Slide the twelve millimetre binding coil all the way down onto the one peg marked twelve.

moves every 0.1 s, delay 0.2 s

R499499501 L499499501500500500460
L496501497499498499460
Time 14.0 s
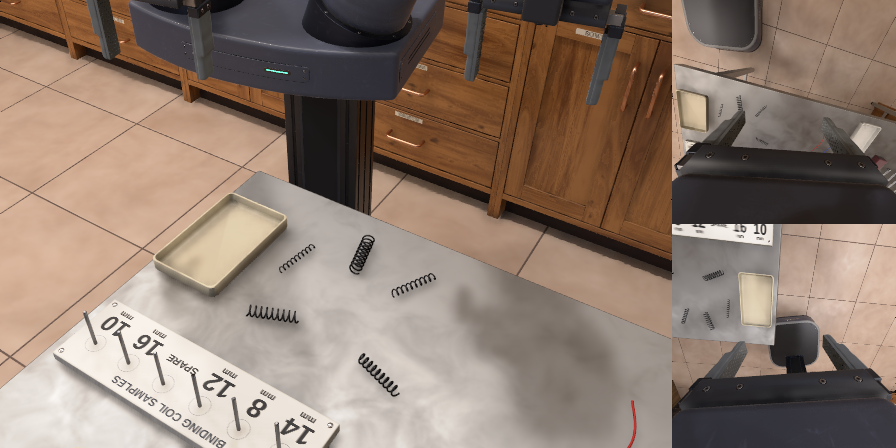C541 R450600432500600500408500538110e428512501 L549596412500600500592500462110e548507485

L490505490497494498460
L483511481495489497500
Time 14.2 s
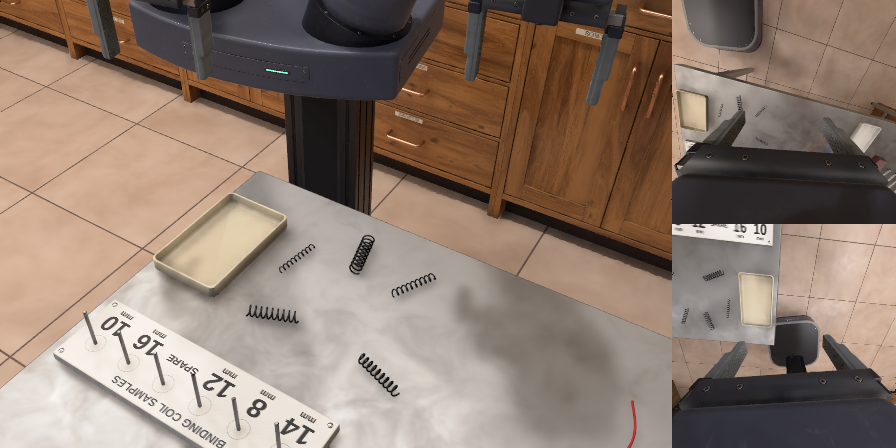C541 R450600432500600500408500538110e428512501 L549596412500600500593500462110e548507485

L478516475494485496460
L475518472492483496460
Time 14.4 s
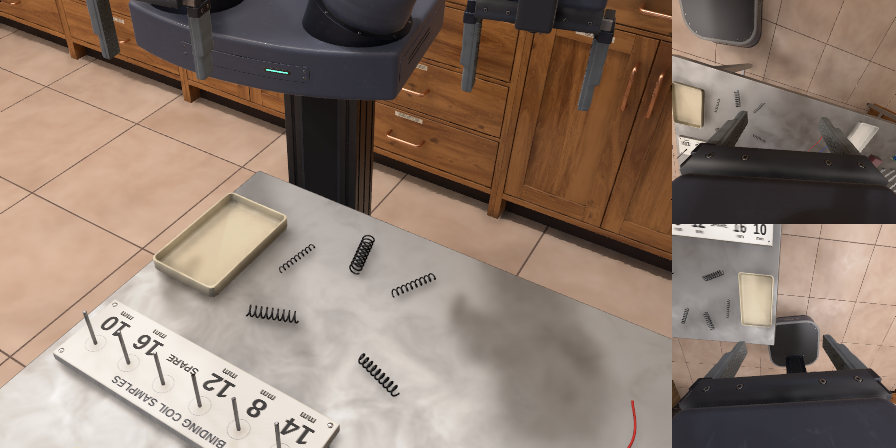C541 R450600432500600500408500538110e428512501 L546597409502600498595497468096e547507483

L474519472491483496460
R500499502 L473521472491482497500
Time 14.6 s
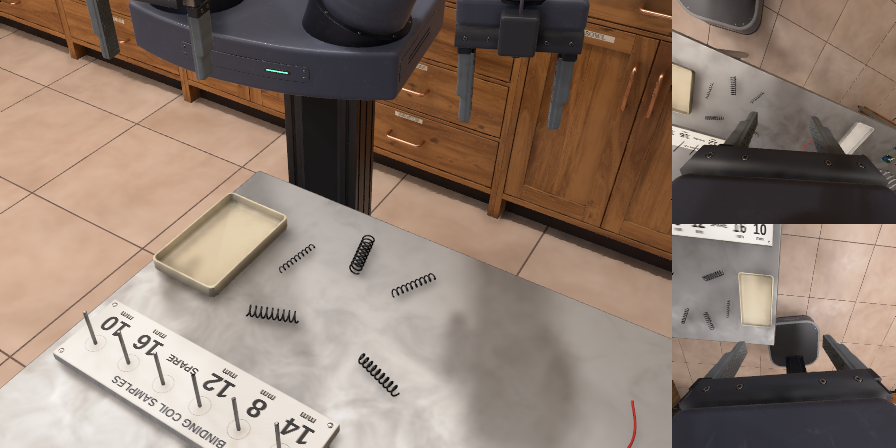C541 R450600432500600500408500538110e428512501 L540602401506599492598492482060e545509476

L474521473491483497500
L475522473490483497500
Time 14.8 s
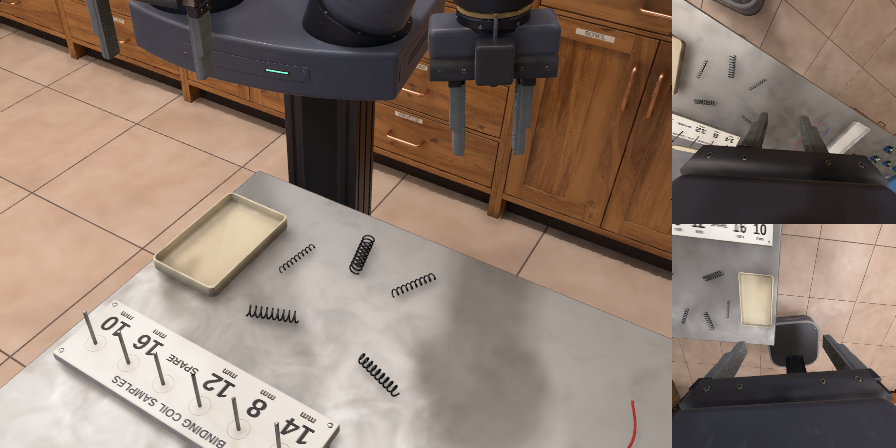C541 R450600432500600500408500538110e428512501 L536606397510599488599489492038e544510473

L474523473490483498500
L476523474490483499500
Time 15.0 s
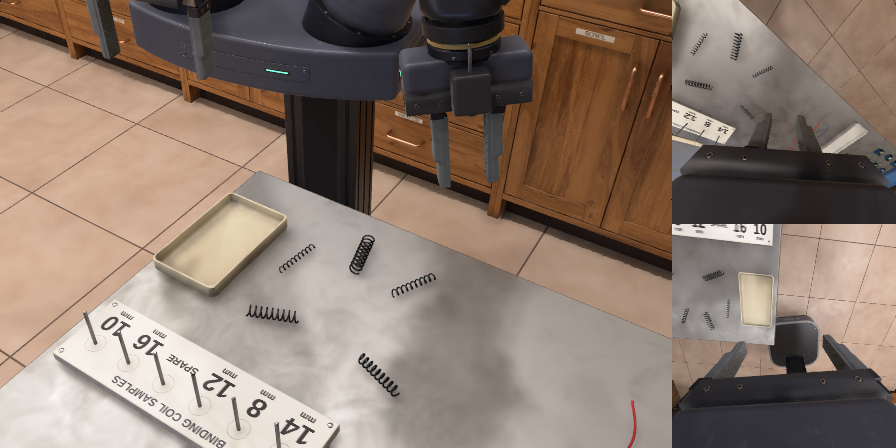C541 R450600432500600500408500538110e428512501 L529612389515597482599487509034e537513464

L476525474489483499500
L477525474489483499500
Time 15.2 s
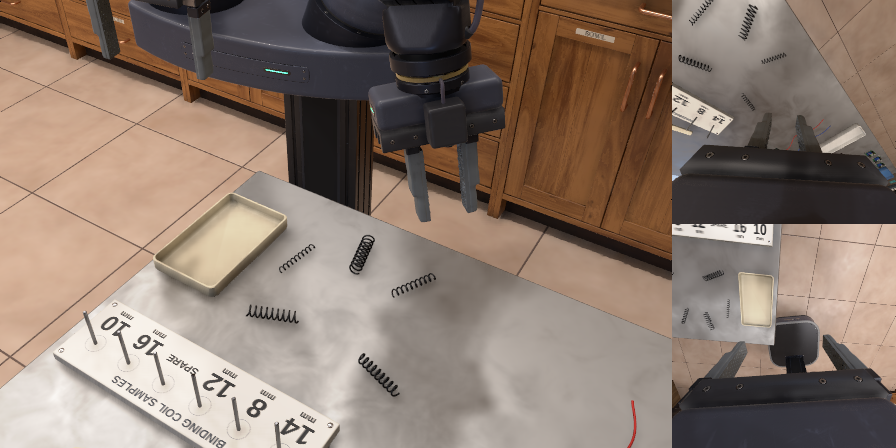C541 R450600432500600500408500538110e428512501 L524617383518596478597487522034e532516458

L478526475489484500500
L480529475488484500500
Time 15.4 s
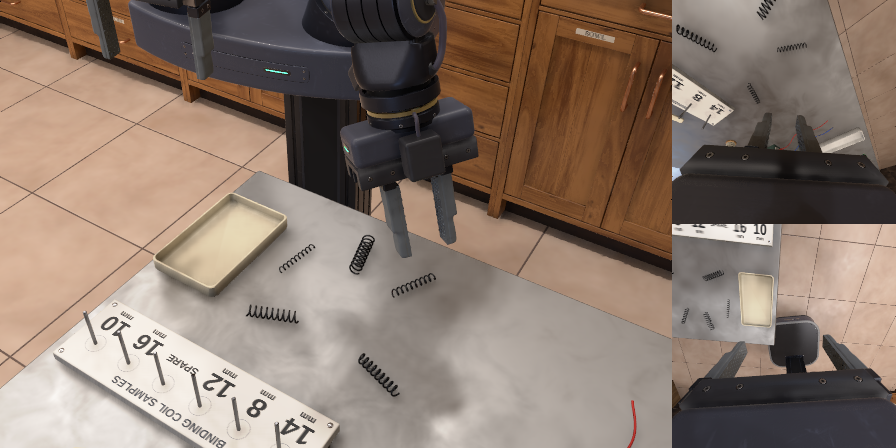C541 R450600432500600500408500538110e428512501 L520621379521594474594488532034e528517455

L484530476488484500500
L489527479489486501500
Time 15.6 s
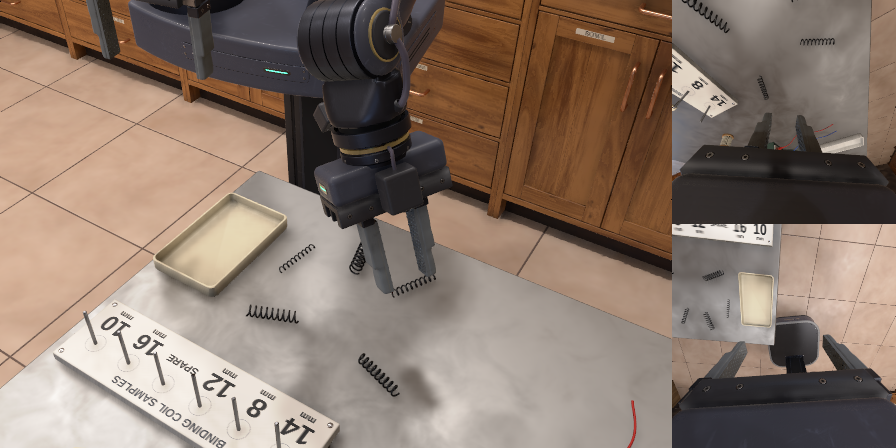C541 R450600432500600500408500538110e428512501 L515629372525591468588492546034e517524447

L495522484491489501500
L500514491494493500500
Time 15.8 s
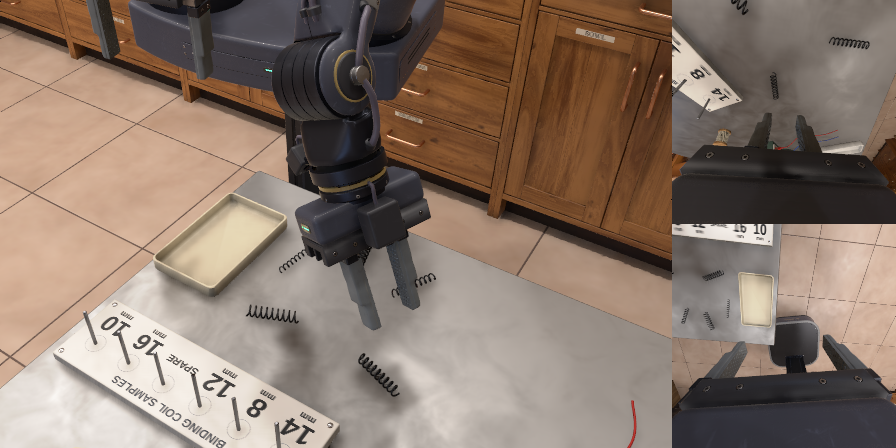C541 R450600432500600500408500538110e428512501 L512635367529589464583496556034e509529443

L501509496496496500500
L502504498
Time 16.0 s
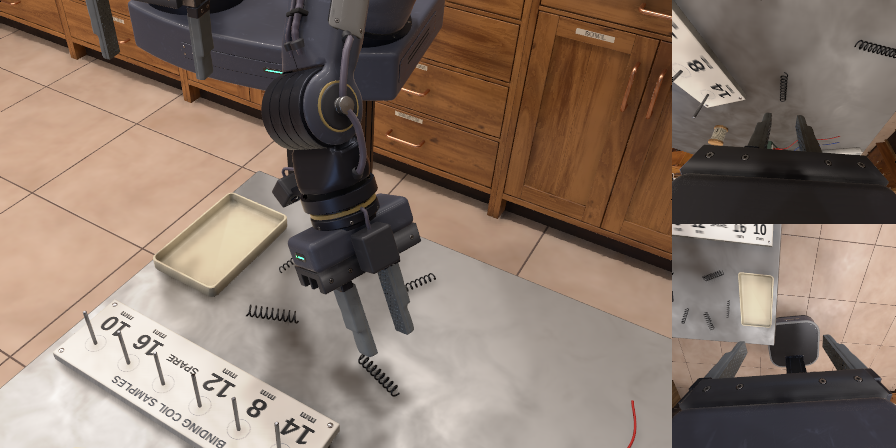C541 R450600432500600500408500538110e428512501 L512639364531587462579499561034e505532441

L501502500
hold
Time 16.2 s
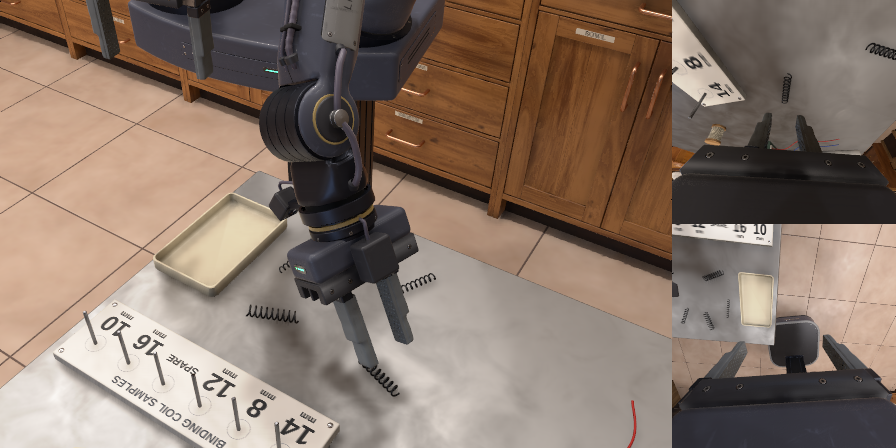C541 R450600432500600500408500538110e428512501 L512640364531587461578500562034e504533441

L500500501
hold
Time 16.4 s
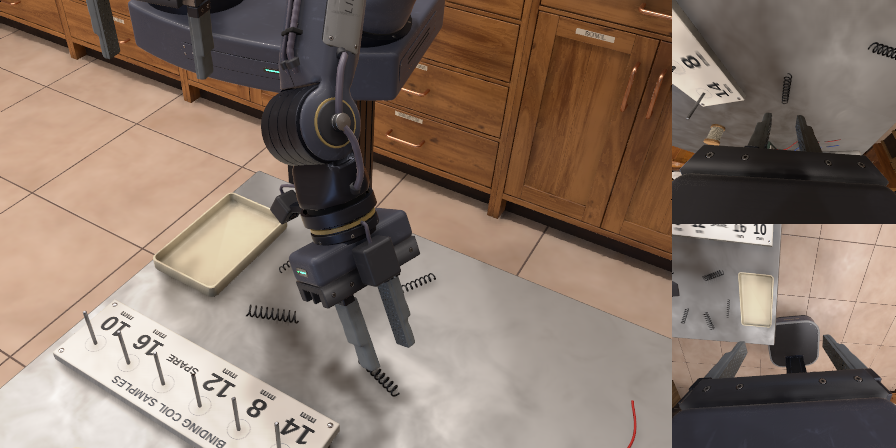C541 R450600432500600500408500538110e428512501 L512641364531587461578500562034e504534441

hold
hold
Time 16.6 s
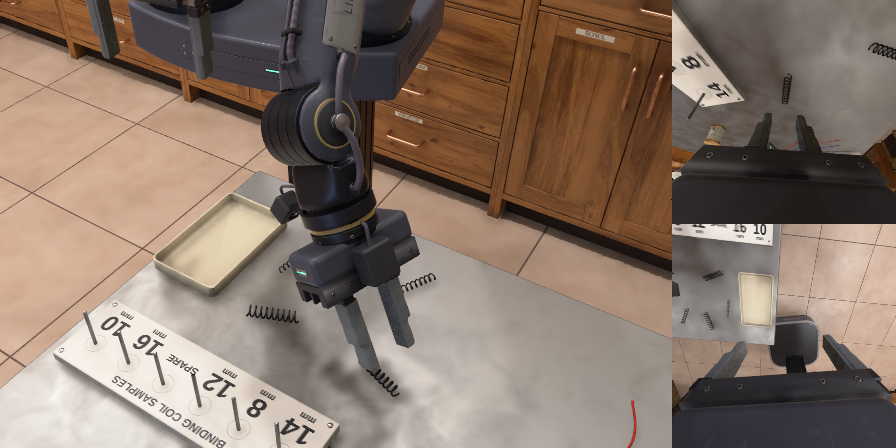C541 R450600432500600500408500538110e428512501 L513641363531587461578500562034e504534441

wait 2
L500498502
L499497502
L499498502
hold
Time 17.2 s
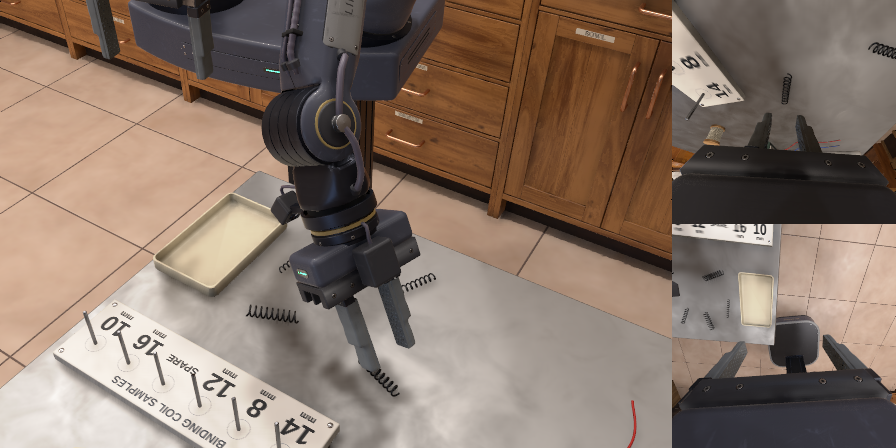C541 R450600432500600500408500538110e428512501 L513641364531587461578500562034e504533441

hold
L500506501
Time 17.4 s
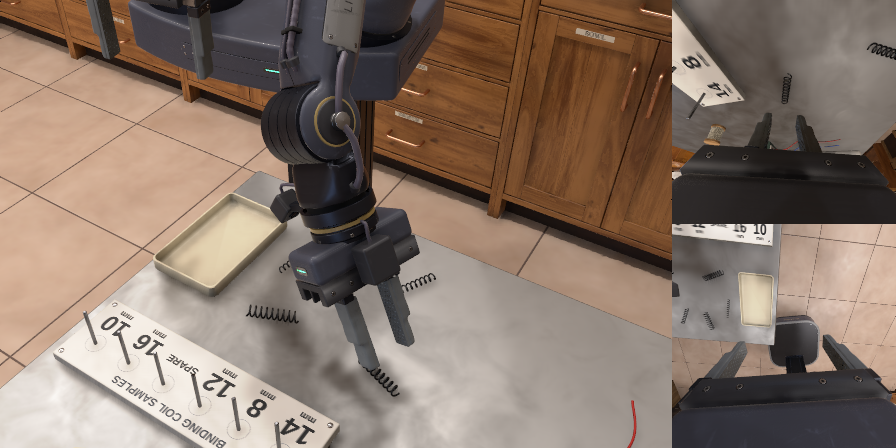C541 R450600432500600500408500538110e428512501 L512640364531587461578500562034e504533441

L500514500
L500519500
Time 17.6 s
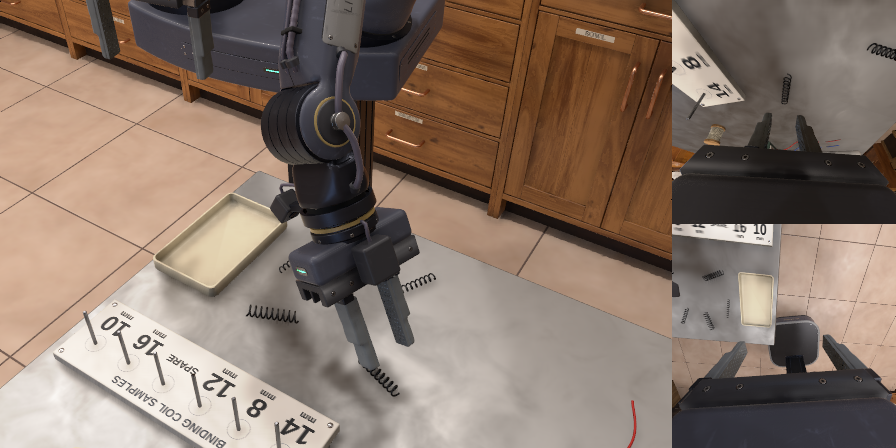C541 R450600432500600500408500538110e428512501 L512641364531587461578500562034e504534441

L500520500
L500516500
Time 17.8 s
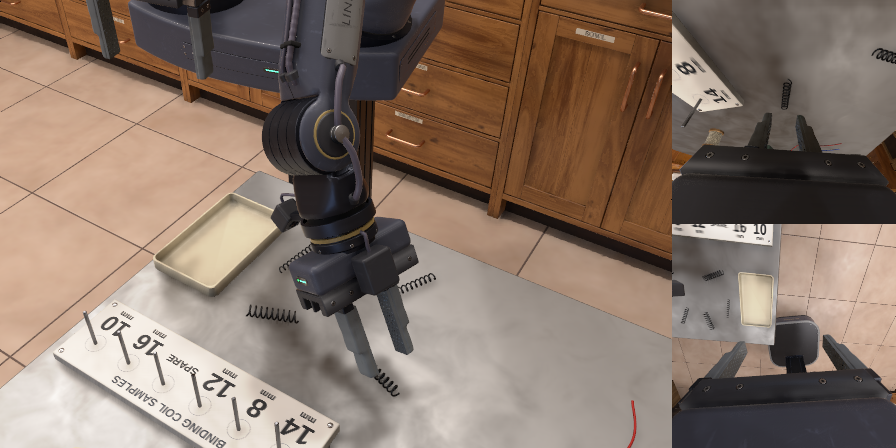C541 R450600432500600500408500538110e428512501 L512646363531587461578500562034e502537439

L500510501
L500505501
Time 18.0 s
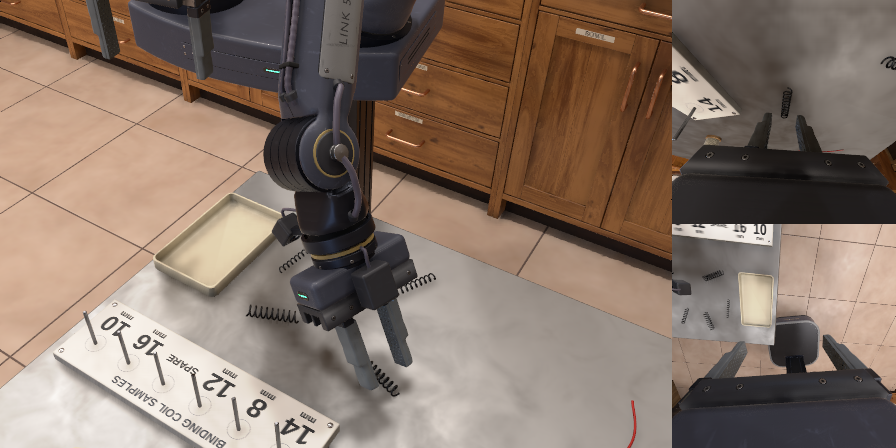C541 R450600432500600500408500538110e428512501 L513650363531587461578500562034e501539437

L500503502
hold
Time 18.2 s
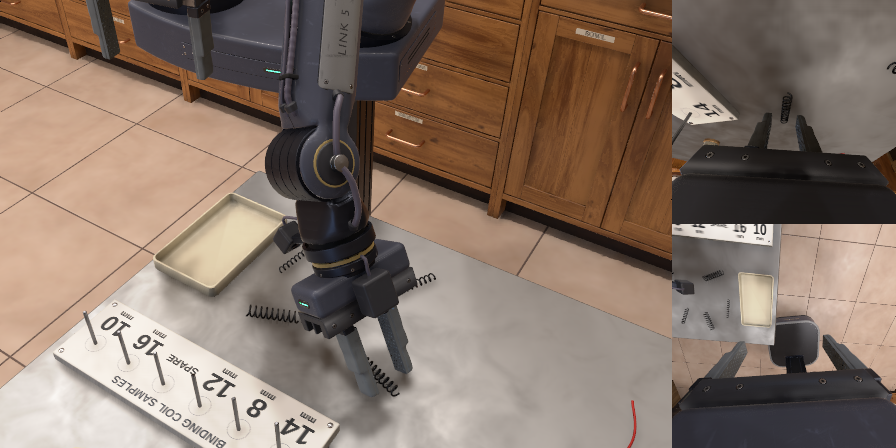C541 R450600432500600500408500538110e428512501 L513651363531587461578500562034e501540437

L499500501
L499499501
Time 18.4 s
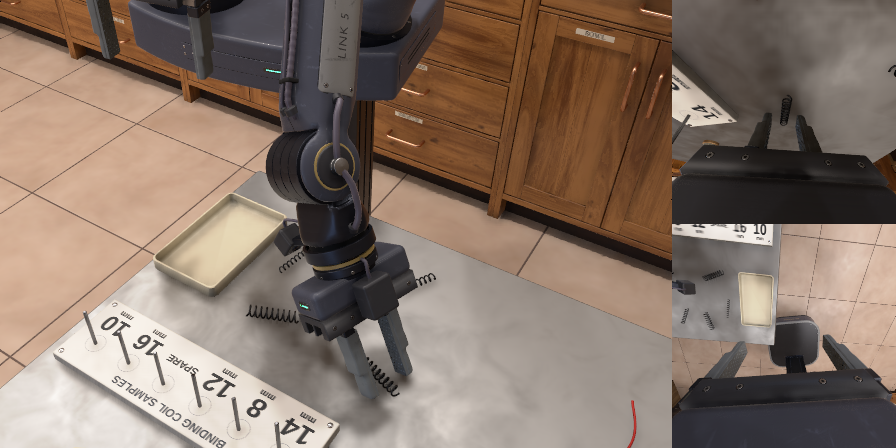C541 R450600432500600500408500538110e428512501 L513652363531587461578500562034e500541437

hold
hold
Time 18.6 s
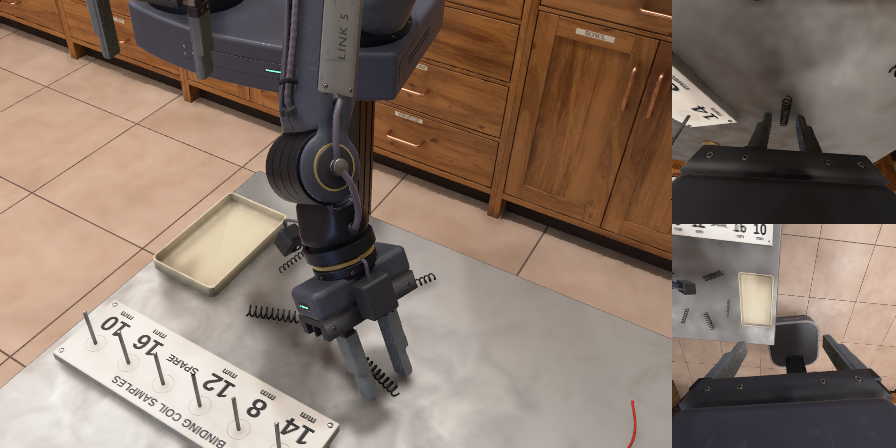C541 R450600432500600500408500538110e428512501 L513652363531587461578500562034e500541437

L500499501500500500474
hold
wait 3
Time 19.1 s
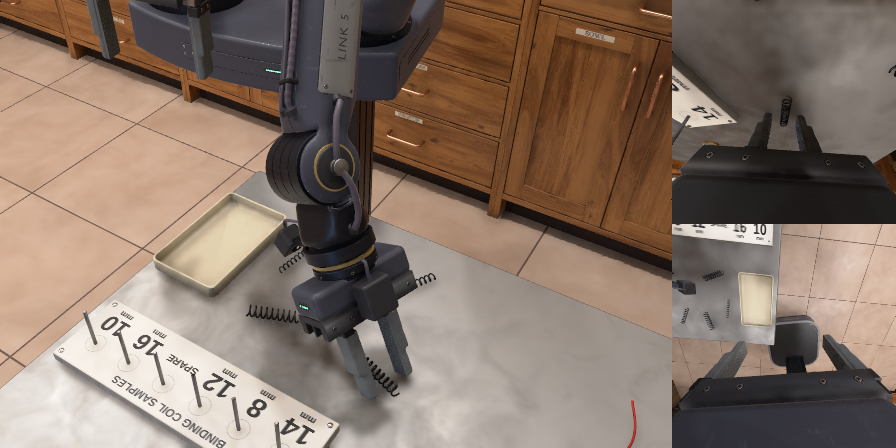C541 R450600432500600500408500538110e428512501 L513652363531587461578500562034e501541437

hold
hold
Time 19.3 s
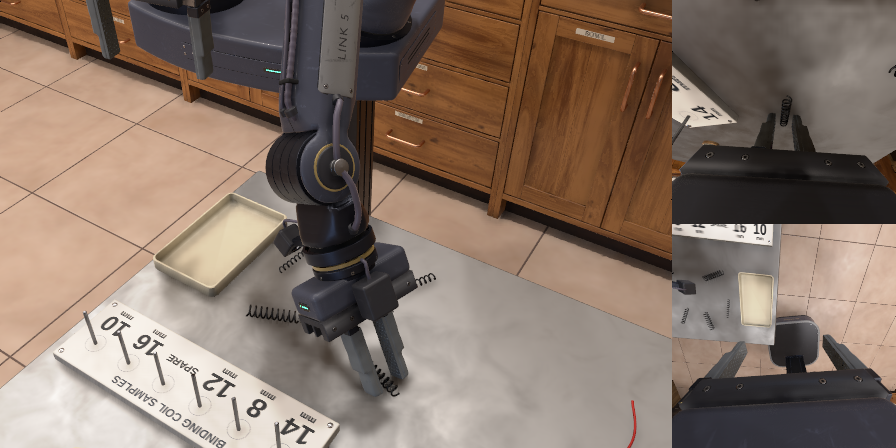C541 R450600432500600500408500538110e428512501 L513652363531587461578500562016e501541437

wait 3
L499492501
L499485501500500501500
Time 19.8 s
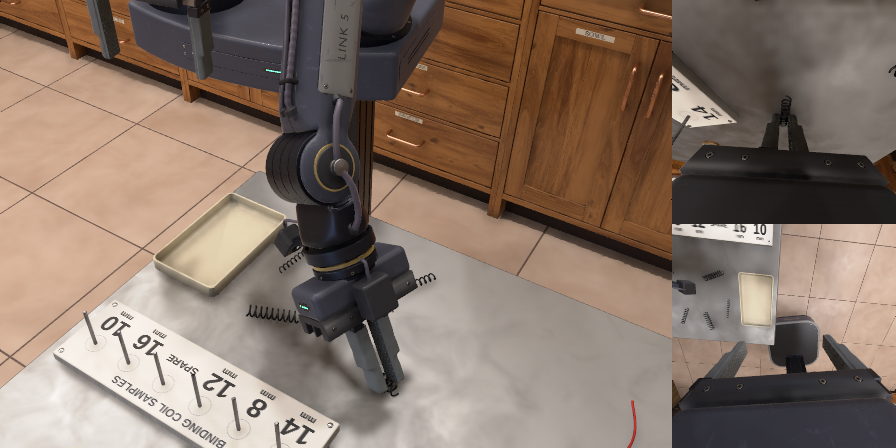C541 R450600432500600500408500538110e428512501 L513652363531587461578500562011e501541437

L497482502501497505500
L496482502502493510500
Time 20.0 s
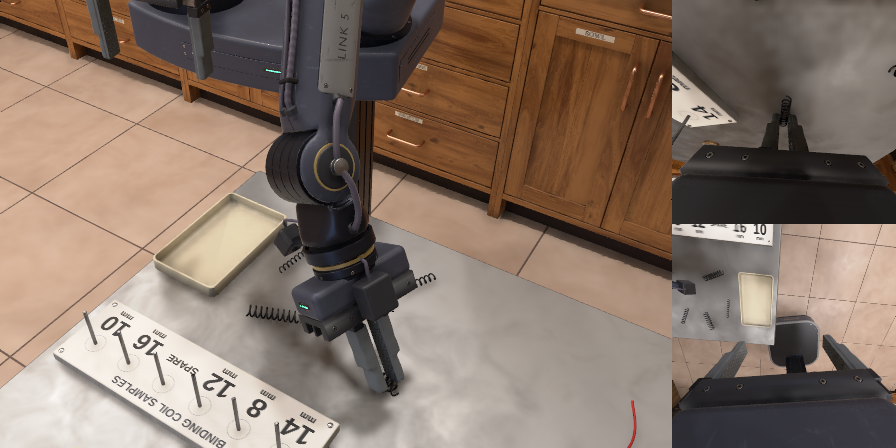C541 R450600432500600500408500538110e428512501 L512650363531587461578500562011e502539438

L494483501503491514500
L492484501504490517500
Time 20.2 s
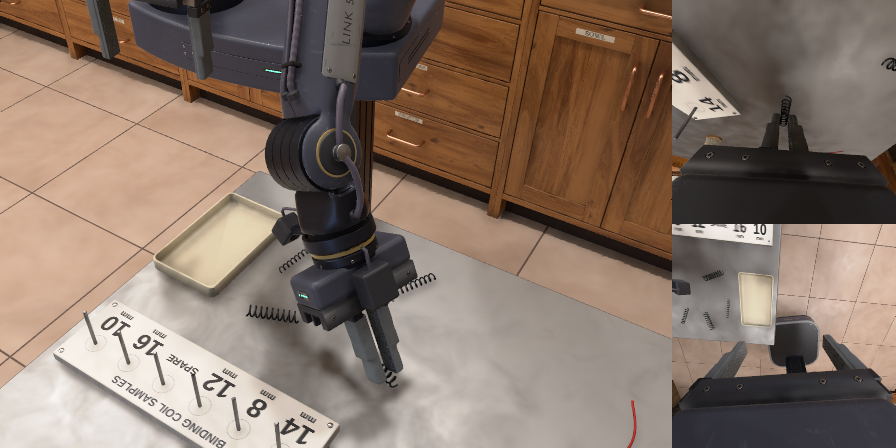C541 R450600432500600500408500538110e428512501 L512646364528588463576503564011e506536438

L491486501504489517500
L489486501504489517500
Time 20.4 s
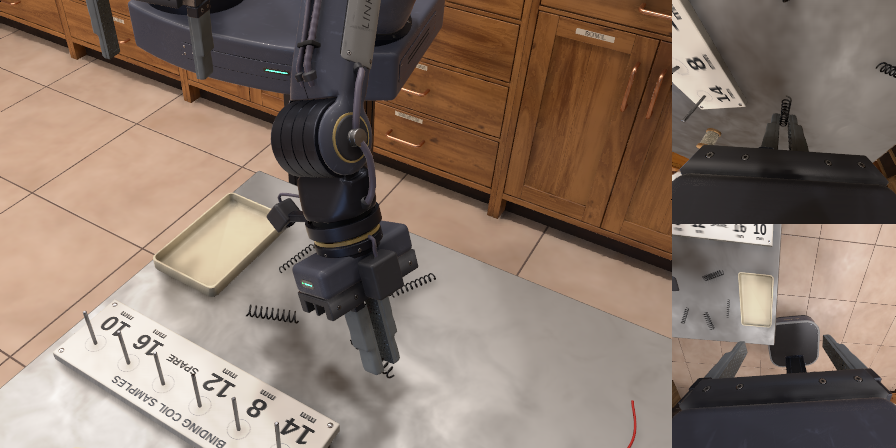C541 R450600432500600500408500538110e428512501 L510643363521592466571510570011e513534439

L487487500503490516500
L486488500503490517500
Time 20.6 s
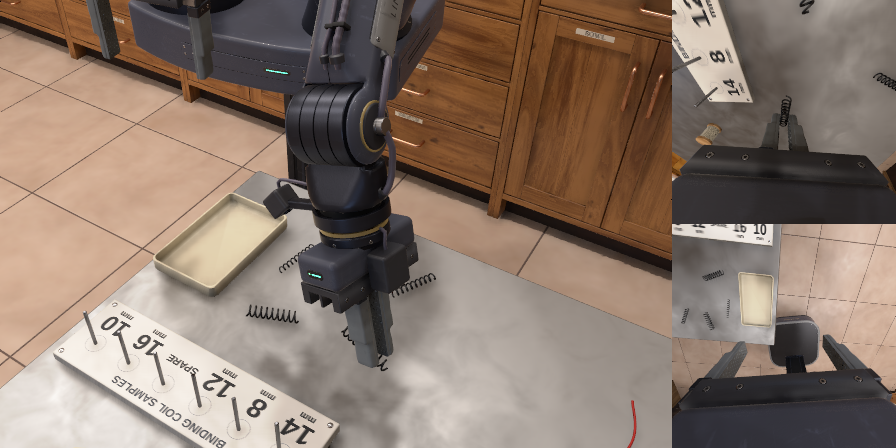C541 R450600432500600500408500538110e428512501 L509641364514594470565515574011e516534439

L485489500504490517500
L484489500504489517500
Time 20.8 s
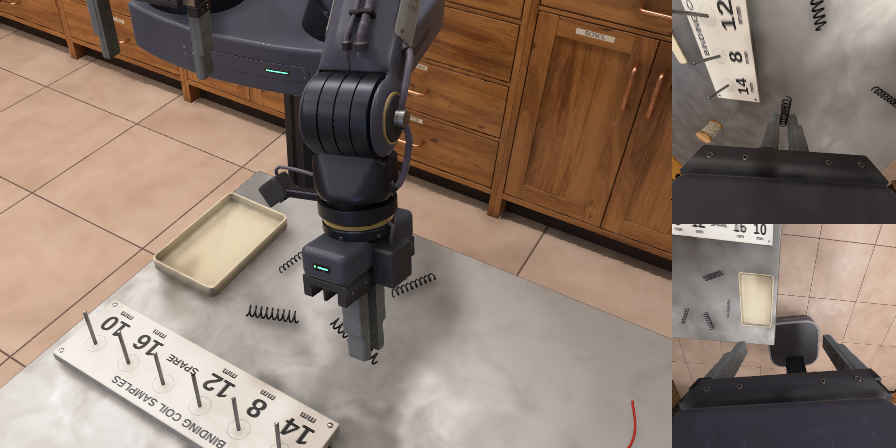C541 R450600432500600500408500538110e428512501 L506638363502596473555521580011e523533439

L483490499503489517500
L482492499503490516500e517506497
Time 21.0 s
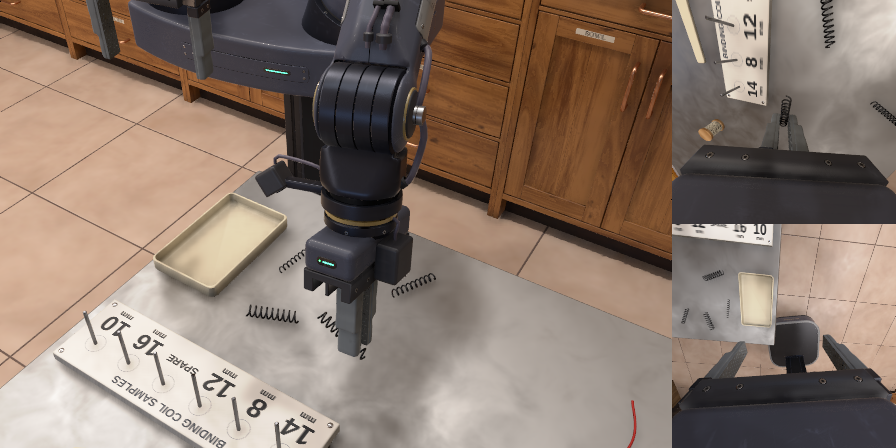C541 R450600432500600500408500538110e428512501 L502636363492597476546525585011e527533439

L482493499503490516500
L482494499504490516500
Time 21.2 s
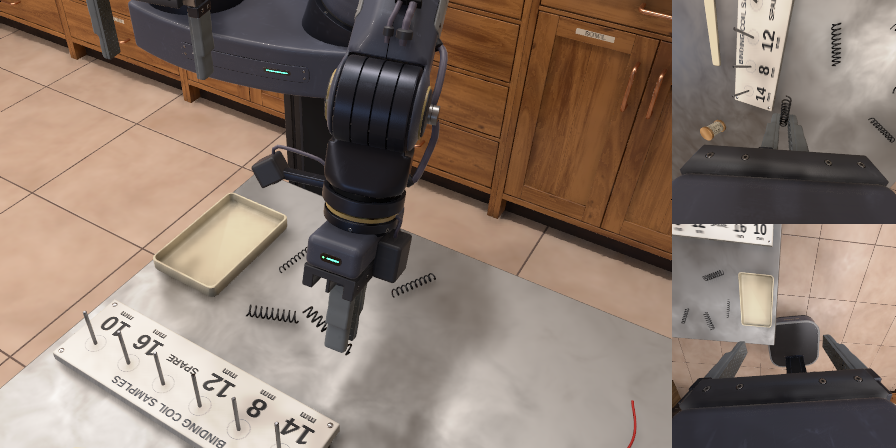C541 R450600432500600500408500538110e428512501 L499634363482596477536528589011e530534439

L481494499504489517500
L481494498503489517500
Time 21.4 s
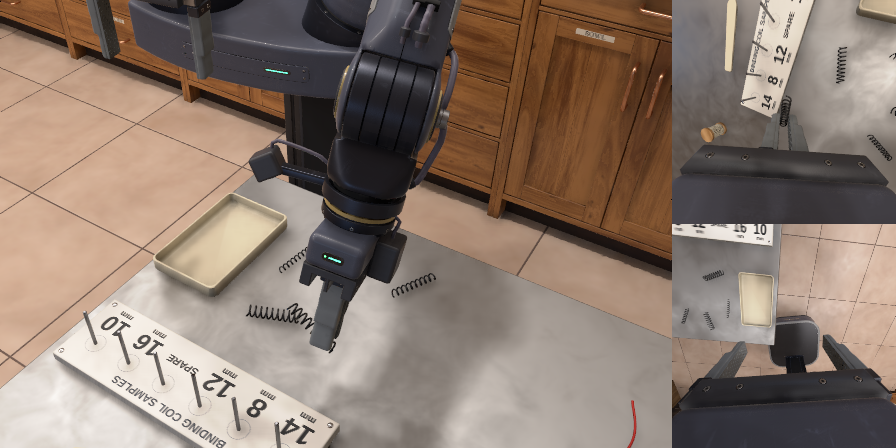C541 R450600432500600500408500538110e428512501 L495632362473594478526530592011e533536438

L481494498503490517500
L481495498503490517500
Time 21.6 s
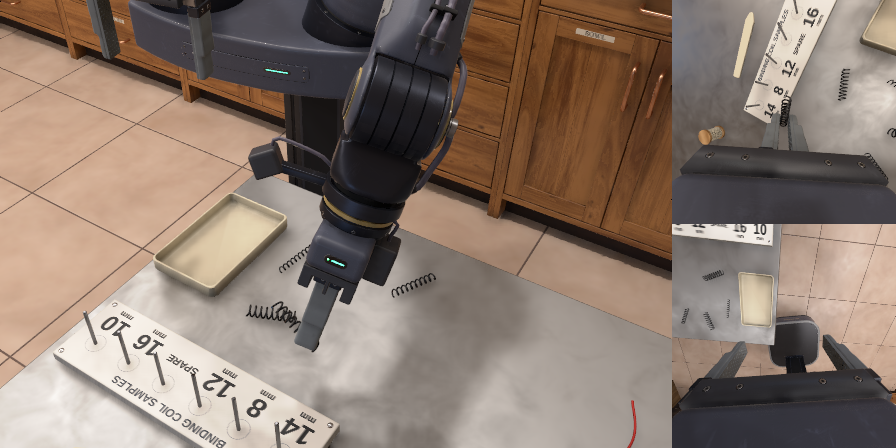C541 R450600432500600500408500538110e428512501 L491631361463590478514529595011e536537438

L481495498503489517500
L481496498504489517500
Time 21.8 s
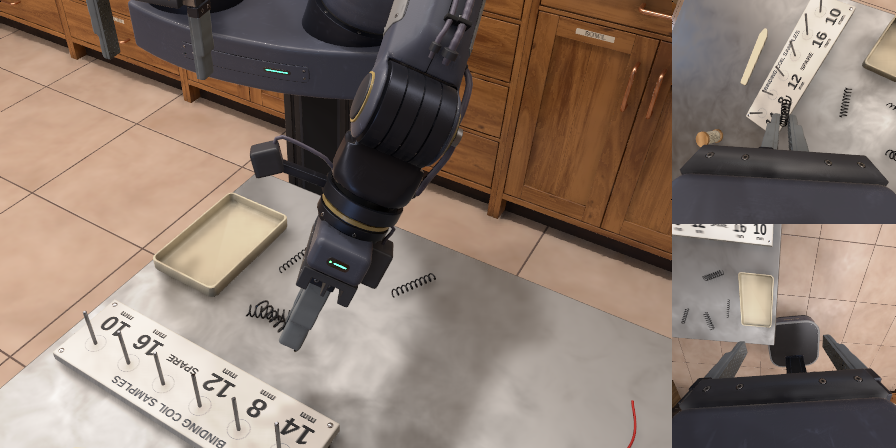C541 R450600432500600500408500538110e428512501 L487630361454586477504528596011e539539437

L482496498504490516500
L482497497503490516500
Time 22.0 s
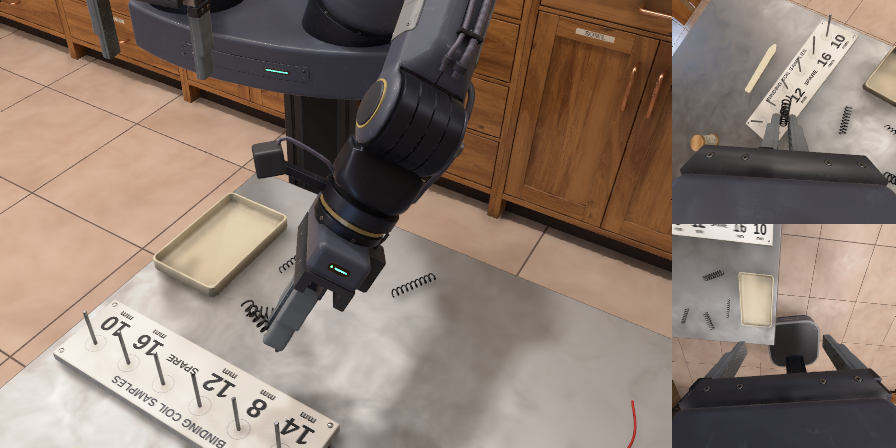C541 R450600432500600500408500538110e428512501 L483630360446580475492525596011e541541436

L482497497503489517500
L482498497503489517500
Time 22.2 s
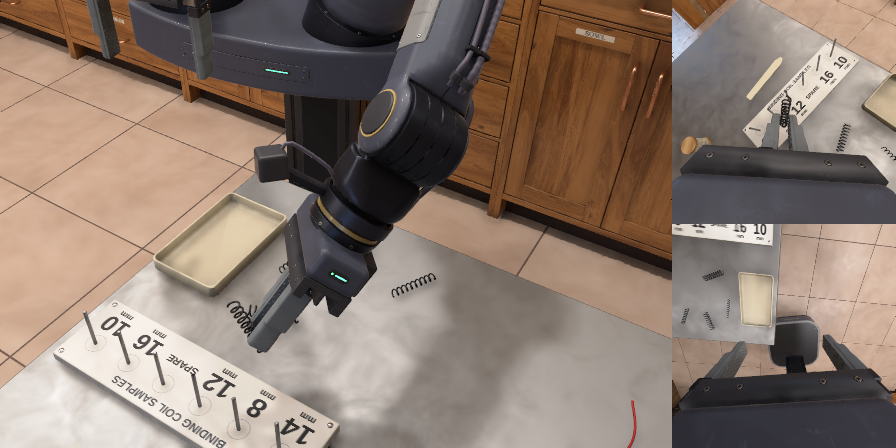C541 R450600432500600500408500538110e428512501 L480629359439574473482521596011e544544435

L482498497503489517500
L483499498503490516500
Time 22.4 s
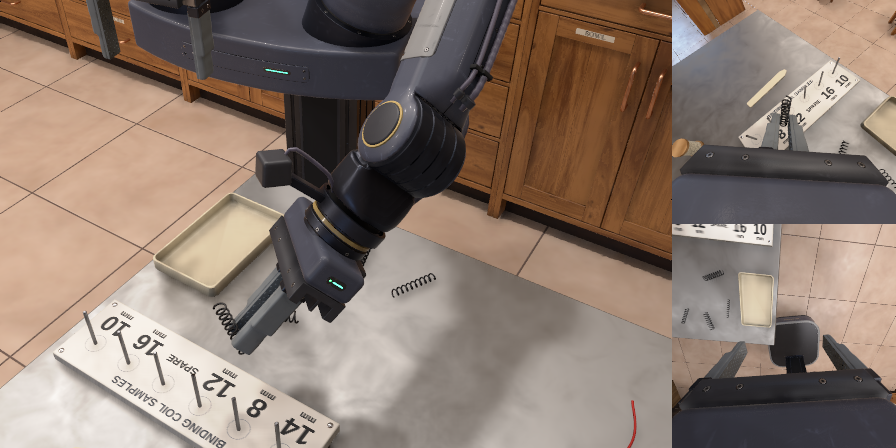C541 R450600432500600500408500538110e428512501 L477629358434569470475517595011e545546435

L485500498503491515500
L487501498502493512500
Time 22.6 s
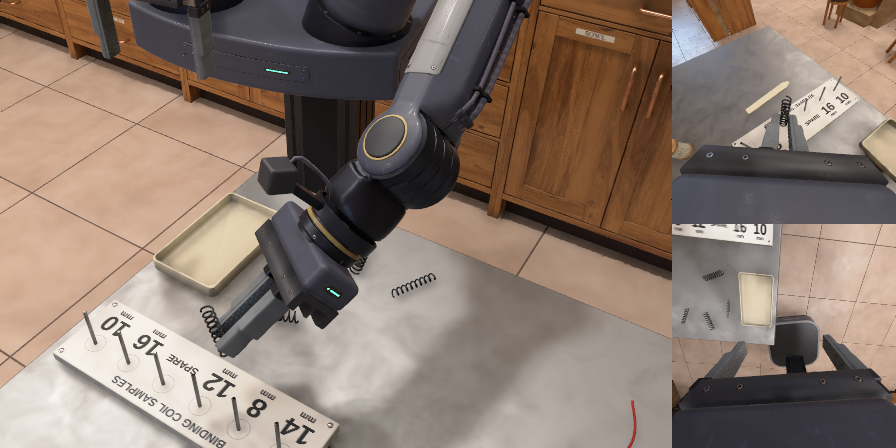C541 R450600432500600500408500538110e428512501 L473629358428561466466511593011e549550434

L490502499501495508500
L492503500501497504500
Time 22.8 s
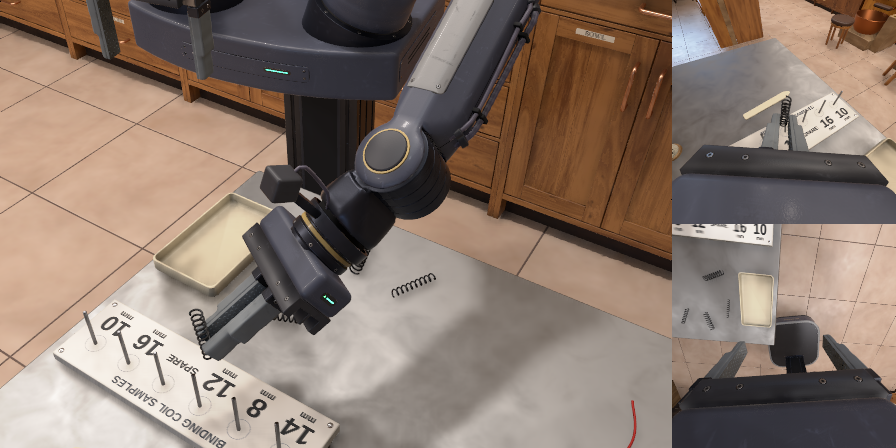C541 R450600432500600500408500538110e428512501 L469629357424552462457503590011e553557433

L495503500
L496502500
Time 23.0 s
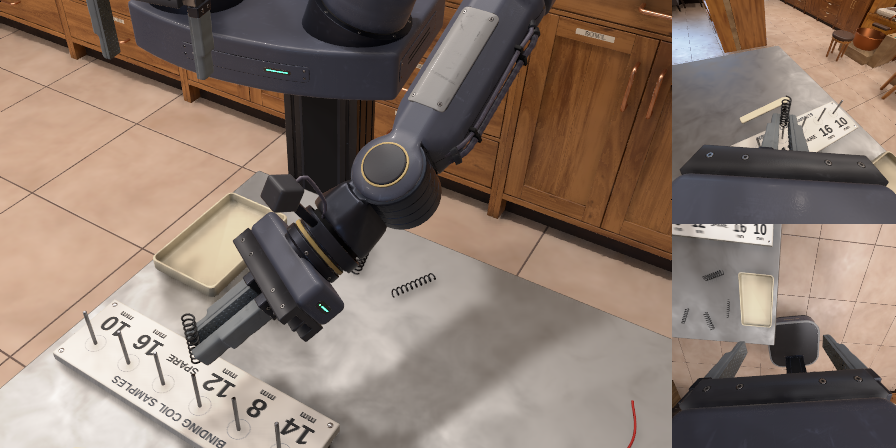C541 R450600432500600500408500538110e428512501 L468630356423549460455501589011e554559432

L498502501
hold
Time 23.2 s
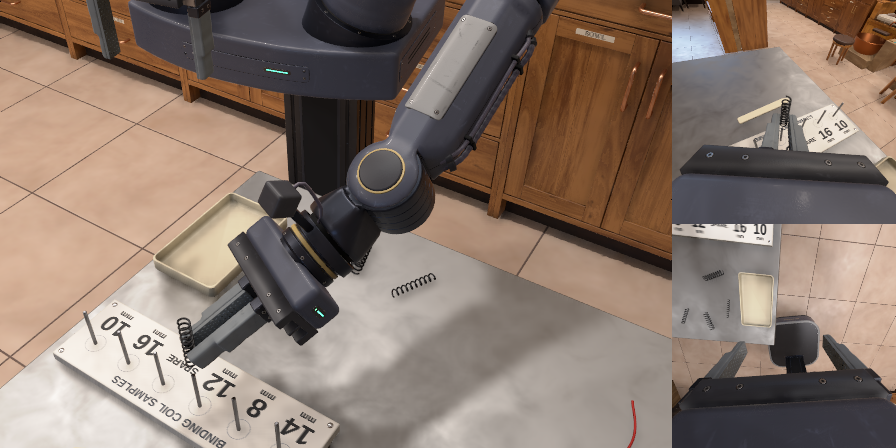C541 R450600432500600500408500538110e428512501 L467631356423549460454500589011e554561432

hold
hold
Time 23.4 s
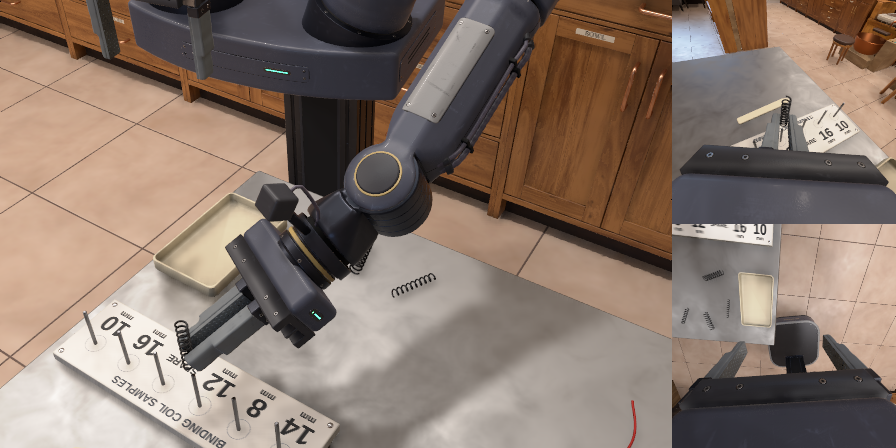C541 R450600432500600500408500538110e428512501 L466631356423549460454500589011e554561432

L500500501
L500502501
L501504501500500499500
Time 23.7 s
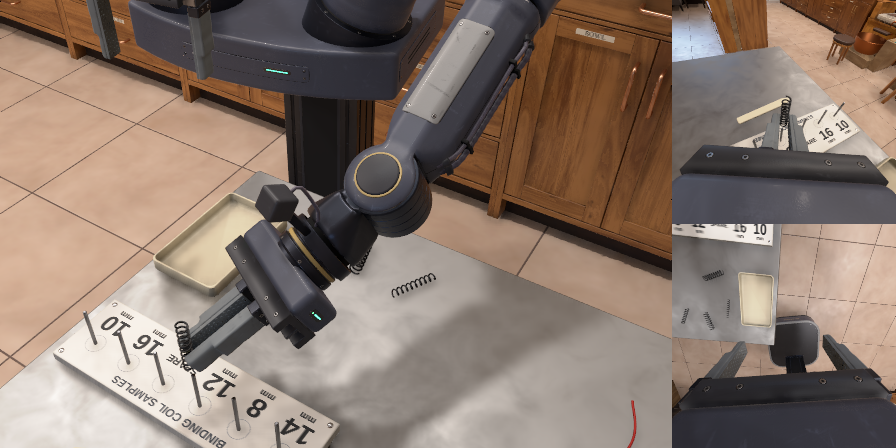C541 R450600432500600500408500538110e428512501 L466631356423549460454500589011e554561432

L500504501
L499504501
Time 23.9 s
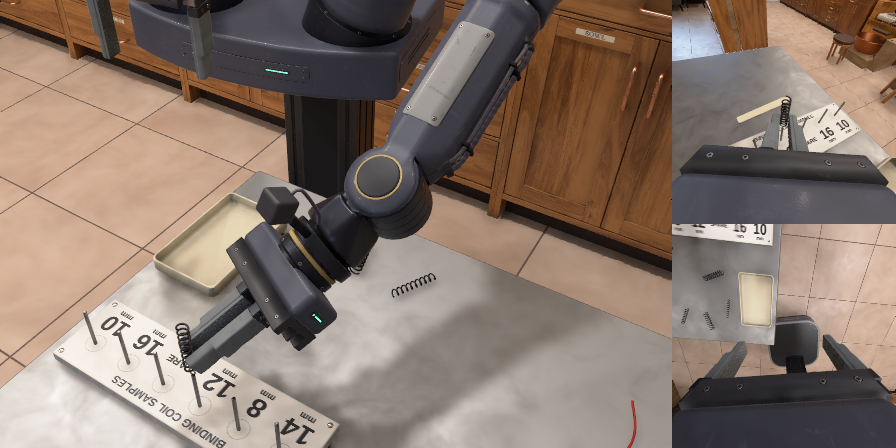C541 R450600432500600500408500538110e428512501 L467633356423549460454500589011e554562431

L500505502
L500505501
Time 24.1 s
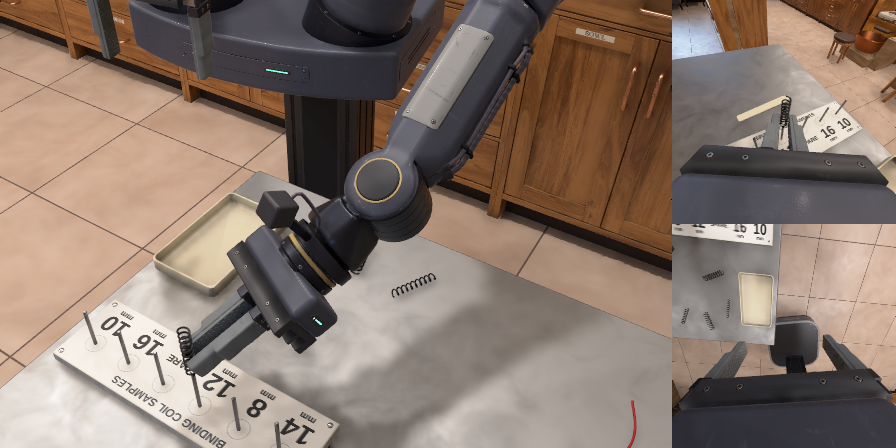C541 R450600432500600500408500538110e428512501 L466634356423550460454500589011e553562431

L500505501
L499505501
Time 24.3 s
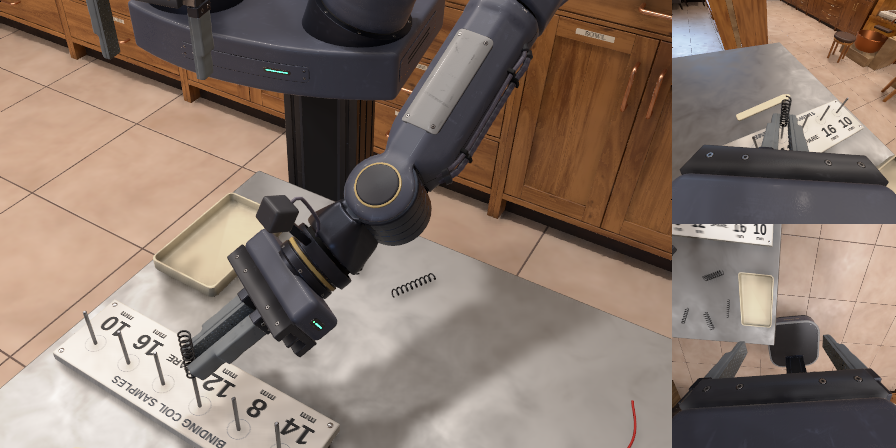C541 R450600432500600500408500538110e428512501 L467635356423550460454500589011e553563431

L499505502
L499505502
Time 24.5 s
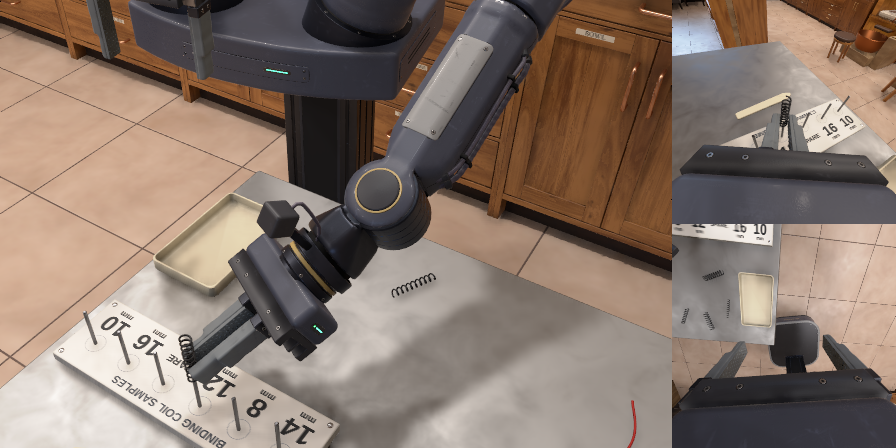C541 R450600432500600500408500538110e428512501 L467636356423550460454500589011e554565431

L500504501
L500504501
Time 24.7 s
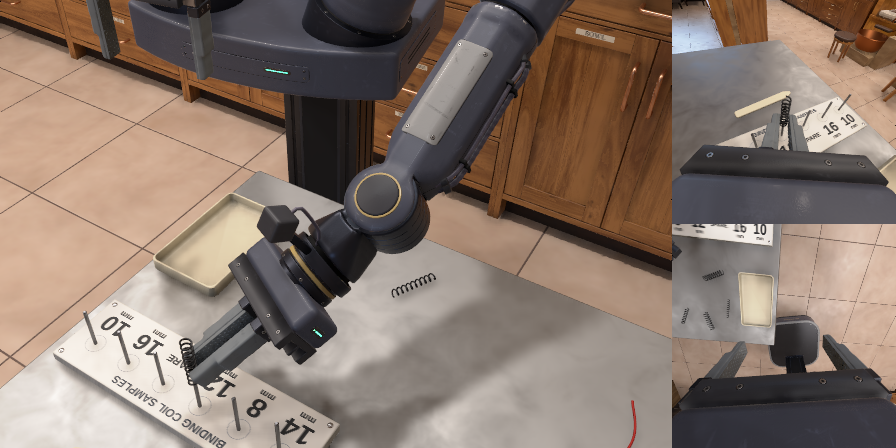C541 R450600432500600500408500538110e428512501 L466638356423550460454500589011e554566430

L500505501
L499505501
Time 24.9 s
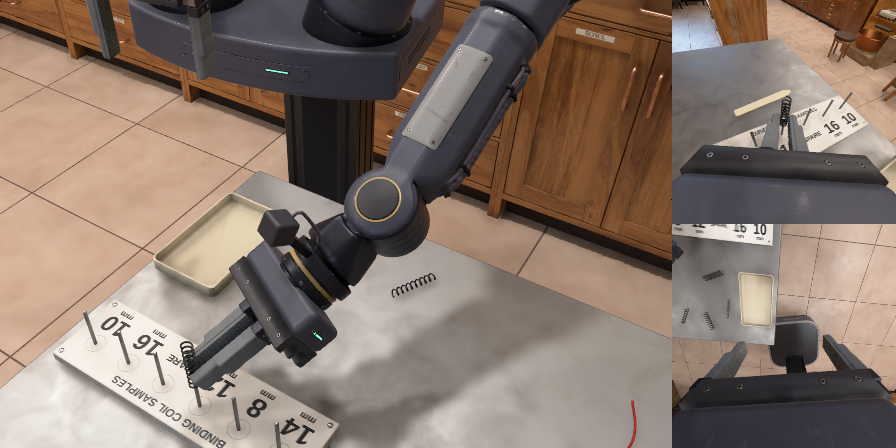C541 R450600432500600500408500538110e428512501 L467639356423550460454500589011e554567430

L500505501
L500505501
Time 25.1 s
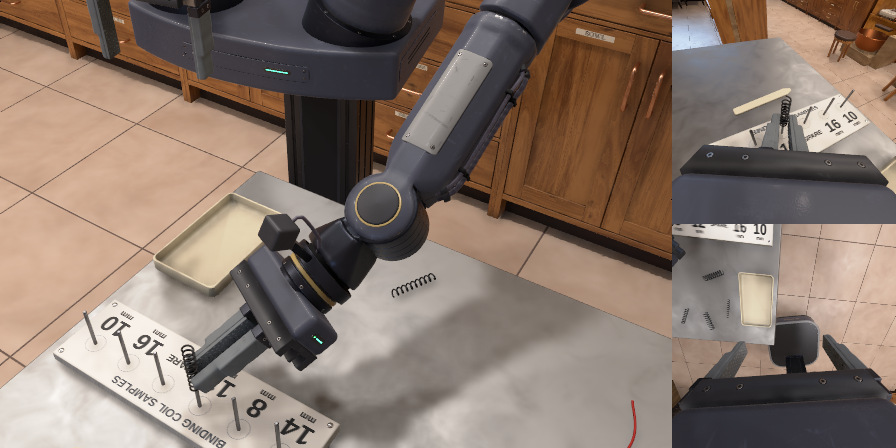C541 R450600432500600500408500538110e428512501 L466640356423549460454500589011e554568430

L500505501
L499505501
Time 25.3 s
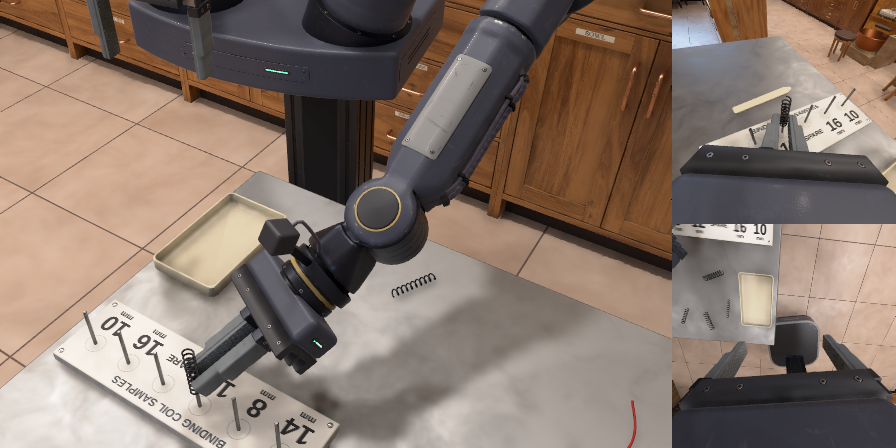C541 R450600432500600500408500538110e428512501 L467641356423550460454500589011e554568430

L499505502
L500504501
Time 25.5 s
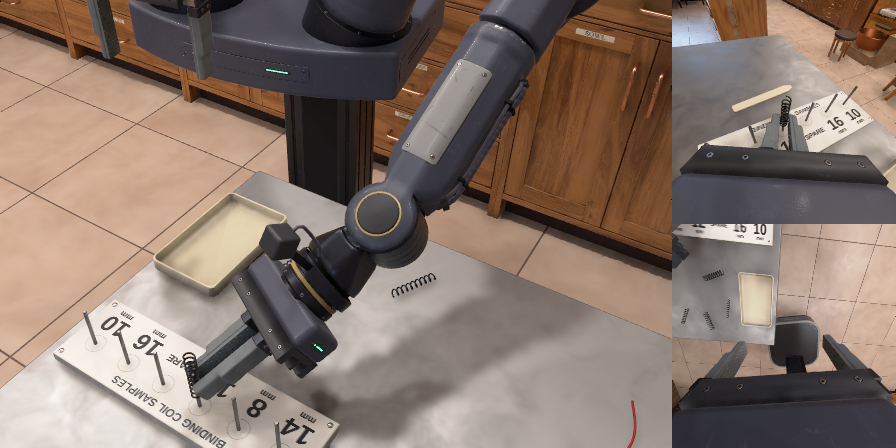C541 R450600432500600500408500538110e428512501 L466643356423549460454500589011e554570429

L500504501
L500505501
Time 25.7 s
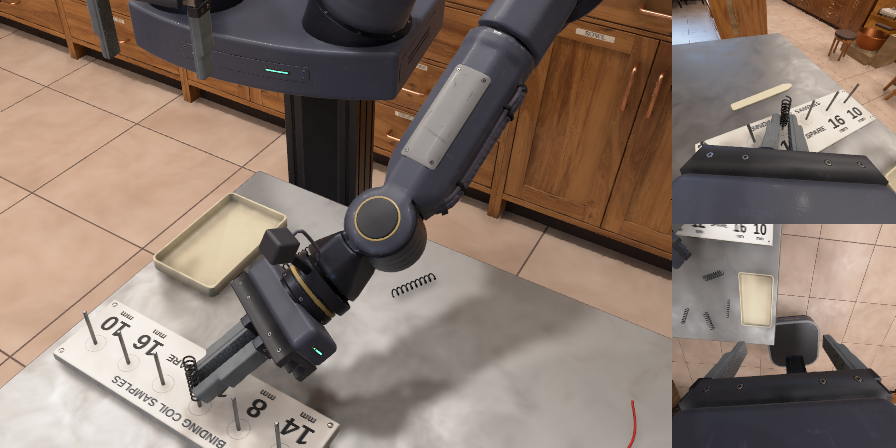C541 R450600432500600500408500538110e428512501 L466644356423549460454500589011e554570429

L500505501
L500503501
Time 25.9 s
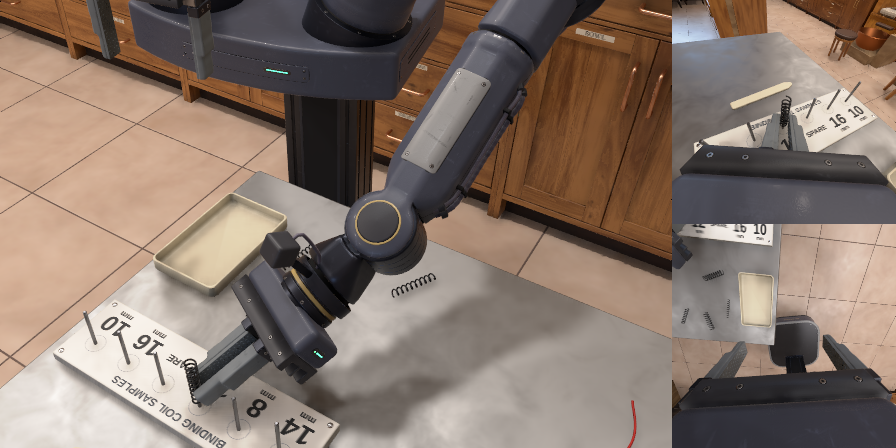C541 R450600432500600500408500538110e428512501 L466645356423550460454500589011e554571429

L499502501
hold
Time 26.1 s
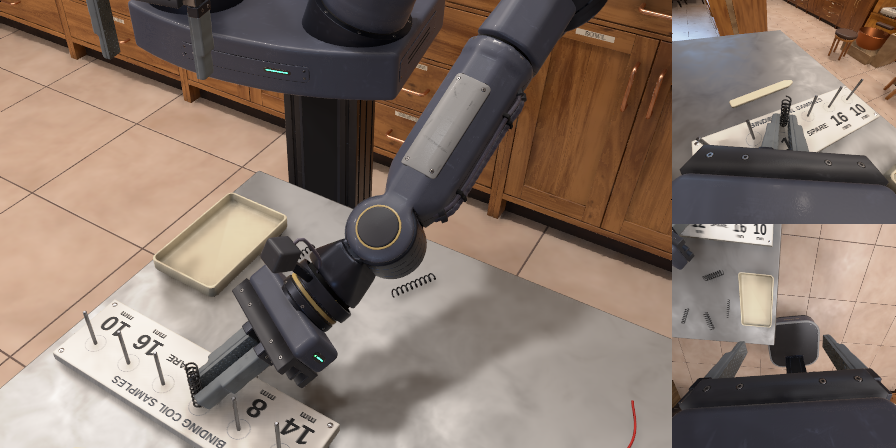C541 R450600432500600500408500538110e428512501 L467646356423550460454500589011e554573429

L499500501
L500500501
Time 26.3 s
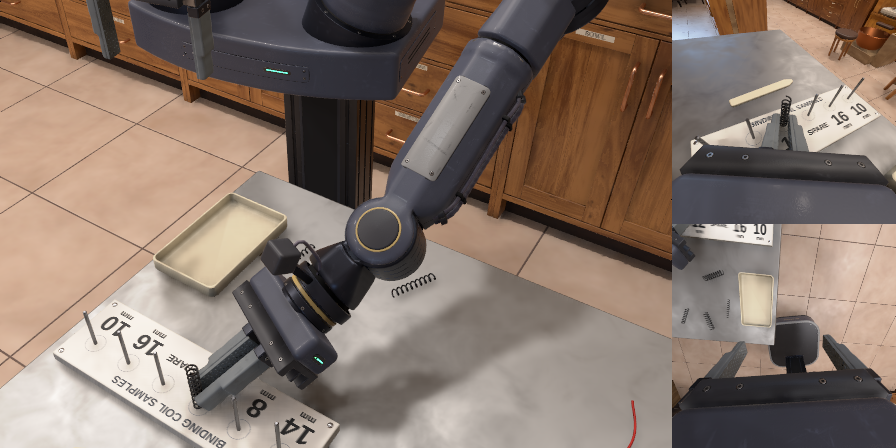C541 R450600432500600500408500538110e428512501 L466647356423550460454500589011e554573429

L500501502
hold
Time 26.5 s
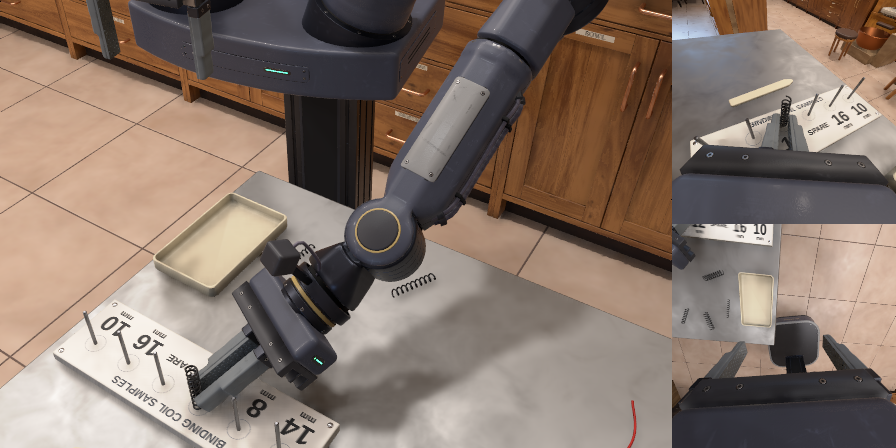C541 R450600432500600500408500538110e428512501 L466647356423550460454500589011e554573429

L500501502
L499499501
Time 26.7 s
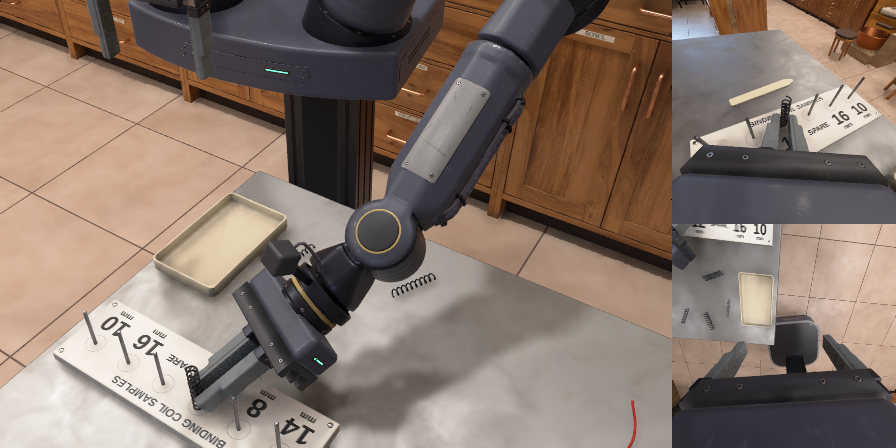C541 R450600432500600500408500538110e428512501 L467647356423549459454500589011e554574429

hold
hold
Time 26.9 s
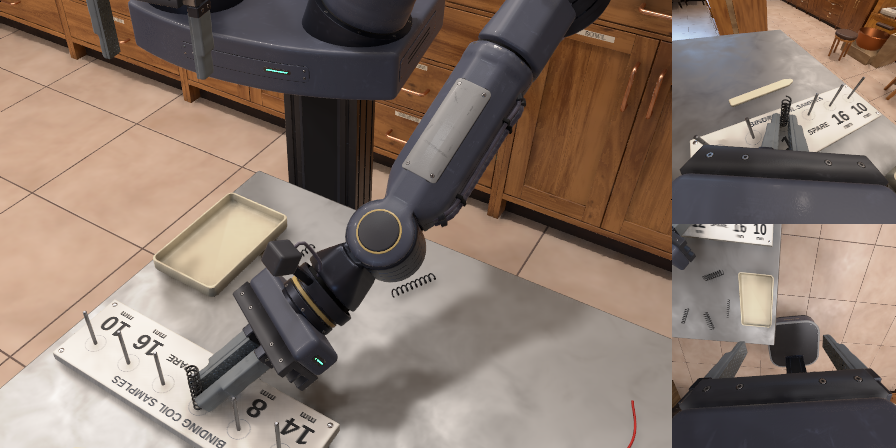C541 R450600432500600500408500538110e428512501 L467647356423549459454500589011e554574429

hold
hold
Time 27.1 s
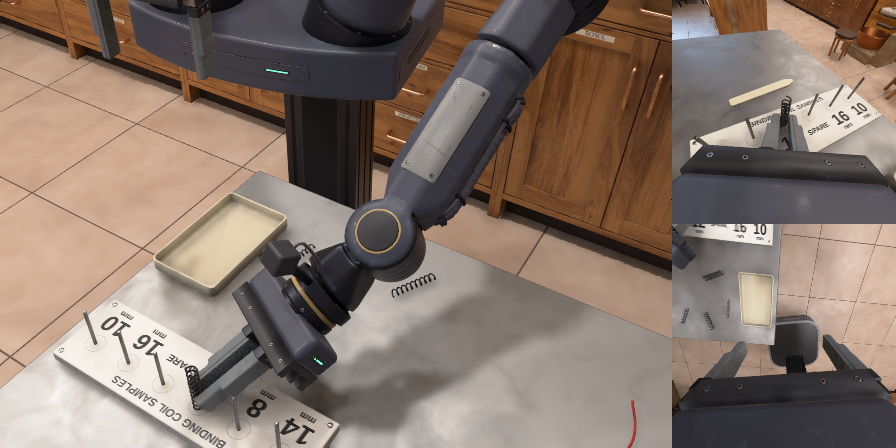C541 R450600432500600500408500538110e428512501 L466647356423549460454500589011e554574429

hold
L500499502500500500514
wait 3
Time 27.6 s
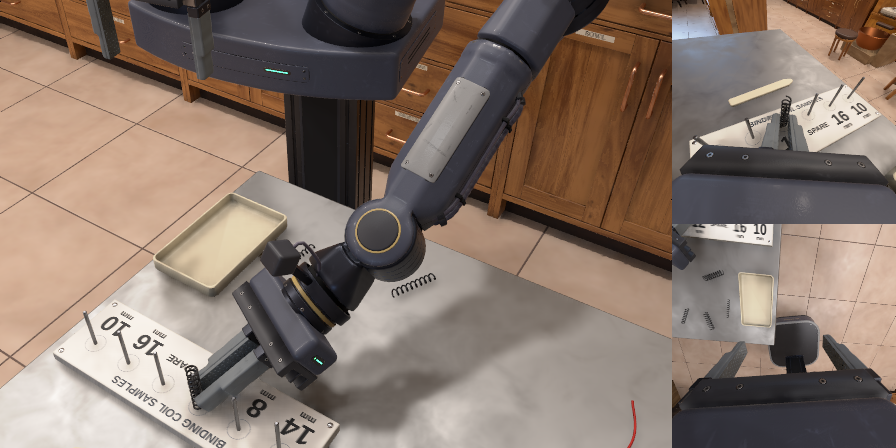C541 R450600432500600500408500538110e428512501 L467647356423549460454500589011e554574429

hold
hold
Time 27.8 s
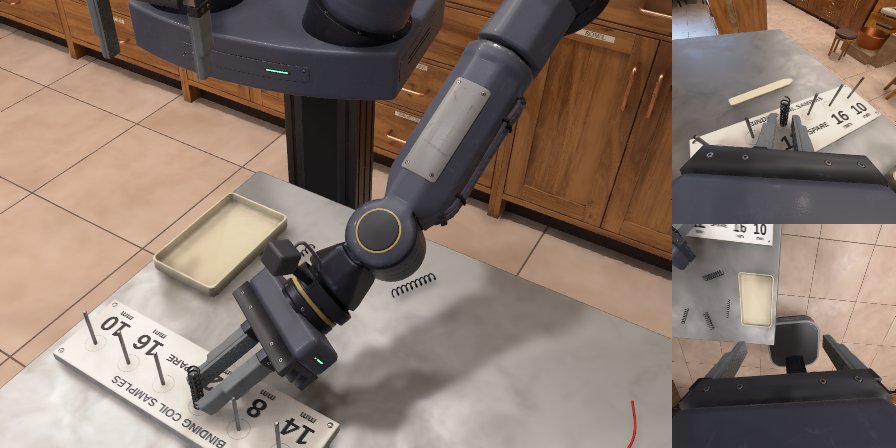C541 R450600432500600500408500538110e428512501 L467647356423549460454500589025e554574429

L502496502
L509491506
L516482510
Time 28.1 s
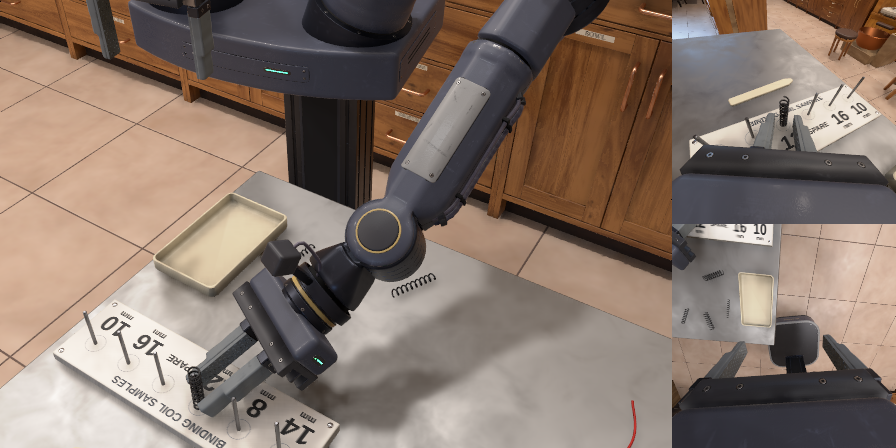C541 R450600432500600500408500538110e428512501 L467647356423549460454500589025e554573429

L522470513
L523460513
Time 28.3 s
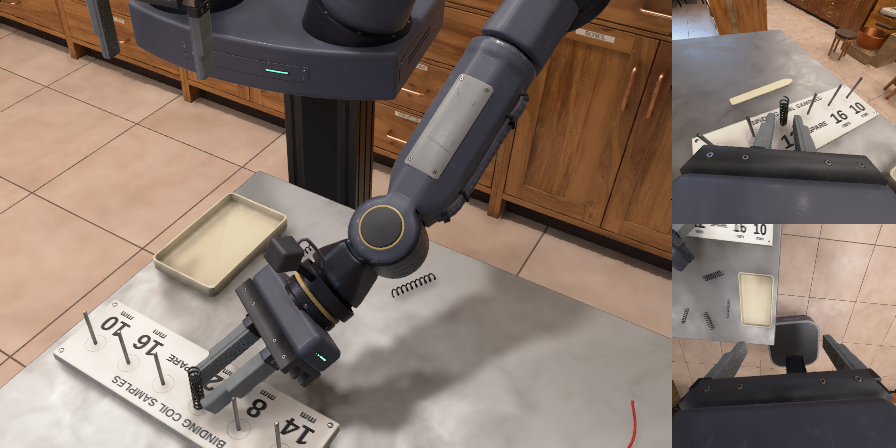C541 R450600432500600500408500538110e428512501 L469645357423550460454500589025e558570431

L521455512
L516457510
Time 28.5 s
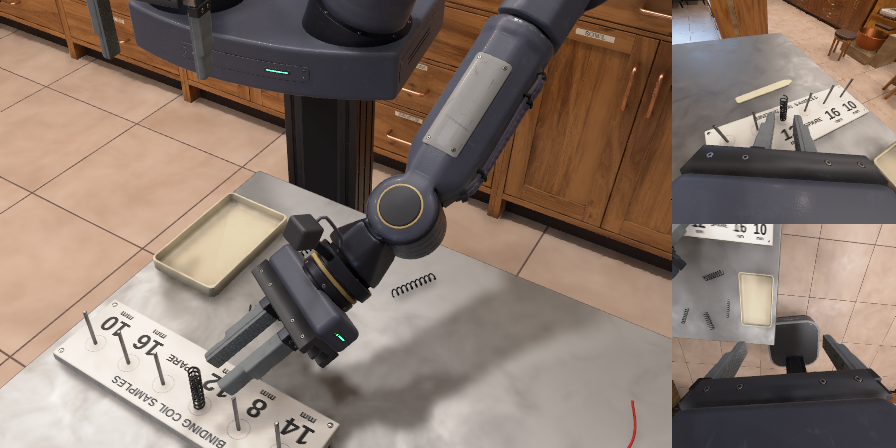C541 R450600432500600500408500538110e428512501 L474638360423549459453500588025e561562435

L511466508
L506478505
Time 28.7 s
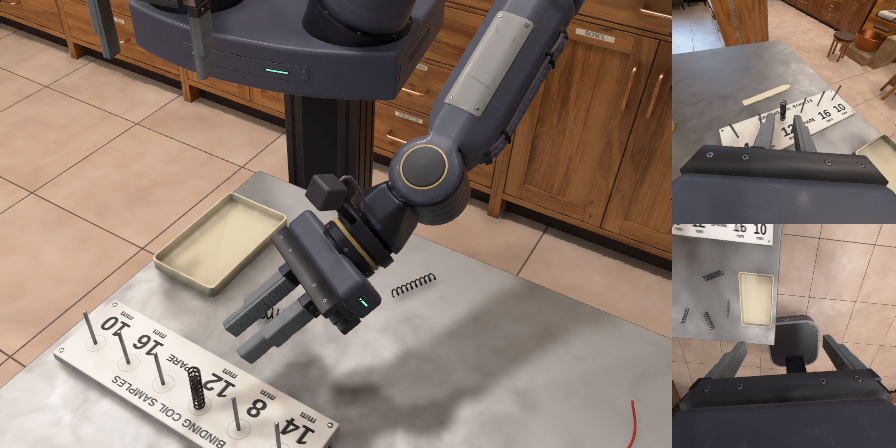C541 R450600432500600500408500538110e428512501 L478628362423549459453500588025e563554439

L502489502
hold
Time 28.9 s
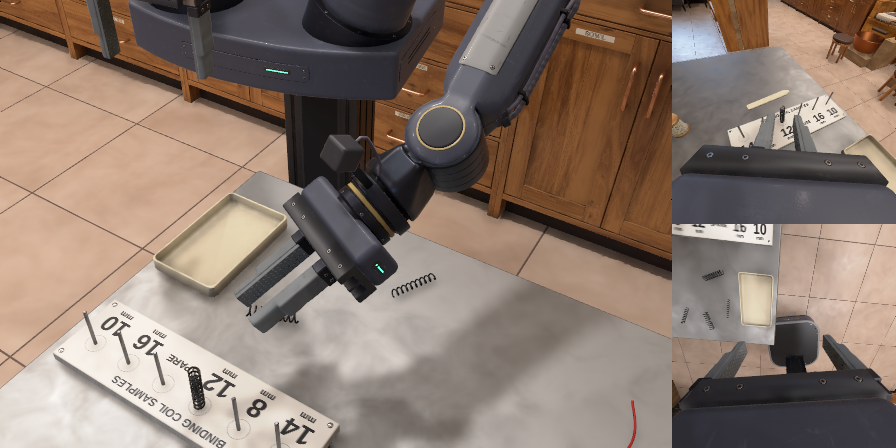C541 R450600432500600500408500538110e428512501 L480622363423550460454500589025e563549442

L499499501
hold
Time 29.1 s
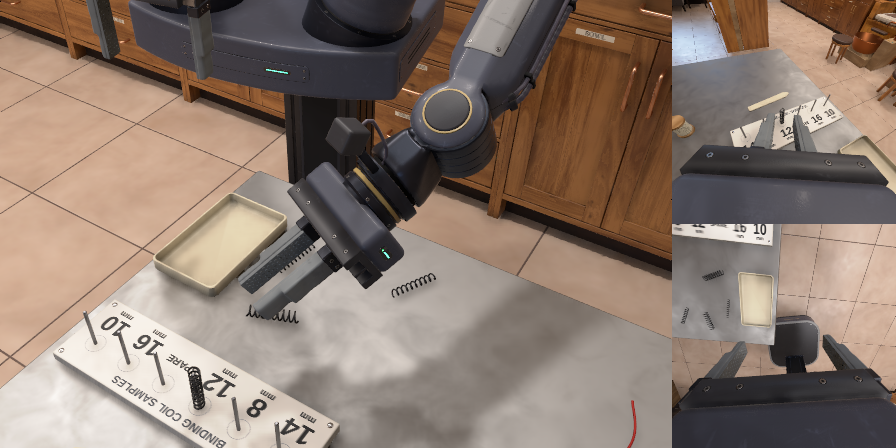C541 R450600432500600500408500538110e428512501 L481620363423550460454500589025e563549442

hold
hold
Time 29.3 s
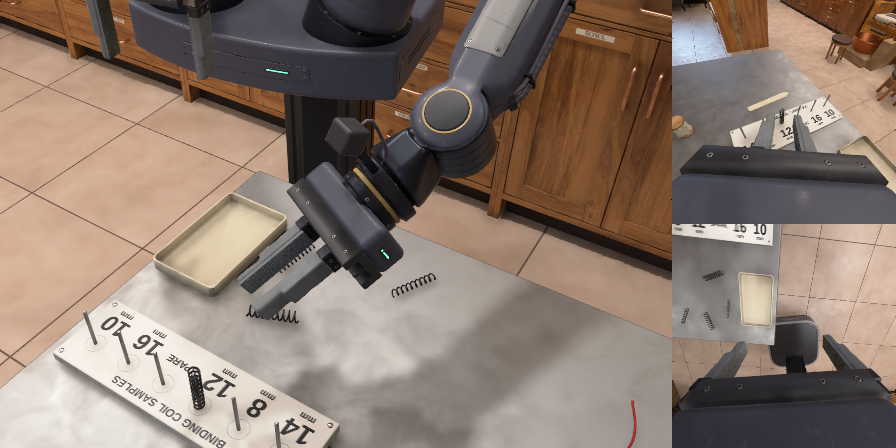C541 R450600432500600500408500538110e428512501 L481620363423550460454500589025e563549442

hold
hold
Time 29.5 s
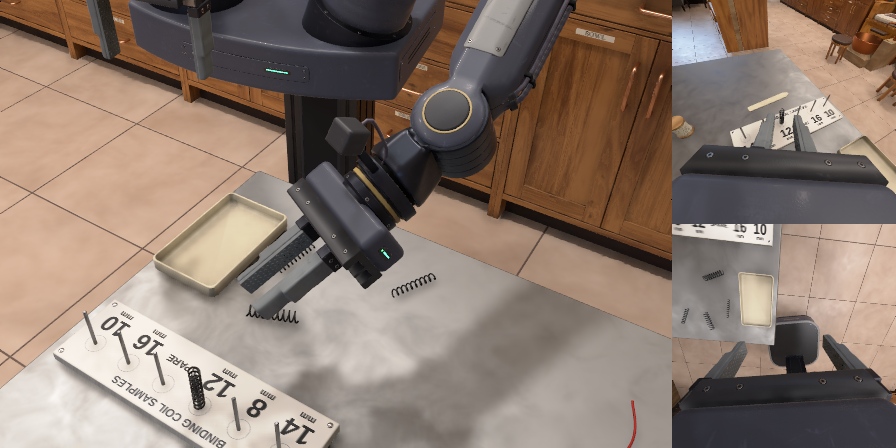C541 R450600432500600500408500538110e428512501 L481620363423549460454500589025e563549442

hold
hold
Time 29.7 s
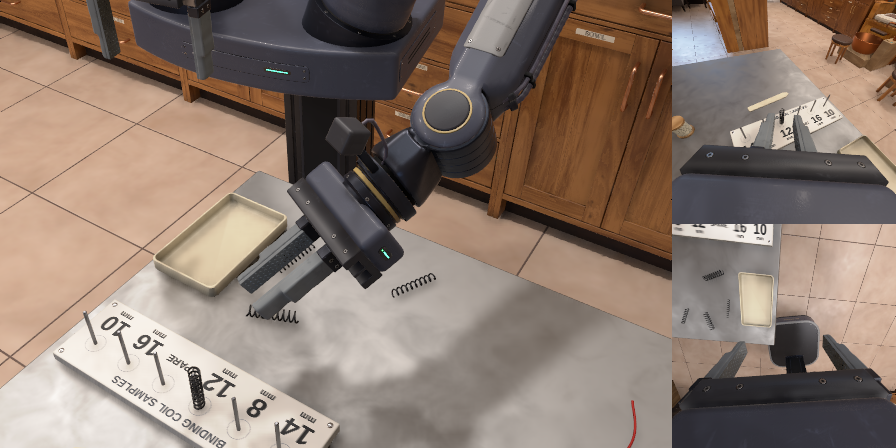C541 R450600432500600500408500538110e428512501 L481620363423549460454500589025e563549442

hold
hold
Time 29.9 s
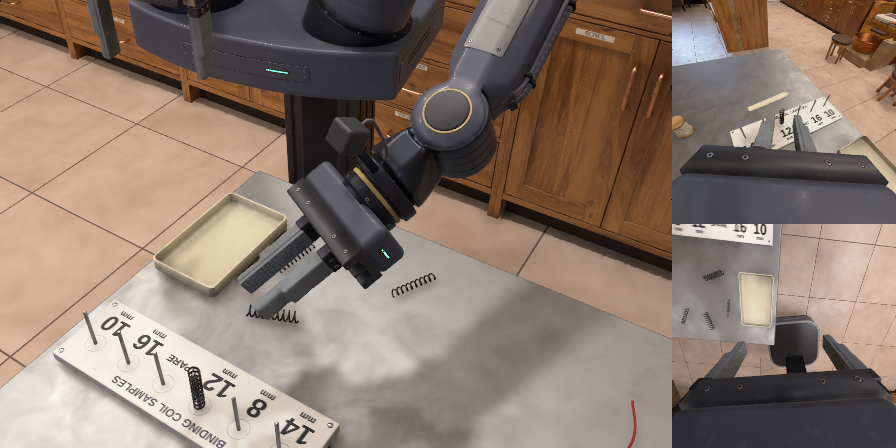C541 R450600432500600500408500538110e428512501 L481620363423549460454500589025e563549442

done
